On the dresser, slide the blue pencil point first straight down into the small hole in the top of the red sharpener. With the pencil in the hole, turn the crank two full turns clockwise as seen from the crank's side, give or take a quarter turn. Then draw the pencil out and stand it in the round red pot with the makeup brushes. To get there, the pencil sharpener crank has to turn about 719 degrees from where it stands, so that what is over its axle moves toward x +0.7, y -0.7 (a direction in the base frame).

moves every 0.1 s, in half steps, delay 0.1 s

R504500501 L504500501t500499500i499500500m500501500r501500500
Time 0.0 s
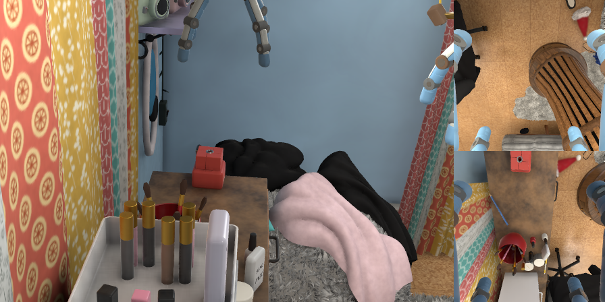C525 R508595573500600500568500427195t500390679i609500679m500609679r391500679e578493648 L607588473500600499432500573196t500610679i610500679m500390679r390500679e662560554

R499504492500508500500t500506500i494500500m500494500r506500500 L482500514501502506500t500494500i494500500m500506500r506500500
R492514483500520502500t500512500i489500500m500489500r511500500 L450502538504506513500t500488500i488500500m500512500r512500500e494496497
R489518478498528502500t500511500i489500500m500489500r511500500 L432502553505510519500t500489500i488500500m500512500r512500500e500500500
R489516480498530502500t500508500i489500500m500489500r511500500 L429504559507512525500t500492500i489500500m500511500r511500500e505502505
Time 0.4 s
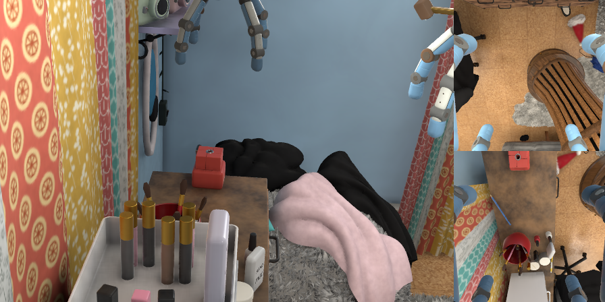C525 R506597570500600499558500418178t500401679i599500679m500599679r401500679e575495646 L597588480492600502435493576177t500598679i598500679m500402679r402500679e663560556

R488512482498530502500t500505500i489500500m500489500r511500500 L431502561508512529500t500495500i489500500m500511500r511500500e509500509
R493510481498530502500t500505500i489500500m500489500r511500500 L437502562510514532500t500495500i489500500m500511500r511500500e513510508
R492510483498530502500t500506500i489500500m500489500r511500500 L439502562510514534500t500494500i489500500m500511500r511500500e517532496
R490512485500530502500t500507500i489500500m500489500r511500500 L443504565510514534500t500492500i489500500m500511500r511500500e519534496
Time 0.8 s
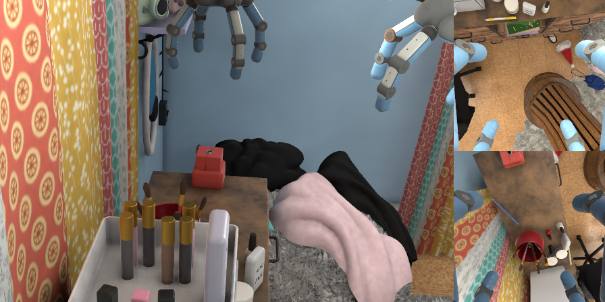C525 R503600566499600498537499407157t500409679i586500679m500586679r415500679e572496643 L581589494472595510447476581156t500591679i585500679m500415679r415500679e668563559

R488512484500530502500t500508500i489500500m500489500r511500500 L447506565510514534500t500492500i489500500m500511500r511500500e521542493
R488510486498528502500t500508500i489500500m500489500r511500500 L448506568509514536500t500491500i489500500m500512500r511500500e523546491
R488510486498528502500t500509500i489500500m500489500r511500500 L448504570509516536500t500491500i488500500m500512500r512500500e525556483
R490510486498530502500t500509500i489500500m500489500r511500500 L450504574512516534500t500491500i488500500m500512500r512500500e523554481
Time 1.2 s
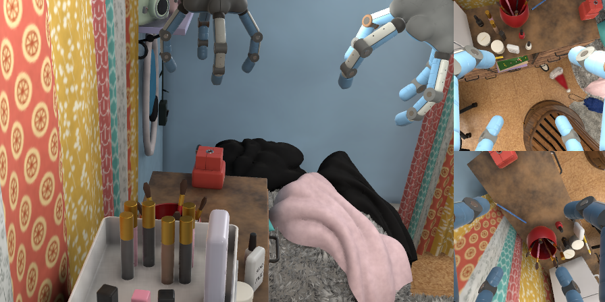C525 R499603563498600498513498401130t500421679i570500679m500570679r430500679e569498640 L567589511450584521466458584128t500578679i569500679m500431679r431500679e675573559

R488510486498530502500t500509500i488500500m500488500r512500500 L451506576512514534500t500491500i488500500m500512500r512500500e525538491
R486510486499530504500t500509500i488500500m500488500r512500500 L453506578510514532500t500491500i488500500m500512500r512500500e525530495
R486510486499530504500t500510500i488500500m500488500r512500500 L455506581508512529500t500489500i488500500m500512500r512500500e523546479
R484510484498528502500t500512500i487500500m500487500r513500500 L457506581508512529500t500488500i488500500m500513500r513500500e521544479
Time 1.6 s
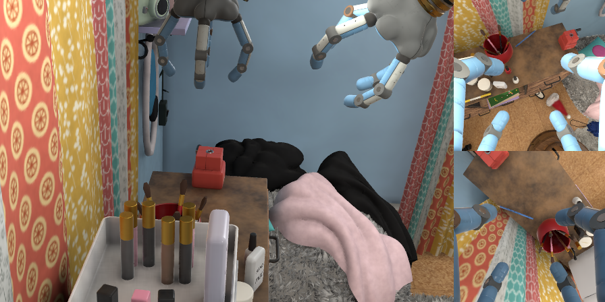C525 R495606560495600498489497401103t500433679i556500679m500556679r444500679e566499636 L555590529436570532484447583100t500565679i555500679m500446679r445500679e683582557

R482512483498528502500t500512500i487500500m500487500r513500500 L459506581508512527500t500488500i487500500m500513500r513500500e517526490
R480514481498530502500t500513500i487500500m500487500r513500500 L460506585507510523500t500487500i487500500m500513500r513500500e510510497
R476516481498530502500t500513499i487500499m500487499r513500499 L465506578505508519500t500487500i487500500m500513500r513500500e506506499
R469518478498530502500t500513499i487500499m500487499r513500499 L473504565504504515500t500487500i487500500m500513500r513500500e499510492
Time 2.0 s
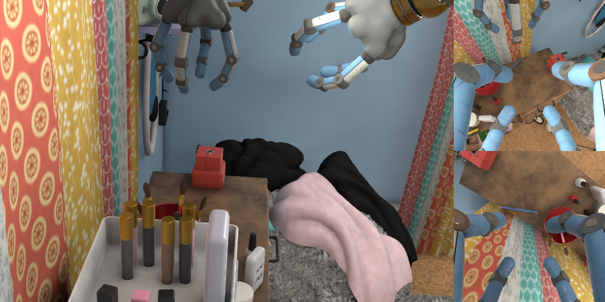C525 R490608556495600497470496405074t500448679i542500679m500542679r458500679e562501632 L547590545430559539497443582072t500551679i541500679m500459679r459500679e687585558

R476512481500522502500t500513500i487500500m500487500r513500500 L484502540503502508500t500487500i488500500m500512500r512500500e494514483
R491504491t500512500i495500500m500495500r505500500 L496502516t500487499i494500499m500506499r506500499
R502498498t500512500i495500500m500495500r505500500 Lt500487499i495500499m500504499r505500499
Rt500506500i498500500m500498500r502500500 Lt500497498i493500497m500507497r507500497
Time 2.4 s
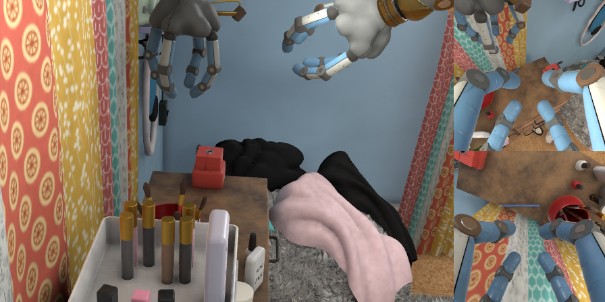C525 R487610553494600498461496408048t500464679i532500679m500532679r468500679e560503628 L544591550428557540499442581045t500534679i531500679m500470679r470500679e688587557

Rt500505497i487500495m500487495r513500495 Lt500492495i481500492m500518492r518500492
Rt500502500i498500500m500498500r502500500 Lt500497501i500500501m500500501r500500501
Rt500502500i497500499m500497499r503500499 Lt500495499i496500498m500504498r504500498
R504500501t500509497i489500495m500489495r511500495 L504502499t500489496i487500493m500513493r513500493
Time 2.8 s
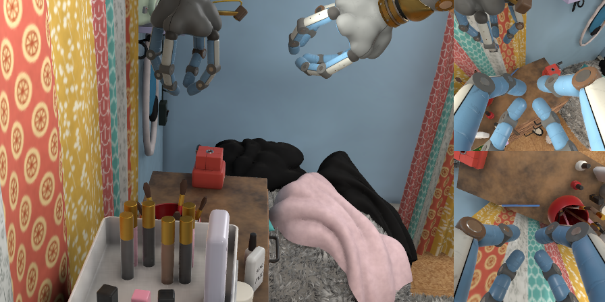C525 R487610553494600498461495408036t500469678i525500677m500525677r475500677e560503628 L544591550428556540500442581029t500527677i521500675m500479675r479500675e688587556

R506498501t500501500i503500501m500503501r497500501 Lt500500501i506500502m500494502r494500502
Rt500500501i501500500m500501500r499500500 Lt500500501i501500501m500499501r499500501
Rt500498503i509500504m500509504r491500504 Lt500506504i514500506m500486506r486500506
Li508500503
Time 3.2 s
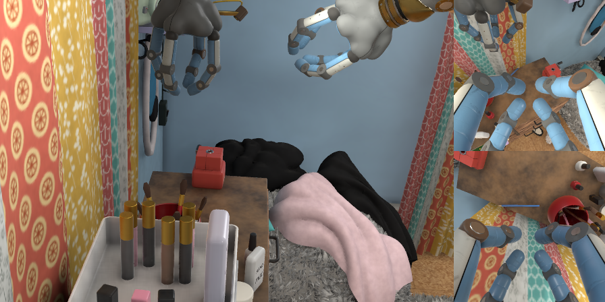C525 R487610554494600498461495408036t500471679i526500678m500526678r474500678e560503629 L544591550428556540500442581032t500527678i524500677m500476677r476500677e689587556

R502500500
R502506498e488516482 L504506501e487504492
R504516499e488526482 L504516501r499500501e487514494
R504526501e488538482 L504526501e487524494
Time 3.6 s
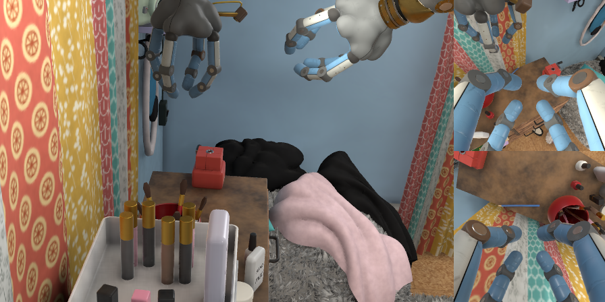C525 R487613553494600498461495408037t500472679i529500679m500529679r471500679e560504628 L544593550428556540500442581038t500528679i529500678m500471678r471500679e689589556

R504534501e488546484 L504536501e487532494
R504544501e488554482 L504546501e487538492
R504550501e488558482 L504550501e489542492
R502546500e488556482 L502548498e489540494
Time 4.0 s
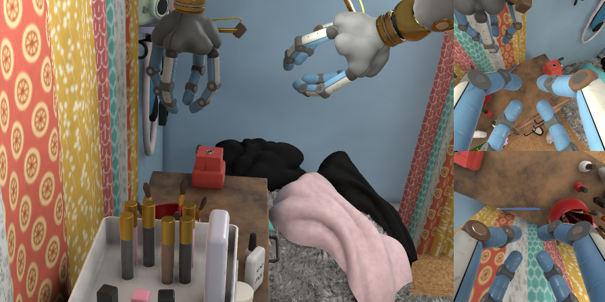C525 R487621553494600498461495408037t500472679i529500679m500529679r471500679e560513628 L544602550428556540500442581038t500528679i529500678m500471678r471500679e689598556

R504542501e488552482 L504542499e487538494
R504540501e490552485 L504540501e487538494
R504540501e490552485 L504540501e487538494
R504540501e488552482 L504542501e487538494
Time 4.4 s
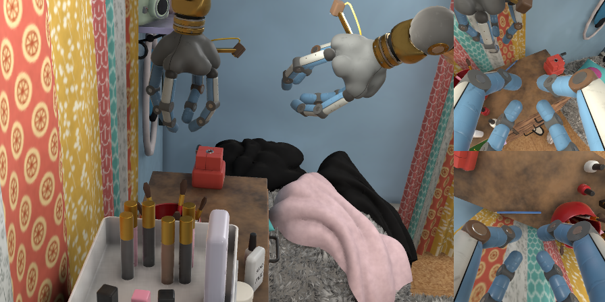C525 R487631554494600498461495408037t500472679i529500679m500529679r471500679e560523628 L544611550428556540500442581038t500528679i529500678m500471678r471500679e689607556

R504538499e488550482 L504540501e486536496
R502540498e490552485 L502540500e486536496
R502542500e490554485 L502542500e487538494
R504542501e490552485 L504542501e487540494
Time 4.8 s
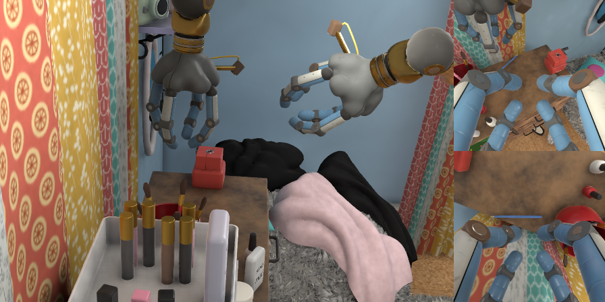C525 R487641553494600498461495408037t500472679i529500679m500529679r471500679e560532628 L544622550428556540500442581038t500528679i529500678m500471678r471500679e689616556

R504540501e490552485 L504542501e487540494
R504540501e490552485 L504540499e487538494
R502538500e490550485 L504540499e487536494
R502540500e490550485 L504540501e489536494
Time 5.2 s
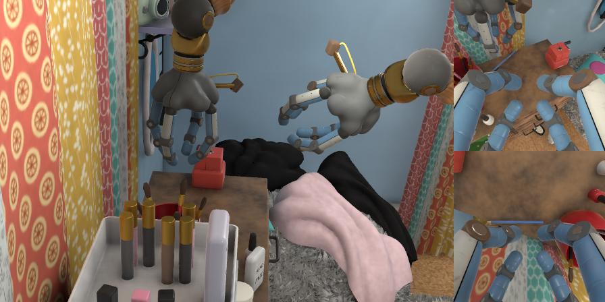C525 R487650554494600498461495408037t500472679i529500679m500529679r471500679e560541628 L544631550428556540500442581038t500528679i529500678m500471678r471500679e689625556

R504538501e490548485 L502538500e487536494
R504538501e490548485 L502538500e487536494
R502538500e490550485 L504540501e489536494
R502536498e490550485 L504538501e488536496
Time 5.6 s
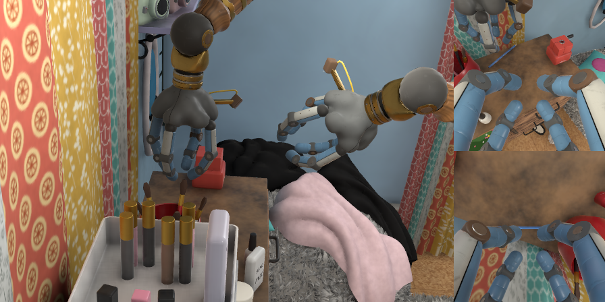C525 R487659554494600498461495408037t500472679i529500679m500529679r471500679e560550628 L544639550428556540500442581038t500528679i529500678m500471678r471500679e689634556

R504530499e492544485 L502532500e484534498
R504520501e492534485 L502520500e484526498
R502508500 L504510499
L504502499
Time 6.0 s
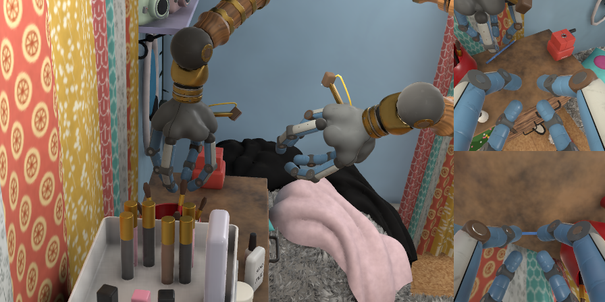C525 R487662553494600498461495408037t500472679i529500679m500529679r471500679e560555628 L544643550428556540500442581038t500528679i529500678m500471678r471500679e688640556

hold
R504502501
hold
hold
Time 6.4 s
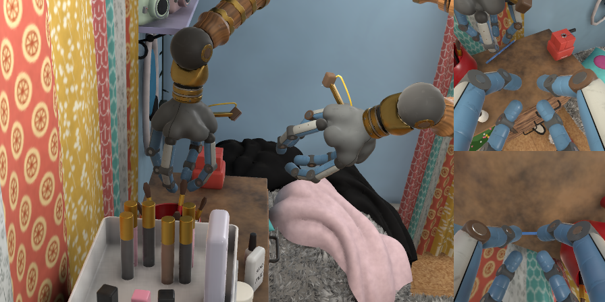C525 R487663553494600498461495408037t500472679i529500679m500529679r471500679e560555628 L544643550428556540500442581038t500528679i529500678m500471678r471500679e688640556

R491518493
R472544484501500496500
R465562479503500494500
R466566481503500494500e463558430
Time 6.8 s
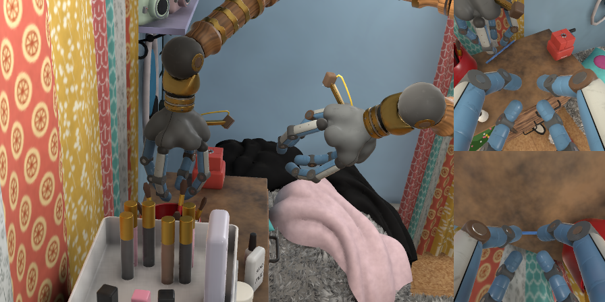C525 R482671551497600498461497408037t500472679i529500679m500529679r471500679e556563622 L544643550428556540500442581038t500528679i529500678m500471678r471500679e688640556

R478560487503500494500
R487550492503500496500
R495540495
R500534498
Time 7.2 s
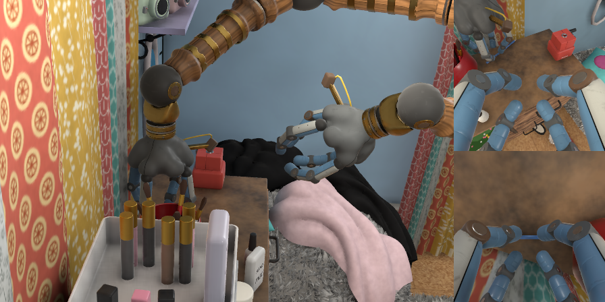C525 R478683548500600500461500408038t500472679i529500679m500529679r472500679e552571614 L544643550428556540500442581038t500528679i529500678m500471678r471500679e688640557

R500520500
R500508500
hold
hold
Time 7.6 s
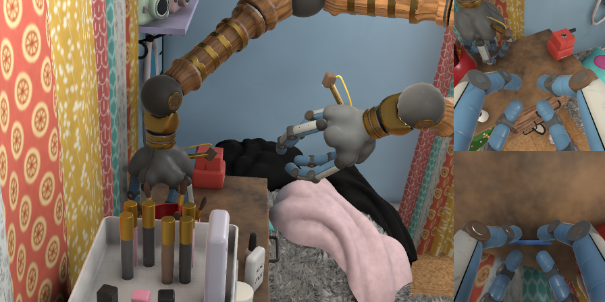C525 R478685548499600500461500408038t500472679i529500679m500529679r472499679e552573614 L544643550428556540500442581038t500528679i529500678m500471678r471500679e688640557

R502500500
R502504500r498502501
R502508500
R502510500r497501500
R502510500
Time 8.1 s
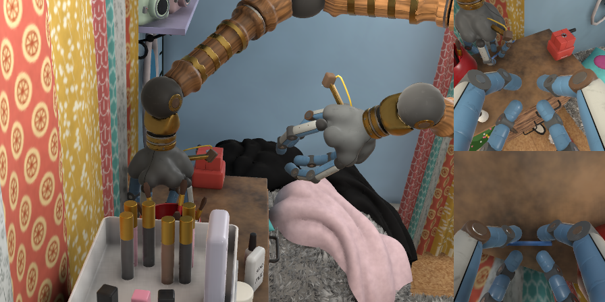C525 R478687548499600500461500408038t500471679i529500679m500529679r472500679e552574613 L544643550428556540500442581038t500528679i529500678m500471678r471500679e688640557

R500508500
R500508500
R504500501500500500500
R502498500r496502501
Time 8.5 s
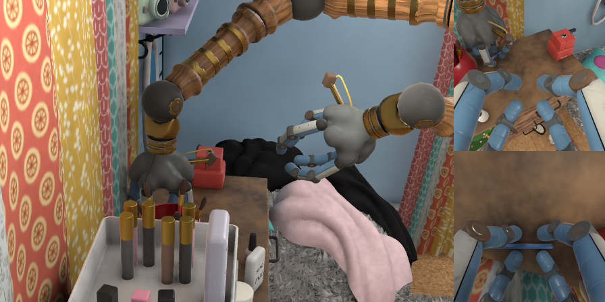C525 R478688548499600500461500408037t500472679i529500679m500529679r472500678e552575613 L544643550428556540500442581038t500528679i529500678m500471678r471500679e688640557

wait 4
R500500500t500499499r498501501
R500502500
hold
hold
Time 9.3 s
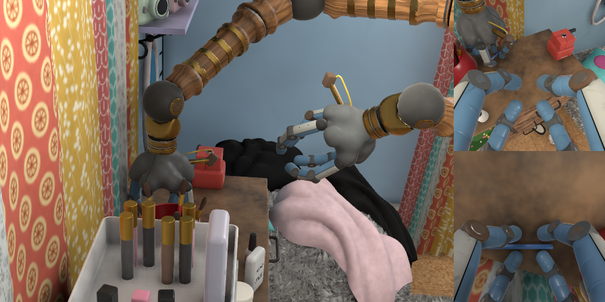C525 R478688548499600500460499408038t500471678i529500679m500529679r471500679e552575613 L544643550428556540500442581038t500528679i529500678m500471678r471500679e688640557

Rt500500501
hold
Rt500501500i497500500m500497500r502500500
Rt500507500i492500500m500491500r508500500
R500502500t500512500i488500500m500488500r512500500
Rt500512500i488500500m500488500r513500500
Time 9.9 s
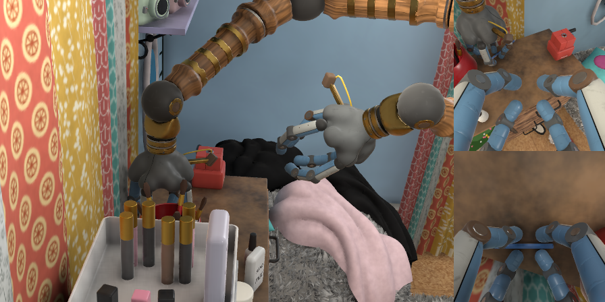C525 R477688548499600500460499408020t500480679i520500679m500520679r479500679e552575613 L544643550428556540500442581038t500528679i529500678m500471678r471500679e688640556

R504502501t500505500i494500500m500494500r506500500
Ri498500499m500498499r502500499
R504502501500500498500t500504498i494500497m500494497r506500497
Rt500506497i492500496m500492496r509500496
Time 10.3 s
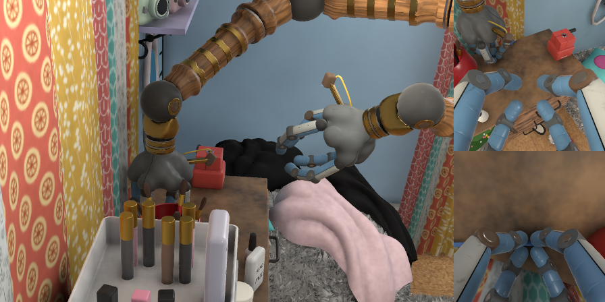C525 R477688549500600500460500408011t500484678i515500678m500515678r485500678e551576613 L544643550428556540500442581038t500528679i529500678m500471678r471500679e688640557

hold
Rr505500498
hold
hold
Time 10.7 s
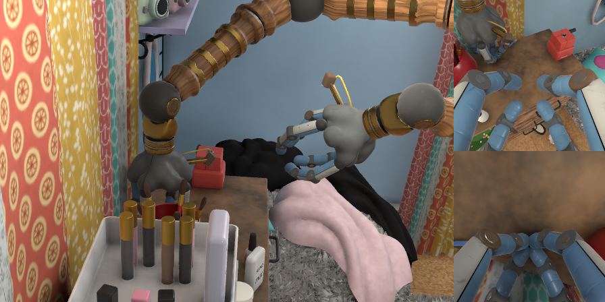C525 R477688548500600500461500408005t500487677i512499677m500512677r488500677e551576613 L544643550428556540500442581038t500528679i529500678m500471678r471500679e688640557

R504500501e498520488
Re501544494
Re506562499
Re505566495
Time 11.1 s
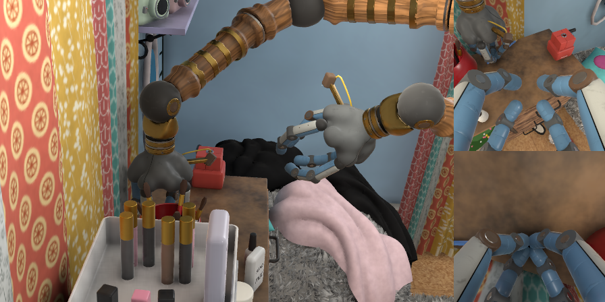C525 R477688549500600500461500408005t500487677i512499677m500512677r488500677e553582615 L544643550428556540500442581038t500528679i529500678m500471678r471500679e688640557

Re507564493
Re508566489
Re508566485
Re507562481
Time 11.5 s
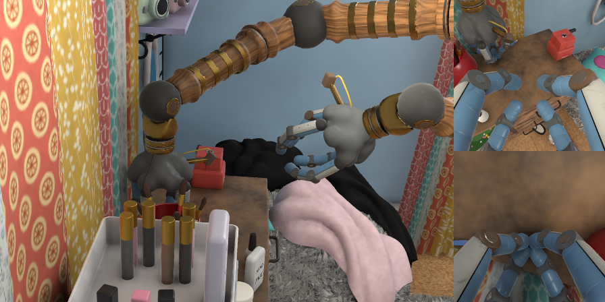C525 R477688549500600500461500408005t500487677i512499677m500512677r488500677e556595617 L544643550428556540500442581038t500528679i529500678m500471678r471500679e688640557

Re509564479
Re507562475
Re508558473
Re508556469
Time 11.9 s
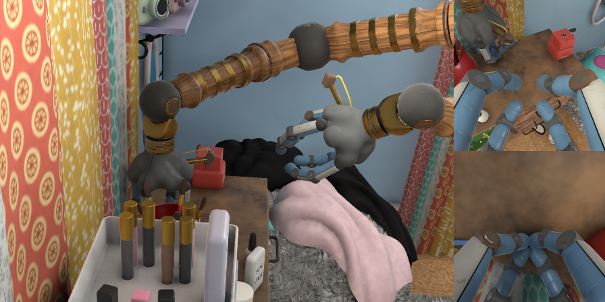C525 R477688549500600500461500408005t500487677i512499677m500512677r488500677e559608616 L544643550428556540500442581038t500528679i529500678m500471678r471500679e688640557

Re509554467
R502500498e507552463
Re507550461
Re508546459
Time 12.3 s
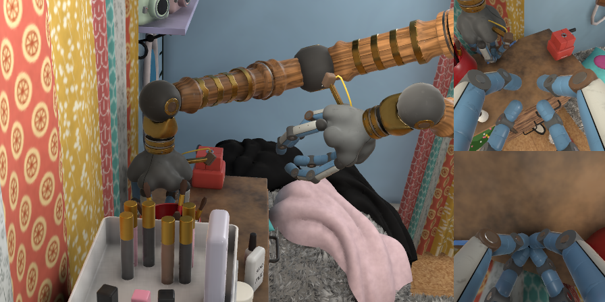C525 R477688549500600499460500408005t500487677i512499677m500512677r488500677e563619612 L544643550428556540500442581038t500528679i529500678m500471678r471500679e688641557

R508488501
R514474504
R519456511500504502500
R522446515500508500500
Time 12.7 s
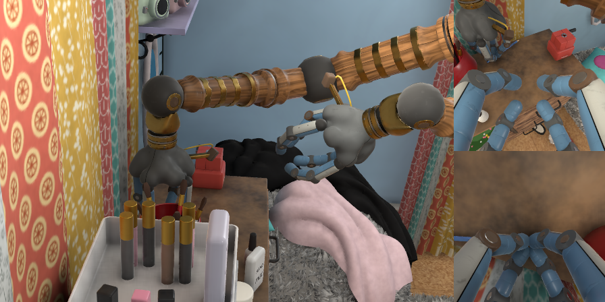C525 R480681550499600499459499409005t500487677i512499677m500512677r488500677e565623613 L544643550428556540500442581038t500528679i529500678m500471678r471500679e688640557

R527434522500516500500
R532424531500522500500
R534418543494528497500
R537418554489534494500
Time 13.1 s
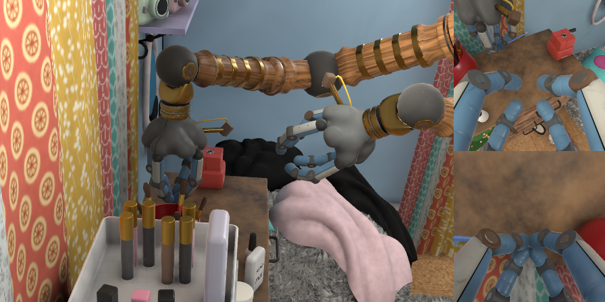C525 R485667556499600498446498416005t500487677i512499677m500512677r488500677e568622620 L544643550428556540500442581038t500528679i529500678m500471678r471500679e688640557

R536422561476538495500
R533430565464538497500e544522546
R532438565456534498500e554534546
R530446563454532500500e562544537
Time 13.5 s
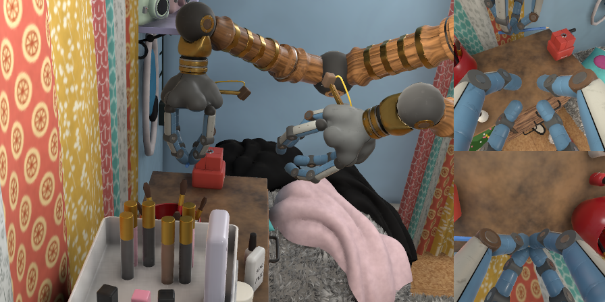C525 R493650571496595471423478440005t500487677i512499677m500512677r488500677e579627632 L544643550428556540500442581038t500528679i529500678m500471678r471500679e688640557

R528454560451530503500
R526460560451528507500
R524466560450526511500
R524468560449524515500
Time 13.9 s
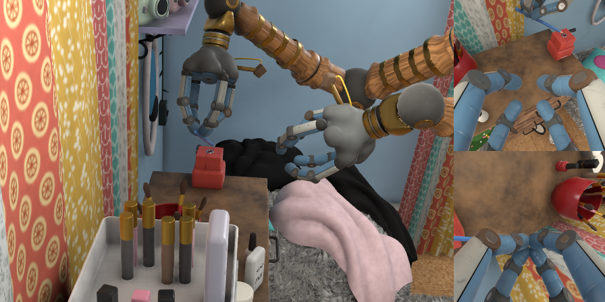C525 R498640583480578441416455469005t500487677i512499677m500512677r488500677e597641637 L544643550428556540500442581038t500528679i529500678m500471678r471500679e688640556

R524472560449522517500
R522474558449520519500e564574458
R522478558449516521500e546578430
R522484560448512523500e530570415
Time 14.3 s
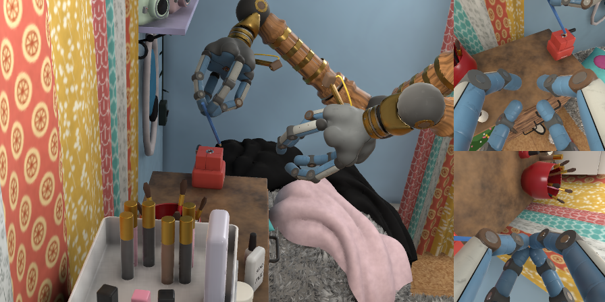C525 R502634595461547421422437501005t500487677i512499677m500512677r488500677e611657628 L544643550428556540500442581038t500528679i529500678m500471678r471500679e688640556

R520492561448506525500e526552431
R518494561448502525500e517536446
R518500561452500524500e510526459
R515508553459500523500e510518473
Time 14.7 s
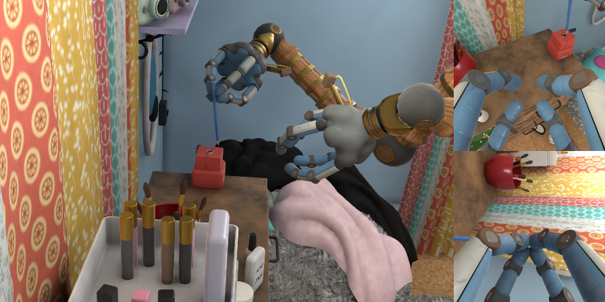C525 R505632606455514412433430524005t500487677i512499677m500512677r488500677e616666617 L544643550428556540500442581038t500528679i529500678m500471678r471500679e688640556

R510506534474500515500
R504502513489500505500
hold
R504500499
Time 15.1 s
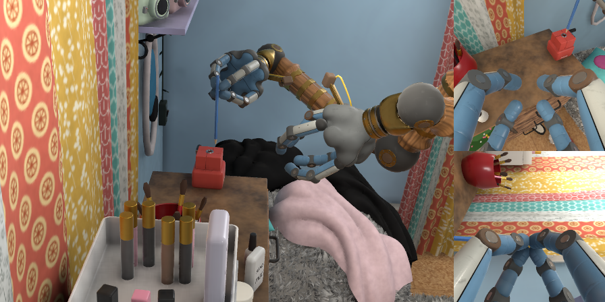C525 R506632611454500411437429532005t500487677i512499677m500512677r488500677e617667615 L544643550428556540500442581038t500528679i529500678m500471678r471500679e688640556

hold
hold
R492504503506500501500
R481512505512500502500
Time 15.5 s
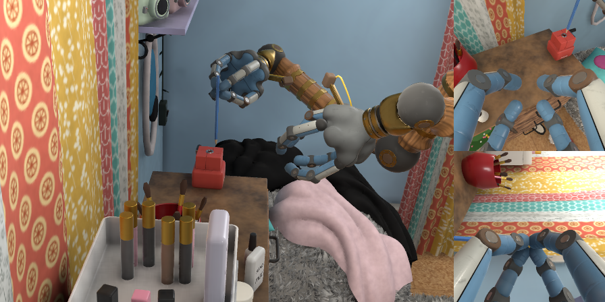C525 R505632611454501411437429531005t500487677i512499677m500512677r488500677e617667616 L544643550428556540500442581038t500528679i529500678m500471678r471500679e688640556

R486518502510500501500
R498520500
R504512501
R504504501
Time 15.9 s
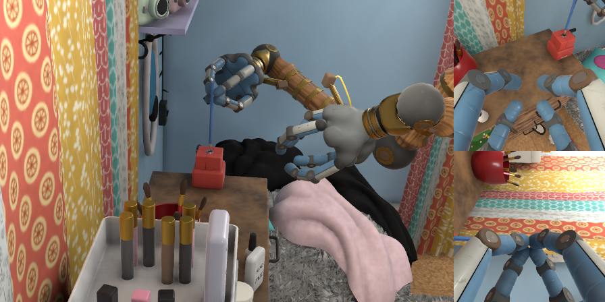C525 R503636611454505411438427528005t500487677i512499677m500512677r488500677e616666616 L544643550428556540500442581038t500528679i529500678m500471678r471500679e688640556

hold
hold
R502502500
R502504502
R502506502
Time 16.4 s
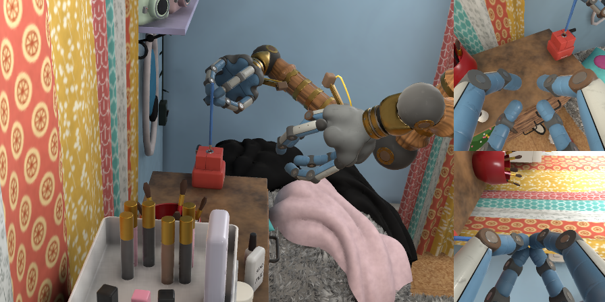C525 R503637611454505411438427528005t500487677i512499677m500512677r488500677e616666616 L544643550428556540500442581038t500528679i529500678m500471678r471500679e688640556

R502508500
R502510500
R502510500
R504506501
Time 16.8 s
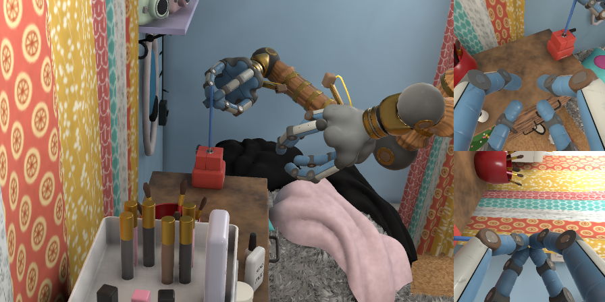C525 R503639611454505411438427528005t500487677i512499677m500512677r488500677e616666616 L544643550428556540500442581038t500528679i529500678m500471678r471500679e688640556

R504502499
hold
hold
R502510500
R502522500
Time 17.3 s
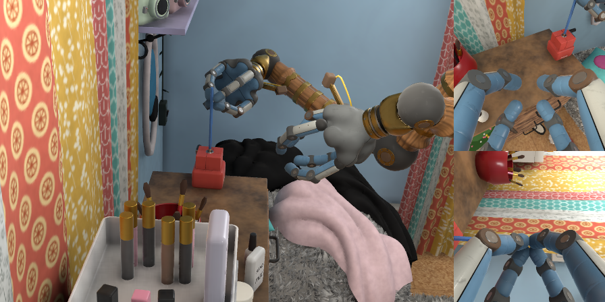C525 R503639611454505411438427528005t500487677i512499677m500512677r488500677e616667616 L544643550428556540500442581038t500528679i529500678m500471678r471500679e688640556

R502528500
R504526501
R504522501
R502516500
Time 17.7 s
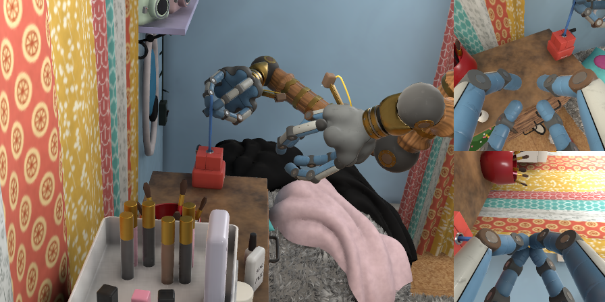C525 R503646611454505411438427528005t500487677i512499677m500512677r488500677e617668614 L544643550428556540500442581038t500528679i529500678m500471678r471500679e688640556

hold
hold
R504500501
hold
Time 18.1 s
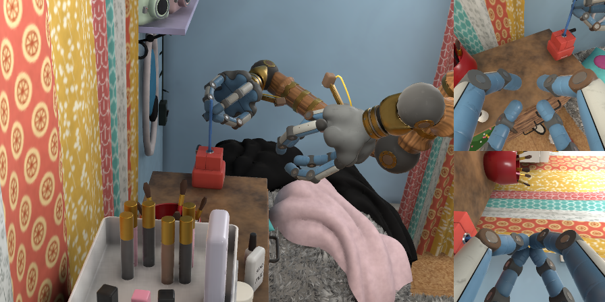C525 R503647611454505411438427528005t500487677i512499677m500512677r489500677e617668614 L544643550428556540500442581038t500528679i529500678m500471678r471500679e688640556

hold
hold
Rt500500499i498501498m500497498r502500498 L493506533e493500495
Rt500494501i505501500m500505500r494500500 L483512568e496510487
Rt500487502i514501501m500514501r486500501 L479514582e495506491
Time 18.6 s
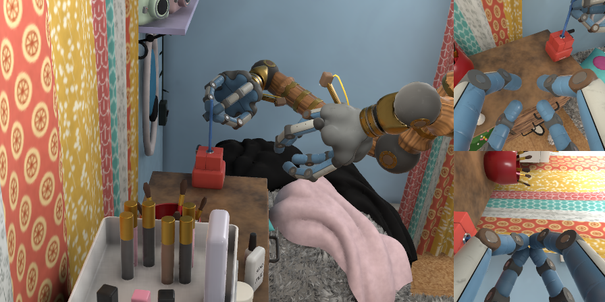C525 R503647612454505411438427528011t500484677i514500677m500514677r486500677e617668614 L541645559428557540499442581038t500528679i529500678m500471678r471500679e688641556

Rt500486502i516500502m500516502r484500502 L477518578502498502500e494494501
R507498511i512500502 L473518577e491484509
R513500524502500502500 L471518577502498502500e484488500
R515502538505498505500 L470520575502498502500e478488497
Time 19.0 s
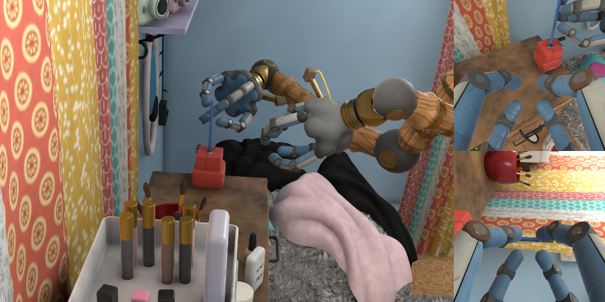C525 R504647615454505411438426527037t500472679i528500679m500528679r472500679e617667615 L535649576427556540499441580038t500528679i529500678m500471678r471500679e687639557

R512506548511494508500 L466522572e476480501
R504508557522486513500 L462522570501498504500e471472502
R499512564532480516500 L459522567503498505500e466470499
R496514562540478520500 L455522561503496505500e458468496
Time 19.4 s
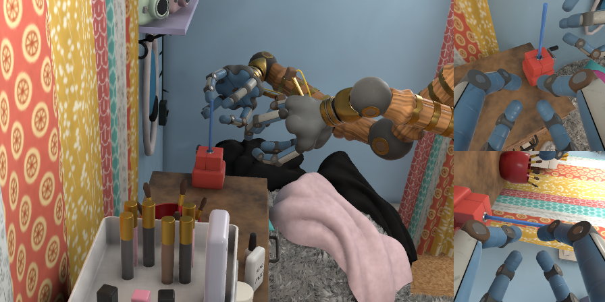C525 R505650628463517409445417507037t500472679i529500679m500528679r472500679e612659626 L525654591426554540498439579038t500528679i529500678m500471678r471500679e682634558

R491516553541478522500 L454522554e453466492
R488516545543478522500 L455518546504498503500
R489518539543478522500 L456518540504498503500
R488520531543478522500 L459516535
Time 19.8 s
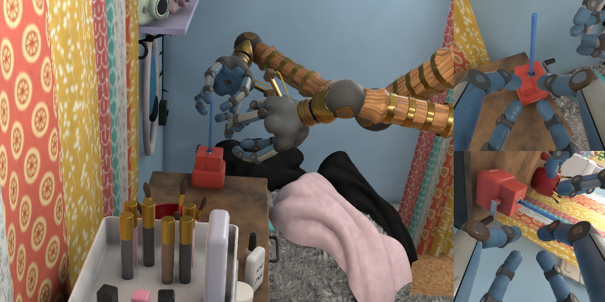C525 R502654637473537411460412476037t500472679i529500679m500528679r471500679e604646637 L516658600425553539498438578038t500528679i529500678m500471678r471500679e673626557

R487522524543478522500 L462512529502498502500
R487528508543478522500e486474514 L465510523
R489532494539478522500e495492503 L467508520
R495522491524488513500e496500497 L474504515
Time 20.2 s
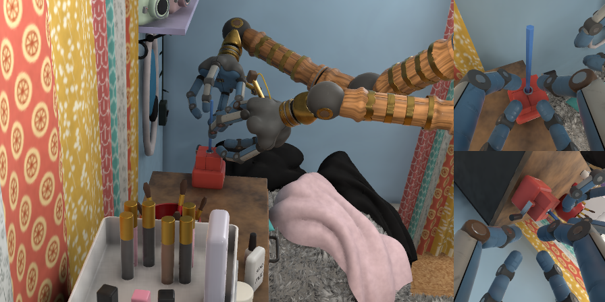C525 R499661640479559422482419444037t500472679i529500679m500528679r471500679e602641641 L507661605424552539497438578038t500528679i529500678m500471678r471500679e663617553

L478504513
L482502512
R504500501500500500500 L489502507e455478460
L498500502
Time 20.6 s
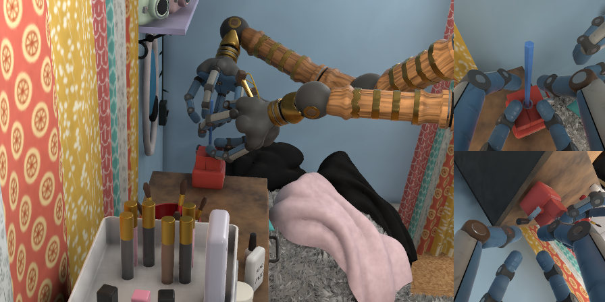C525 R499663639479562424484421441037t500472679i529500679m500528679r471500679e602641641 L502662608424552539497438578038t500528679i529500678m500471678r471500679e655611548

L502500498
hold
hold
hold
hold
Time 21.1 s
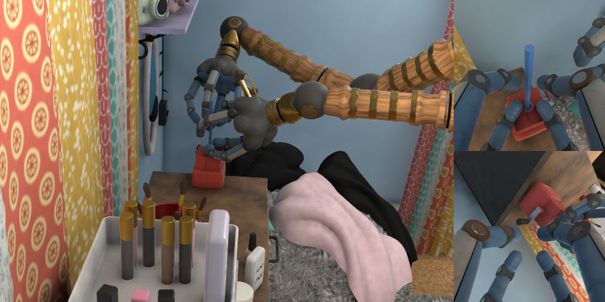C525 R499663639479562424484421441037t500472679i529500679m500528679r471500679e602642641 L502662608424552539497437578038t500528679i529500678m500471678r471500679e654611547

L506498499
hold
L506498499
L506498497
hold
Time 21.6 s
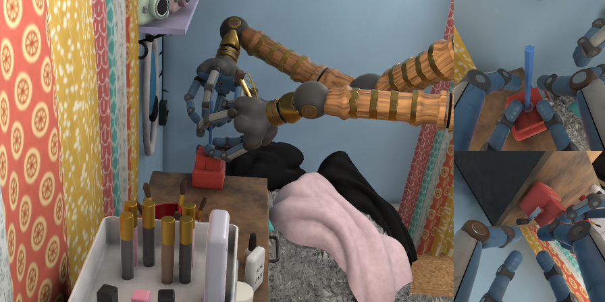C525 R499663639479562424484421441037t500472679i529500679m500528679r471500679e602642641 L502661608424552539497437578038t500528679i529500678m500471678r471500679e655612547

hold
Rt500503500i500500501m500500501r500500501
Rt500517499i500501504m500500504r500501504
Rt500538493i510503510m499502507r498502508
Rt500547484i508504509m499505509r498503508
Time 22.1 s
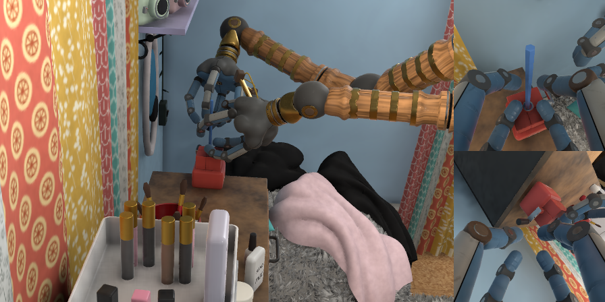C525 R499663639479562424484421441027t500483679i530501682m500530682r470500682e602642641 L502662608424552539497437578038t500528679i529500678m500471678r471500679e655612548

Rt500538482i498504504m499502505r501503504
Ri494502500m500497501r504502501
Rt500508494i494501500m500496500r502501500
Rt500501499i496500499m500496499r502500499
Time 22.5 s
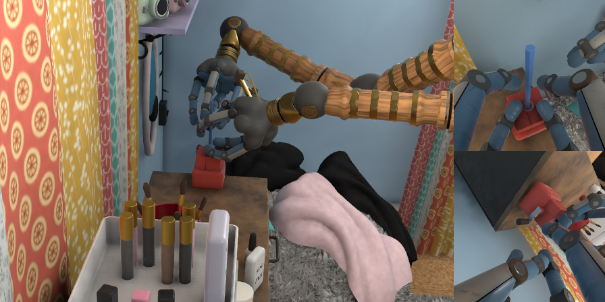C525 R499663639479562424484421441000t500526662i532505689m499533689r470504688e602642641 L502662608424552539497437578038t500528679i529500678m500471678r471500679e655612548

Rt500495504i487498488m500492491r507499491
Rt500489508i495497470m501489471r506497472
Rt500484511i502496453m501499451r497497453
Rt500477515i514497457m501504451r487498456
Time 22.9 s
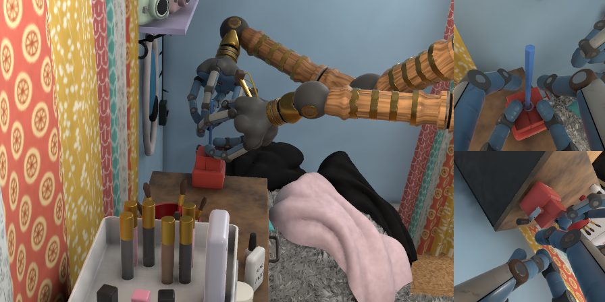C525 R499663639479562424484421441000t500525663i519502667m499532677r481501668e602642641 L502662608424552539497437578038t500528679i529500678m500471678r471500679e655612548

Rt500476515i514498475m500499466r485499474
Rt500485508m500503488
Rm500503496r496500498
Rt500498502i502500499m500501496
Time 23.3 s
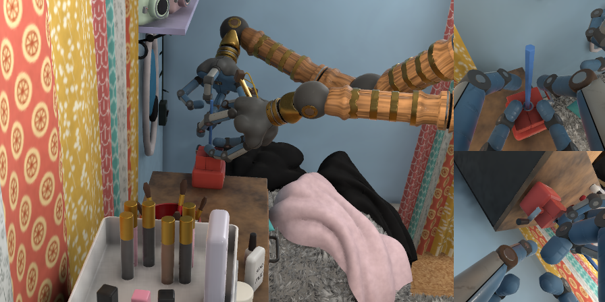C525 R499663639479561424484421441014t500500678i533500633m500534636r467500633e602642641 L502662608424552539497437578038t500528679i529500678m500471678r471500679e655612548

L506502499
Rt500501500 L506508499
L504512499
L504512499
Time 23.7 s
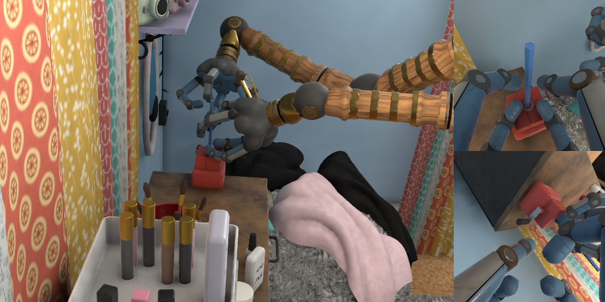C525 R499663639479562424484421441015t500500679i534500632m500534632r466500632e602642641 L502663608424552539497438578038t500528679i529500678m500471678r471500679e654612547

L504512499
L506516499m499499501
L506516499
Lm497496502
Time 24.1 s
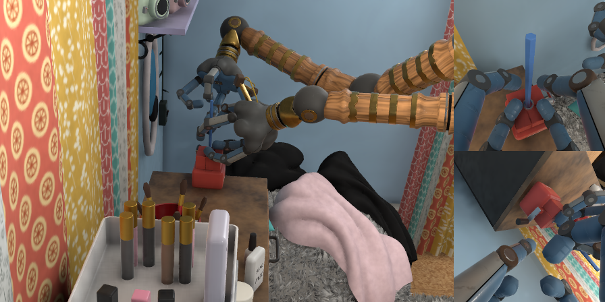C525 R499662639479561424484421441014t500500679i534500632m500534632r466500632e602641641 L502664608424552539497438578034t500528679i529500678m503475677r474503678e654612546

Lm495494503r497496501
Lr496495501
Lm494492503r496494501
R500504486494500503500 L504514501m493492504r495493502
R499512462481500505500 L506516501m493491504
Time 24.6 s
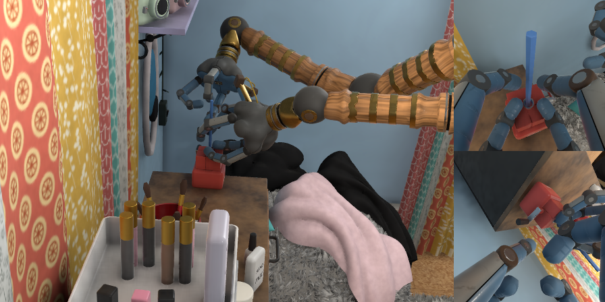C525 R499663638479560423484420442014t500500679i534500632m500534632r466500632e602642640 L502664608424552539497438578034t500528679i529500678m503475677r473503678e653611546

R497524449479500505500 L506520501m492490504r495492502
R496530455488500502500 Lr494492502
R494530471496500501500 Lm491489504r494491502
R488528486 Lm491488504
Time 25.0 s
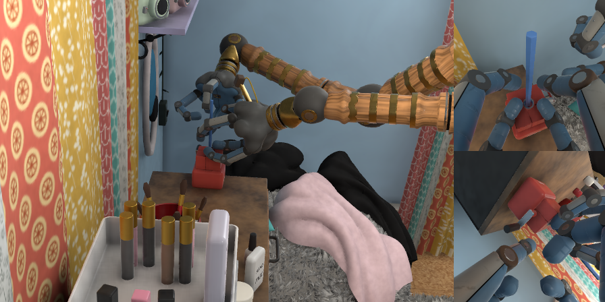C525 R497669628477551417487414450014t500500679i534500632m500534632r466500632e603648635 L502664608424552538497438578034t500528679i529500678m503475678r473503678e653611546

R482530498 Lm490487504r493490502
R482536502
R488542502 Lm489486504r493489502
R496544499 Lm489486505r493489503
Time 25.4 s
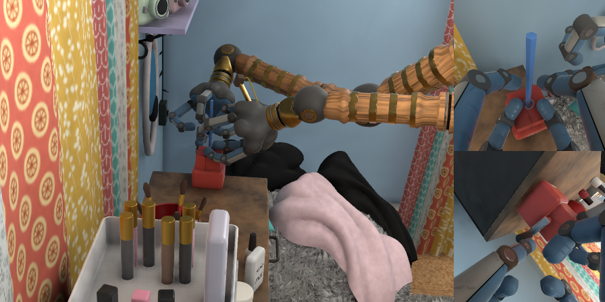C525 R494676628478551417487414451014t500501678i534500632m500534632r466500632e600646634 L502664608424552538497438578035t500528679i529500678m502474678r473502678e653611546

R506542499 Lm488485505r492489503
R516540498t500499501 Lm488485505r492489503
R529536498
R537530497t500498501 L506522501m488485504r493489502
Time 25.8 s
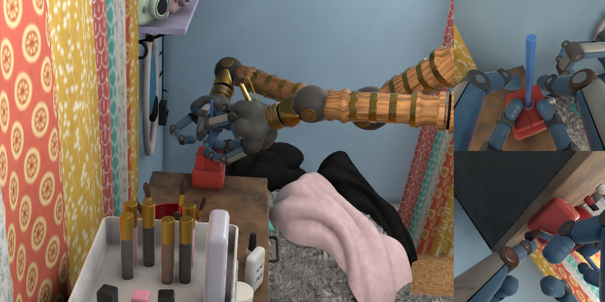C525 R498685628477551417487414450014t500501679i534500632m500534632r466500632e602649632 L502664608424552539497438578036t500528679i529500678m501473678r472501679e653611546

R541520497 Lm488484504
R543508498 Lr493489502
R545496496e533524492 Lr493489502
R545486496 Lm488485504
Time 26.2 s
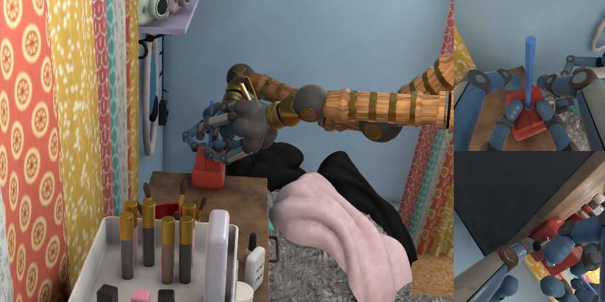C525 R507686627477552418486414450016t500499680i534500632m500534632r466500632e611656630 L502664608424552539497438578037t500528679i529500678m501472679r471500679e653610545

R537476497t500500499 L508522499m488484504
R531470498t500501499
R522462499 Lm488485504
R512458500t500502499 Lm488485504
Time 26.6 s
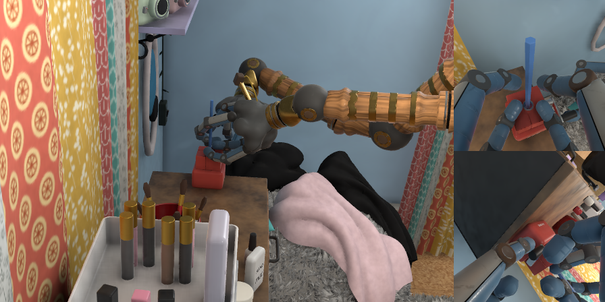C525 R513679627477552418486414450017t500498680i534500632m500534632r466500632e615659628 L502663608424552539497438578037t500528679i529500678m500471679r471499679e653611546

R500456500t500503498
R488458500 Lr494491502
R478462501t500503498
R471468504t500503499
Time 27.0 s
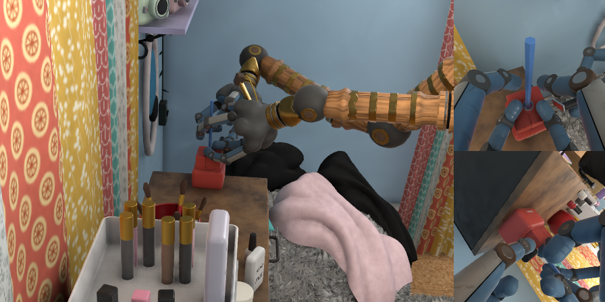C525 R510670627477552417486414450015t500500678i534500632m500534632r466500632e612657630 L502663608424552539497438578037t500528679i529500678m500472679r471499679e653611546

R465478505t500503499 Lm488485505
R459490503t500503499
R457500504t500501500
R457510504 Lr495492501
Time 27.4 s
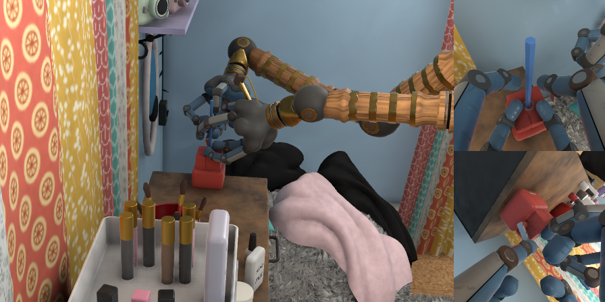C525 R500668628478551417487414451012t500503677i534500632m500534632r466500632e605650633 L502663608423551539497438578037t500528679i529500678m500472679r471499679e653611546

R463522503t500498501 Lm488484504
R469530502t500499500
R477536503
R488542502t500497501
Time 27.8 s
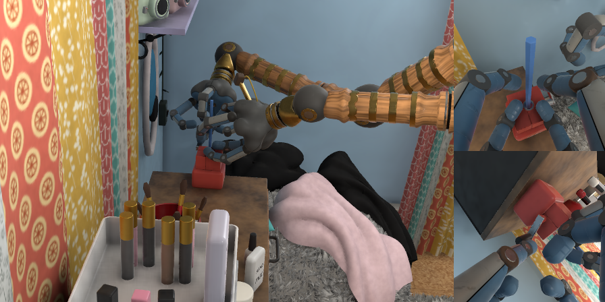C525 R494675628478551417487414451012t500502677i534500632m500534632r466500632e600646634 L502663608423552539497438578037t500528679i529500678m500472679r471499679e653611546

R498546500t500497502 L508522499
R510544499t500497502e506508497 Lr495493502
R520540499
R531534498t500498501 Lm488483504
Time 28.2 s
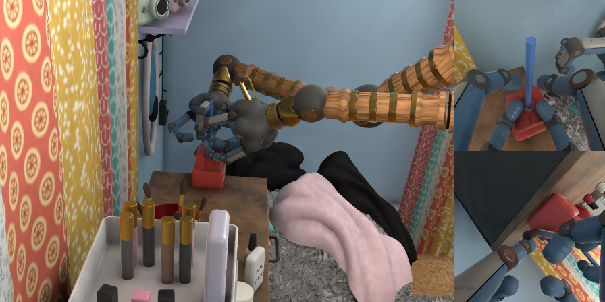C525 R496684628477551417487414451014t500500679i534500632m500534632r466500632e601648633 L502663608424552539497438578037t500528679i529500678m500472679r471499679e653611546

R537528495
R541518496
R543506496
R545496498 Lm489483504
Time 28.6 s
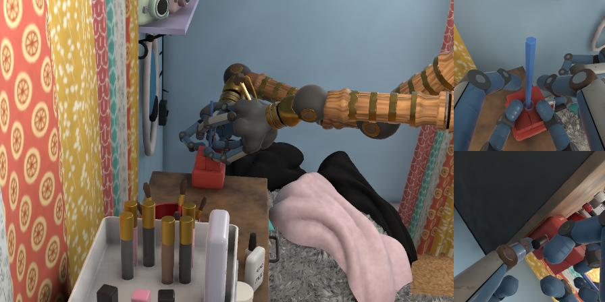C525 R505687627477552418486414450016t500498680i534500632m500534632r466500632e609655630 L502663608424552539498438578037t500528679i529500678m500472679r471499679e653611546

R543486498 Lr495494501
R537476497t500501499
R529466496
R520460499t500502499 Lm489482504r495494502
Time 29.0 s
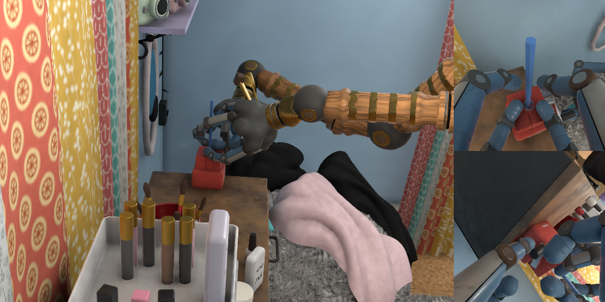C525 R512681626477552418486414450017t500498679i534500632m500534632r466500632e615659628 L502663608424552539498438578037t500528679i529500678m500472679r471499679e653611546

R510458499
R498456502t500503499 Lr496495502
R488458502t500503498 Lm489482505
R479462503t500504498e477478517
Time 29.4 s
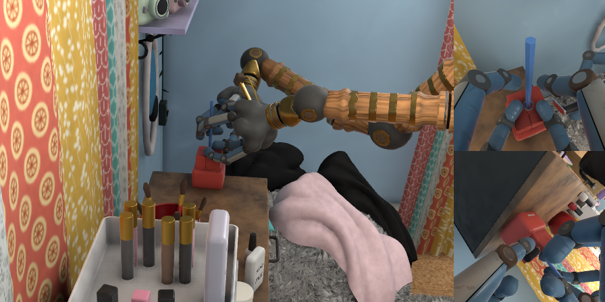C525 R512672627477552418486414450016t500499679i534500632m500534632r466500632e613658629 L502663608424552539498438578037t500528679i529500678m500472678r471499679e653611546

R469472502e473474519
R463480505
R459490503
R457502502
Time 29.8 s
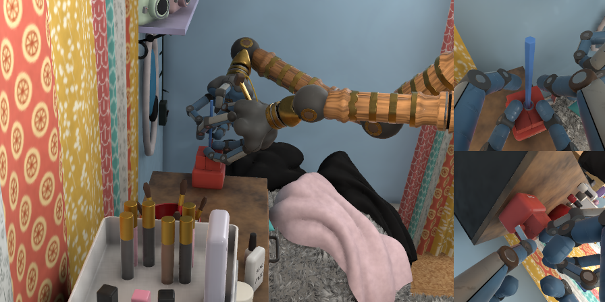C525 R502668627478551417487414450012t500502678i534500632m500534632r466500632e607652633 L502663608424552539498438578037t500528679i529500678m500472678r471499679e653611546

R459512504t500499500
R463522503 Lr496496501
R473526502
R484522502t500498501
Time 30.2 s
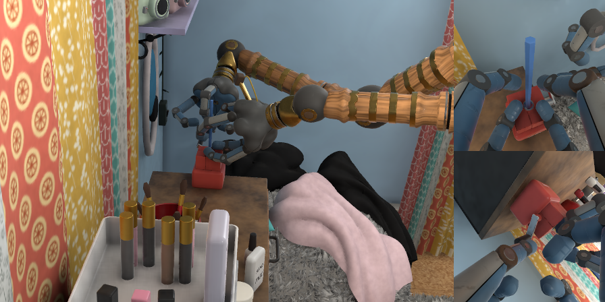C525 R496671628478551417487414451013t500502677i534500632m500534632r466500632e601646634 L502663608424552539498438578037t500528679i529500678m500472678r471499679e653611546

R492514501 Lm489482506
Lr496496502
R502502500t500498501
hold
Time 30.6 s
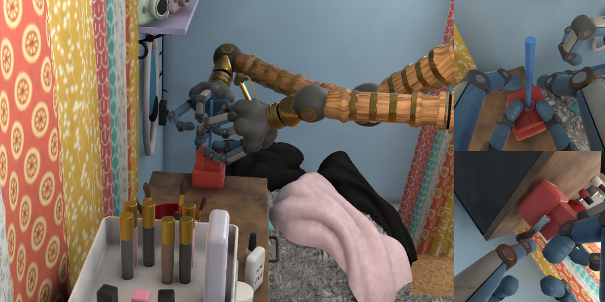C525 R494673628477551417487414450014t500501678i534500632m500534632r466500632e600646634 L502663608423552538498438578037t500528679i529500678m500472679r471500679e653611546

Lm489481505r496496501
R502502500t500499501
hold
R502504500t500499501 Lm489480505
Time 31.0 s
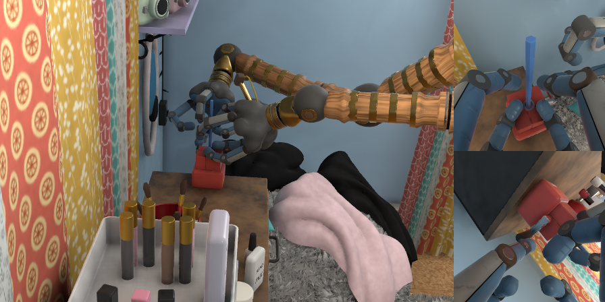C525 R494673628477551417487414450015t500500679i534500632m500534632r466500632e600646634 L502664608423552538498438578037t500528679i529500678m500472679r471500679e653611546

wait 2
Lm490480505r496497501
hold
R502500502 L506520501m490479505
R503498508 L506508501
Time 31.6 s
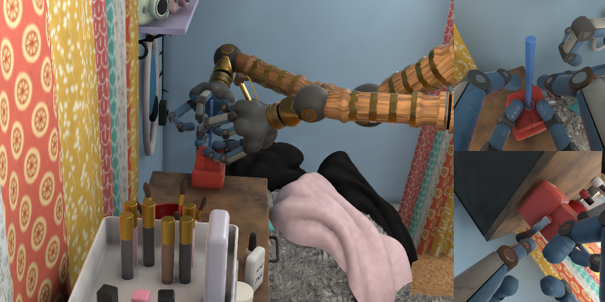C525 R494673628477551417486414450015t500499679i534500632m500534632r466500632e600646634 L502664608423552538497438578037t500528679i529500678m500472679r471500679e653611546

R504494517 L510498499
R507488525500502500500t500501500 L523494491
R512478528504504499500 L541494481r501501500
R519472527508510497500t500501499 L556492473m493487503r503503499e561560528
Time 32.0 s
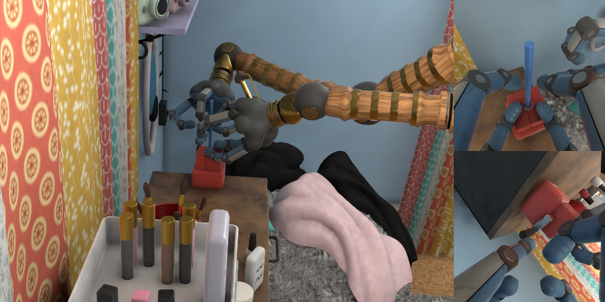C525 R495671633477552418485415450015t500500680i534500632m500534632r466500632e601645637 L505661606424552539498438578046t500528679i529500678m496463681r468497680e661616552

R521470523511516495500t500499500 L563490468m495491503e564562521
R521468521513518494500t500499500 L568484461498500500500m496498501e562556519
R521466521513520494500 L571476453m507513497e561550514
R524462517513520494500 L572478445496502497500m508516495e554546507
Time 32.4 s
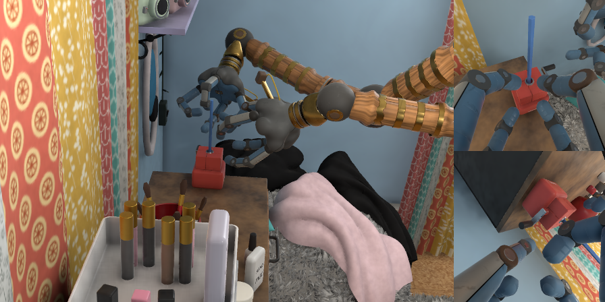C525 R499665638470560426476420445015t500499679i534500632m500534632r466500632e607649637 L517658599424552539498438579053t500528679i529500678m491456684r470500679e677630557

R526460516513520494500t500501500 L569478439m507513496e544542500
R530456516513520494500 L564478434497500495500e535536495
R532450516513520494500 L560478431497500495500e526538483
R536444515513516494500 L556480429496502497500e520540474
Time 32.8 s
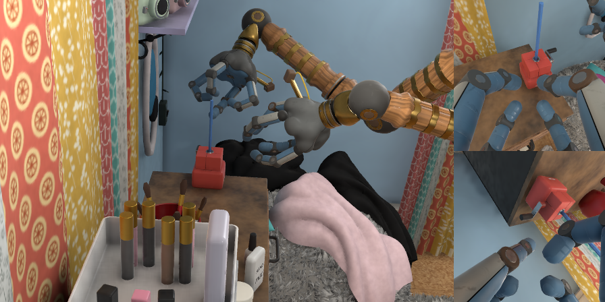C525 R504656642462569438463427442014t500500679i534500632m500534632r466500632e613652637 L532653585425554538497440580039t500528679i529500678m499470679r471500679e688640557

R539442513511514493500 L552480428496502497500e515536476
R527460510 L535486450
R512484504500502498500 L515496482
hold
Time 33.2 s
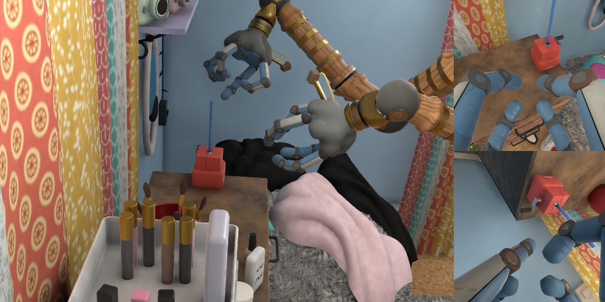C525 R510646645459574447455433441014t500500679i534500632m500534632r466500632e614651639 L540650573426556538497441581038t500528679i529500678m500471679r471500679e691645554

L502500500
hold
hold
hold
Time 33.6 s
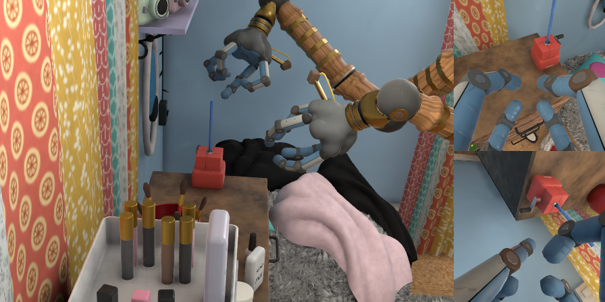C525 R510646645459574446455433441014t500500679i534500632m500534632r466500632e614651639 L540650573426556538497441581038t500528679i529500678m500471679r471500679e691645554

R506498499
hold
R504498501
R502498500
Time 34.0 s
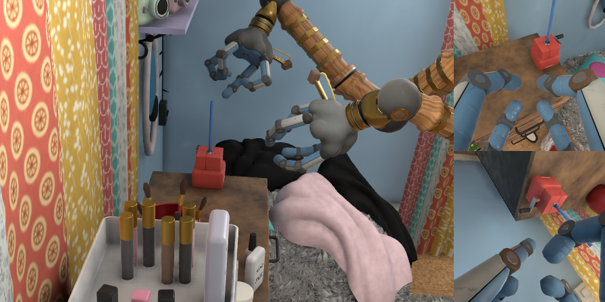C525 R510646645459574446455433441014t500500679i534500632m500534632r466500632e614651639 L540650573426556538497441581038t500528679i529500678m500471679r471500679e691645554

hold
Rt500497500i500500502m500501501r499500501
Rt500479507i506500518m500507517r493500517
Rt500440512i530500540m500530540r470500540
Rt500415505i560500543m500560543r440500543
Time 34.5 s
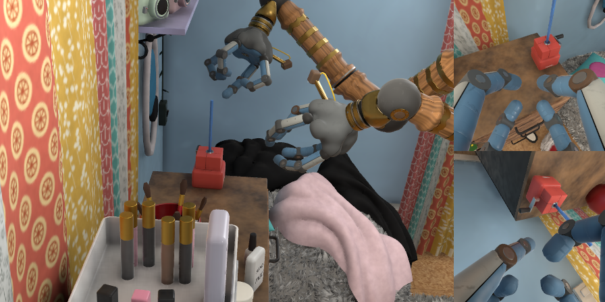C525 R510646645459574446455433441049t500474688i543500654m500543654r457500653e614651639 L540650573426556538497441581038t500528679i529500678m500471679r471500679e691645554

Rt500420493i565500526m500565526r435500526
Ri544500506
Rt500476491i520500498m500520498r480500498
Rt500491496
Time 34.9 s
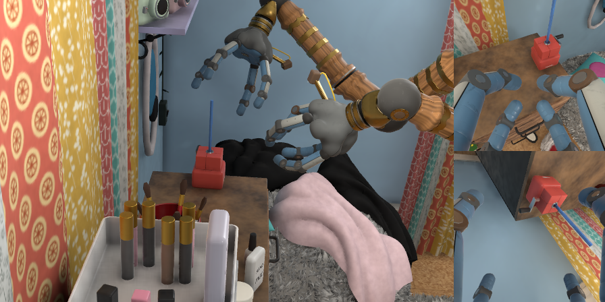C525 R510646645460574446455433441194t500394681i607500679m500608680r393500680e614651639 L540650573426556538497441581038t500528679i529500678m500471679r471500679e691645554

hold
hold
hold
R501478480507510495500t500507500i496500500m500496500r504500500
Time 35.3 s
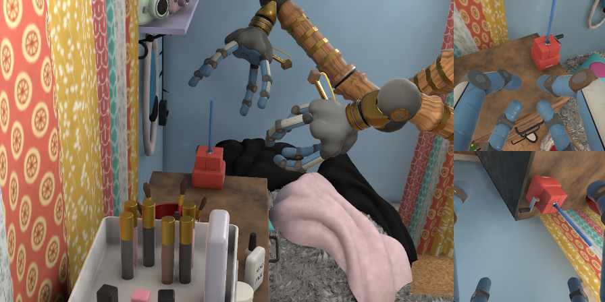C525 R510646645459574446455433441195t500390679i610500679m500610679r390500679e614651639 L540650573426556538497441581038t500528679i529500678m500471679r471500679e691645554

R499456460514518490500t500513500i490500500m500490500r510500500e484494498
R498454453516520488500t500512500i488500500m500488500r512500500e480490497
R497464461514522488500t500508500i489500500m500488500r512500500e476486499
R497474465512522486500t500505500i489500500m500488500r512500500e479482507
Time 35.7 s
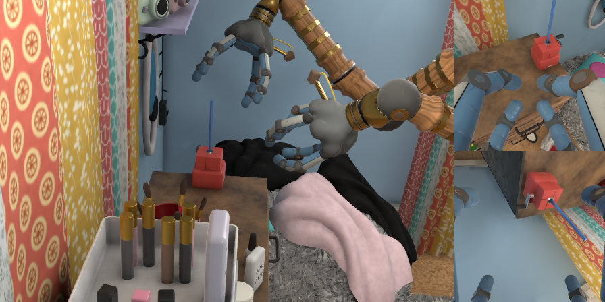C525 R509637637459583461440444443172t500404679i597500679m500596679r404500679e611649639 L540650573426556538497441581038t500528679i529500678m500471679r471500679e691645554

R495478465512520486500t500504500i489500500m500488500r512500500e481472520
R494480467512520486500t500505500i489500500m500488500r512500500e484464528
R496482467512520486500t500507500i489500500m500488500r512500500e484456532
R498484469510520485500t500508500i489500500m500488500r512500500e481450534
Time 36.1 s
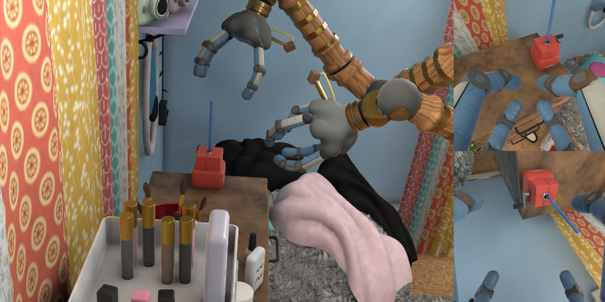C525 R508634630464590476425457449151t500411679i583500679m500581679r419500679e609642645 L540650573426556538497441581038t500528679i529500678m500471679r471500679e691645554

R496486469508520483500t500508500i488500500m500488500r512500500e475444535
R494490469508520483500t500509500i488500500m500488500r512500500e469438534
R494490469508520483500t500509500i488500500m500488500r512500500e468434530
R494492469506520483500t500509500i488500500m500488500r512500500e462430525
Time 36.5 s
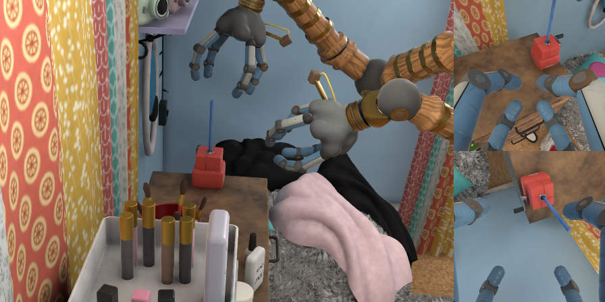C525 R506631623473596488413471460124t500423679i569500679m500567679r433500679e605630653 L540650573426556538497441581038t500528679i529500678m500471679r471500679e691645554

R494494467507520481500t500509500i488500500m500488500r512500500e459428521
R492496467507518481500t500511500i488500500m500488500r512500500e454426514
R491496464507518481500t500512500i488500500m500488500r512500500e449426505
R489500462505518480500t500512500i487500500m500488500r512500500e444432494
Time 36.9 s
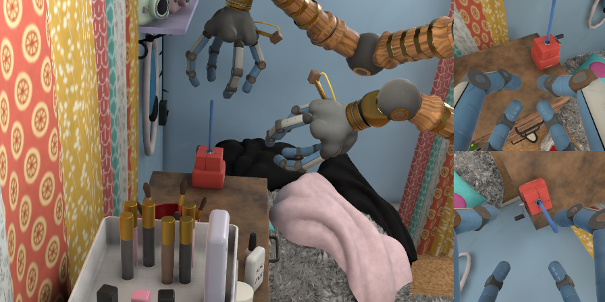C525 R505631616487599497405487473097t500436679i554500679m500552679r448500679e597614657 L540650573426556538497441581038t500528679i529500678m500471679r471500679e691645554

R487502460503516480500t500512500i487500500m500488500r512500500e443438486
R487504464502508484500t500513500i487500500m500487500r512500500e450442485
R490504470501502490500t500513500i487500500m500487500r513500500e461450489
R498502484501500494500t500513500i488500500m500494500r507500500e475470491
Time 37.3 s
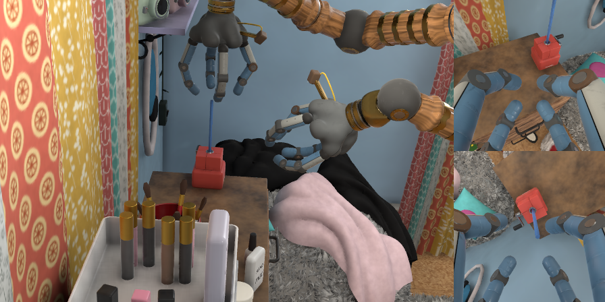C525 R502632609498600500402498480069t500450679i540500679m500539679r461500679e588602656 L540650573426556538497441581038t500528679i529500678m500471679r471500679e691645554

R503500494t500513500i494500500m500494500r506500500e485490492
Rt500513500i496500500r504500500
Rt500502499i494500498m500493498r507500498
Rt500502500i499500500m500498500r502500500
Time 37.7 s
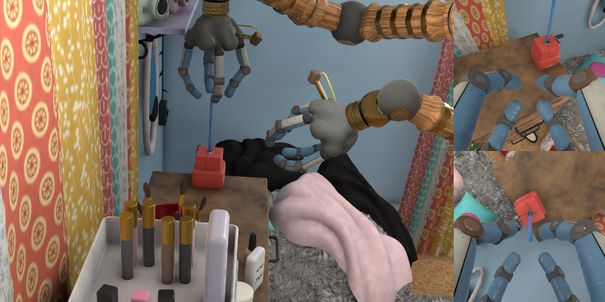C525 R502632608500600500402500480046t500467679i532500679m500532679r468500679e588600656 L540650573426556538497441581038t500528679i529500678m500471679r471500679e691645554

Rt500503500
R502500500t500504500i502500500
hold
R502500500
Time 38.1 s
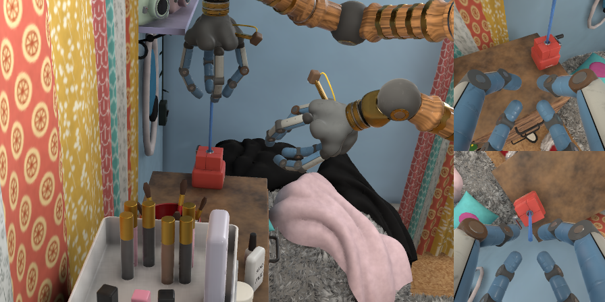C525 R501632608500600500402500480042t500469679i531500679m500531679r470500679e587600656 L540650573426556538497441581038t500528679i529500678m500471679r471500679e691645554

hold
hold
R502510500t500503500i498500500m500496499r504500499e493496495
R502520500t500505500i496500500m500494499r506500499e496490499
R504524501t500505500i496500500m500494500r505500500e499484504
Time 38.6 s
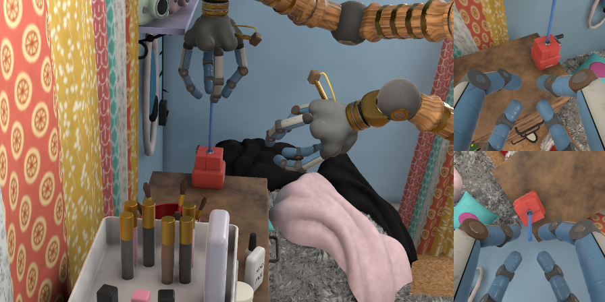C525 R501635608500600500402500480036t500472679i529500679m500528679r473500679e588599657 L540650573426556538497441581038t500528679i529500678m500471679r471500679e691645554

R504526499t500505500i495500500m500495500r504500500e499480506
R504522499t500505500i495500500m500495500r504500500e497480504
R504514501t500505500i495500500m500495500r505500500e494486499
R504506501t500505500i495500500m500495500r505500500e492490497
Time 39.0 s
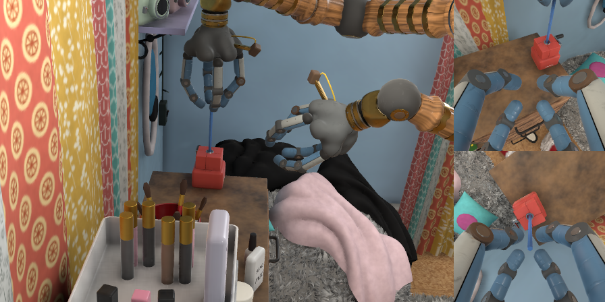C525 R501639608500600500402500480024t500478679i524500679m500522679r478500679e590596659 L540650573426556538497441581038t500528679i529500678m500471679r471500679e691645554

Rt500505500i495500500m500495500r505500500
R502498500t500505500i495500500m500494500r505500500
Rt500505500i495500500m500494500r505500500
Rt500505500i495500500m500494500r505500500
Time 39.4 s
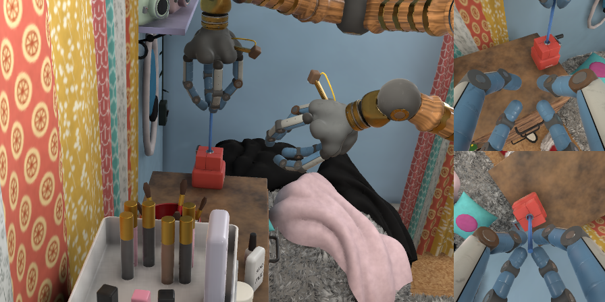C525 R501640608500600500402500480013t500484679i519500679m500516679r483500679e590595660 L540650573426556538497441581038t500528679i529500678m500471679r471500679e691645554

Rt500505500i494500500m500494500r506500500
Rt500505500i494500500m500494500r506500500
Rt500502499i494500499m500498499r506500499
Rt500502499i497500499m500495498r504500499
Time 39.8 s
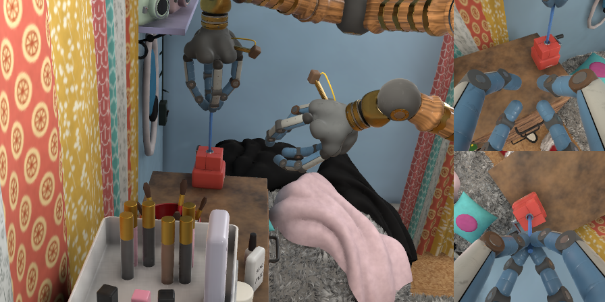C525 R501639608500600500402500480004t500488680i514500680m500512681r488500680e590595660 L540650573426556538497441581038t500528679i529500678m500471679r471500679e691645554

Rt500506496i492500495m500490494r508500495
Rt500510495i487500492m500484491r513500492
R502492500t500512493i484500490m500482489r515500490e489488494
R502484500t500508496i489501494m501487493r510500494e490474499
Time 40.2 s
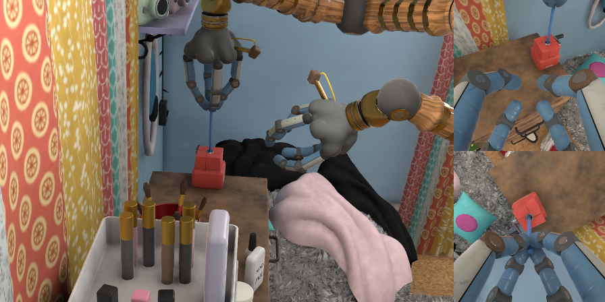C525 R501639608500600500402500480002t500489679i512500679m499511680r490500679e590594660 L540650573426556538497441581038t500528679i529500678m500471679r471500679e691645554

R504474501e488458500
R504466501e488462498
R504456501t500509495i489500493m501486492e485468494
R503450496e483454494
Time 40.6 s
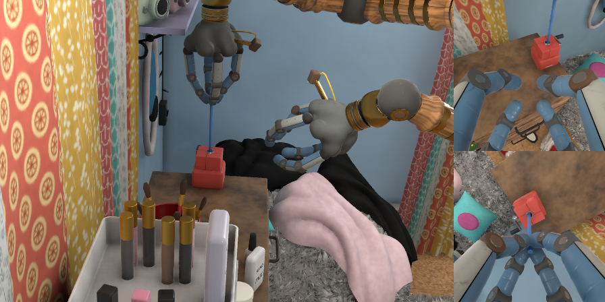C525 R501632608500600500402500480002t500489679i512500679m499511680r490500679e590586661 L540650573426556538497441581038t500528679i529500678m500471679r471500679e691645554

R501448478500498500500e475438489
R498448457500494500500e463444477
R497448433500492500500e451454463
R493448418500490500500e447436456 Le491496495
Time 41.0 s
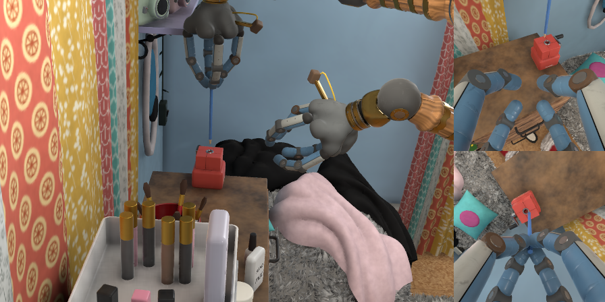C525 R500621599500600500403500476002t500489679i512500679m499511680r490500679e585574659 L540650573426556538497441581038t500528679i529500678m500471679r471500679e691645554

R492452410500490500500t500508495i489501494m502486492r509499495e443436448
R494458408498490500500e443460444
R495464404498490500500t500510495i487501493m502484491r511499494e442458438
R493468404498490500500t500508496i489501494m502486492r509499495e444448434
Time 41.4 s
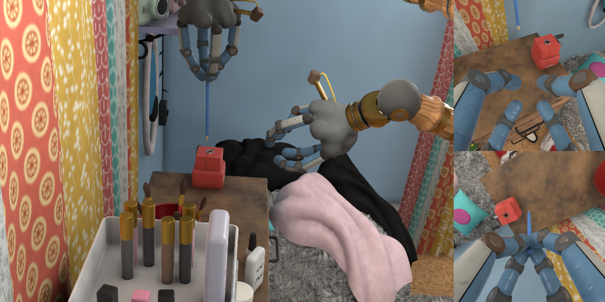C525 R498612582500600500405500470002t500489679i513500679m500511680r490500679e575562649 L540650573426556538497441581038t500528679i529500678m500471679r471500679e691645554

R493474402500490502500t500509495e445460430
R491478402500490502500e444476424
R491480400498492500500t500508495
R491484400498492500500
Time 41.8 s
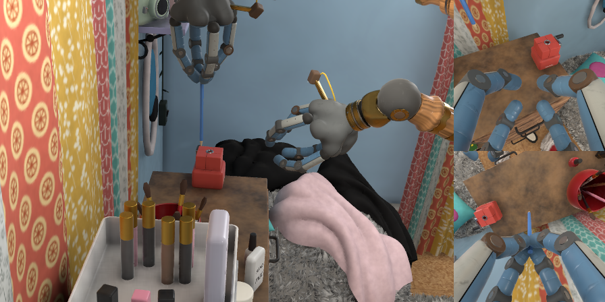C525 R495606557501600500407501462002t500489679i513500679m500511680r490500679e565555635 L540650573426556538497441581038t500528679i529500678m500471679r471500679e691646554

R493488400500492502500
R493490400500492502500e452492411
R493492400498494502500e454490407
R493496402498496502500
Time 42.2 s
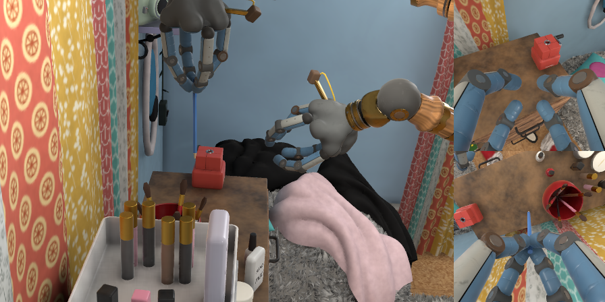C525 R493604538500600500409501458002t500489679i513500679m500511680r490500679e556552619 L540650573426556538497441581038t500528679i529500678m500471679r471500679e691645554

R495502417500496502500
R497502437500496502500
R501500466
R503500490r508500495
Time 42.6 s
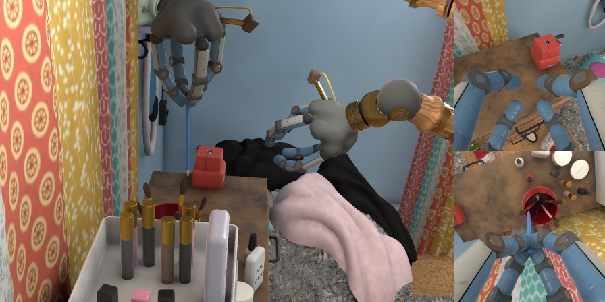C525 R491604521500600500411500455002t500489679i513500679m500511680r490500679e551552607 L540650573426556538497441581038t500528679i529500678m500471679r471500679e691645554

hold
hold
R504532499497484504500
R505564497495472507500e495542505
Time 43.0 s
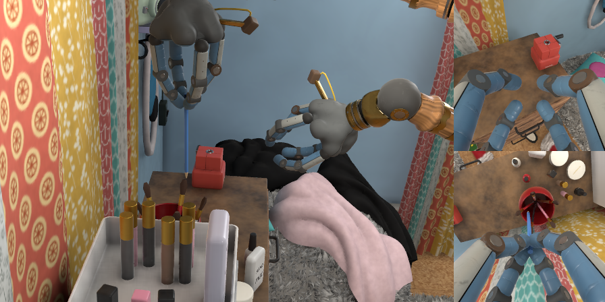C525 R491605521499600500411499454002t500489679i513500679m500511680r490500679e551554608 L540650573426556538497441581038t500528679i529500678m500471679r471500679e691645554

R502586498495472507500e495548505
R500588500495478505500t500510495i487501493m502484491r510499495
R502586498497488504500t500511494i486501492m502482489r511499494
R502582498t500512493i485501491r512499493
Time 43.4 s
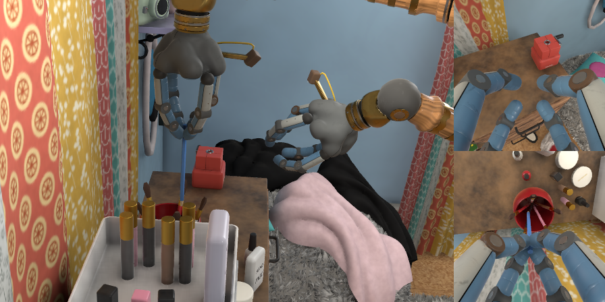C525 R491624520496600496422494438002t500489679i512500679m500511680r490500679e551565612 L540650573426556538497441581038t500528679i529500678m500471679r471500679e691645554

R502574498e491542481
R502566498t500510494i487501492m503483490r510499494e492536483 Le488496496
R502556500t500511493i485501491m503481488r512499493e493534481
R502550500t500510494i487501493m503483490r509499495e494530483
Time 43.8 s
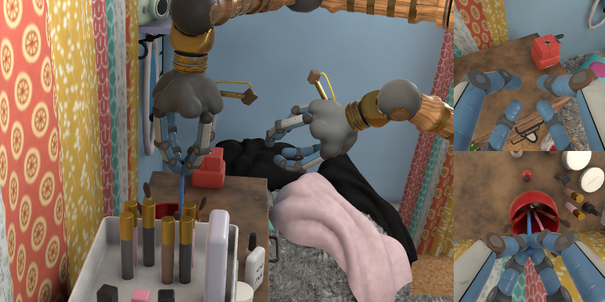C525 R491640520495600496422494438002t500489679i512500679m500511680r490500679e551573612 L540650573426556538497441581038t500528679i529500678m500471679r471500679e691645554

R502542500t500508495i490501494m503486491r507499496
R502536500m503486492
R502526500
R502518498
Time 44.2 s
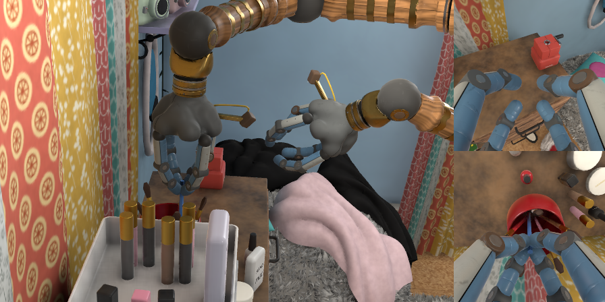C525 R490649520495600496422494438002t500489679i513500679m500511680r490500679e551578612 L540650573426556538497441581038t500528679i529500678m500471679r471500679e691645554

R504510499
hold
hold
hold
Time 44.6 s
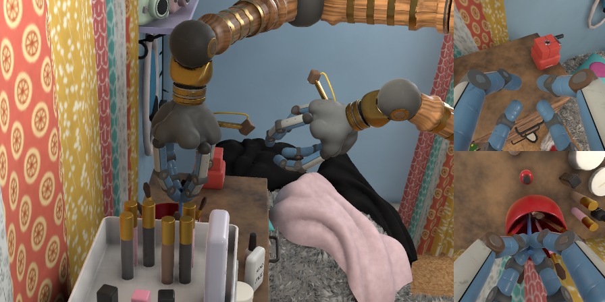C525 R490651520495600496422494438002t500489679i513500679m500511680r490500679e551578612 L540650573426556538497441581038t500528679i529500678m500471679r471500679e691645554

Rt500504498i495500497m501493496r503500498
Rt500500501i499500500m500499500r501500500
Rt500499500i501500500m500501500r499500500
Rt500499500i501500500m500502500r499500500
Rt500498499i502500499m500502499r498500499
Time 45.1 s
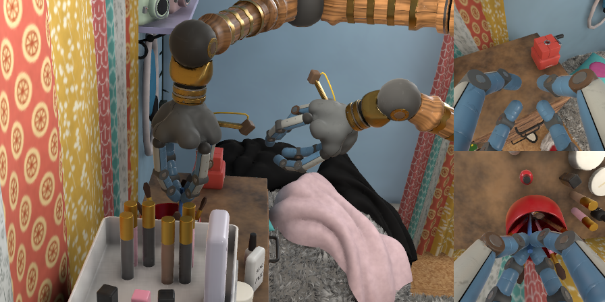C525 R490651520495600496422494438006t500487679i515499679m500513680r488500679e551578612 L540650573426556538497441581038t500528679i529500678m500471679r471500679e691645554

Rt500497499i503500499m500503499r497500499
Rt500492500i508500500m500509500r491500500
Rt500487500i513500501m500514500r486500501
Rt500489500r487500501
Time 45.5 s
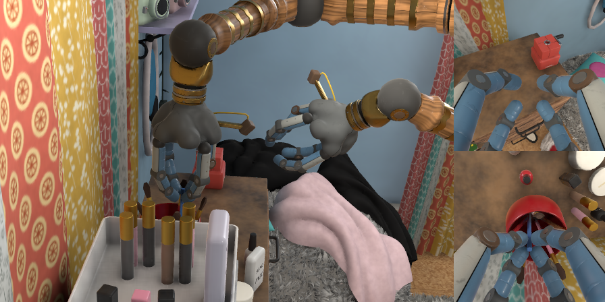C525 R490651520495600496422494438022t500479679i522499679m500520679r481500679e551578612 L540650573426556538497441581038t500528679i529500678m500471679r471500679e691645554

Ri506501500m500508500
hold
hold
R502494500
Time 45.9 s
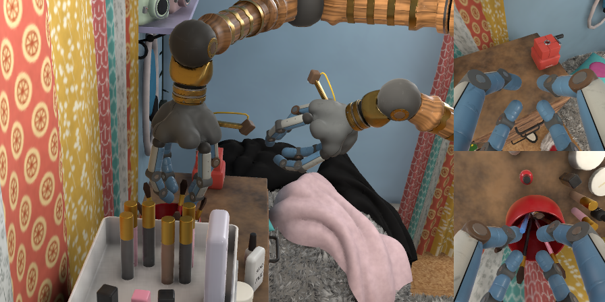C525 R490651520495600496422494438036t500473679i527500679m500528679r472500679e551578612 L540650573426556538497441581038t500528679i529500678m500471679r471500679e691645554

R504484501
R506472501
R506462501
R510452501e492476483
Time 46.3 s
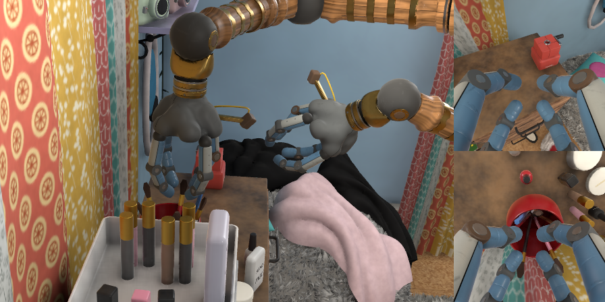C525 R491644520495600496422494438036t500472679i527500679m500528679r472500679e551576613 L540650573426556538497441581038t500528679i529500678m500471679r471500679e691645554

R514446502e494468487
R522438503
R531434506
R545432508
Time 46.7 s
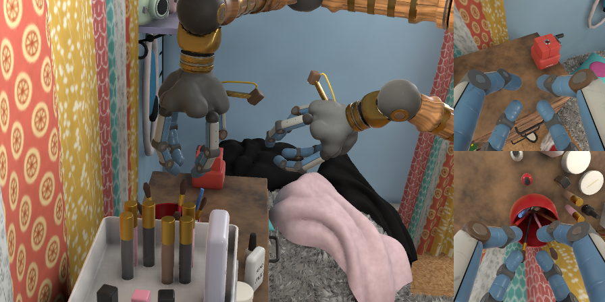C525 R496630521494600496422493438036t500472679i527500679m500528679r472500679e552569615 L540650573426556538497441581038t500528679i529500678m500471679r471500679e691646554

R559436510e505468509
R573444514500500498500e508472515
R581452515e510480517
R565470511e507488511
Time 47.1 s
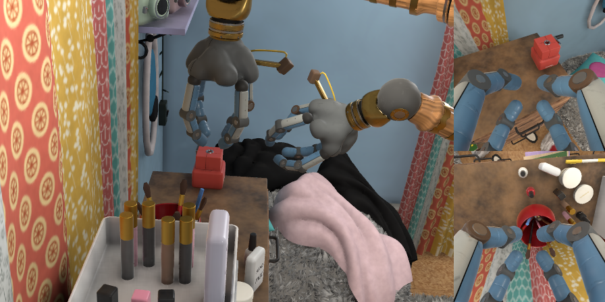C525 R511619524494600496422493438036t500472679i527500679m500528679r472500679e556562623 L540650573426556538497441581038t500528679i529500678m500471679r471500679e691645554

R532488504
hold
hold
R504500501
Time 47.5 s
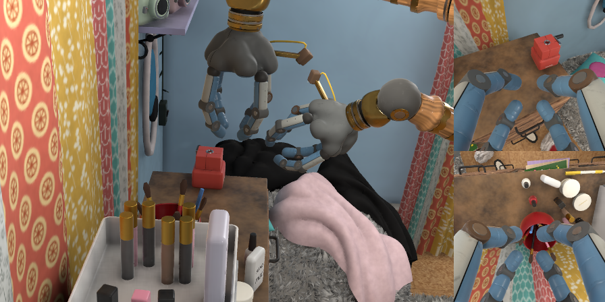C525 R513618524495600496422494438036t500472679i527500679m500528679r472500679e557561624 L540650573426556538497441581038t500528679i529500678m500471679r471500679e691645554

hold
R504498501
hold
hold
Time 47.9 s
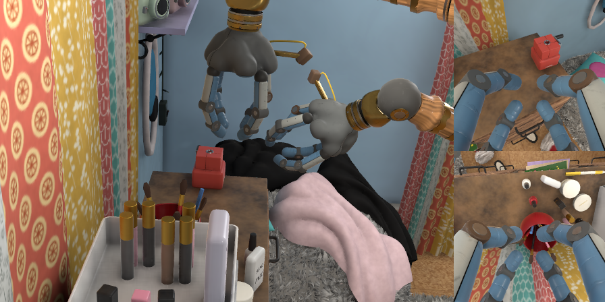C525 R513618524495600496422494438036t500472679i527500679m500528679r472500679e557561624 L540650573426556538497441581038t500528679i529500678m500471679r471500679e691645554

hold
hold
hold
hold
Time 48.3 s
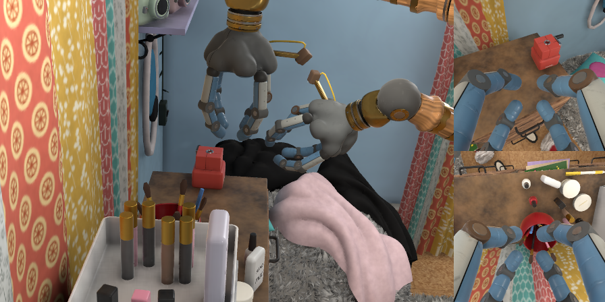C525 R513618524495600496422494438036t500472679i527500679m500528679r472500679e557561624 L540650573426556538497441581038t500528679i529500678m500471679r471500679e691645554

hold
hold
hold
hold
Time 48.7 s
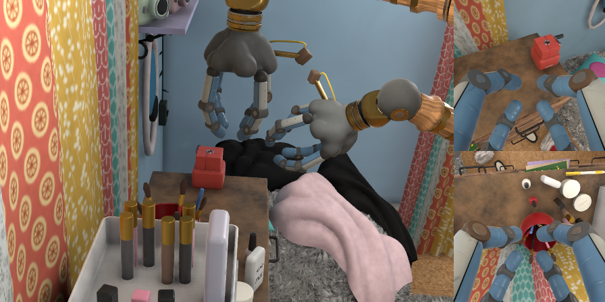C525 R513618524495600496422494438036t500472679i527500679m500528679r472500679e557561624 L540650573426556538497441581038t500528679i529500678m500471679r471500679e691645554

done
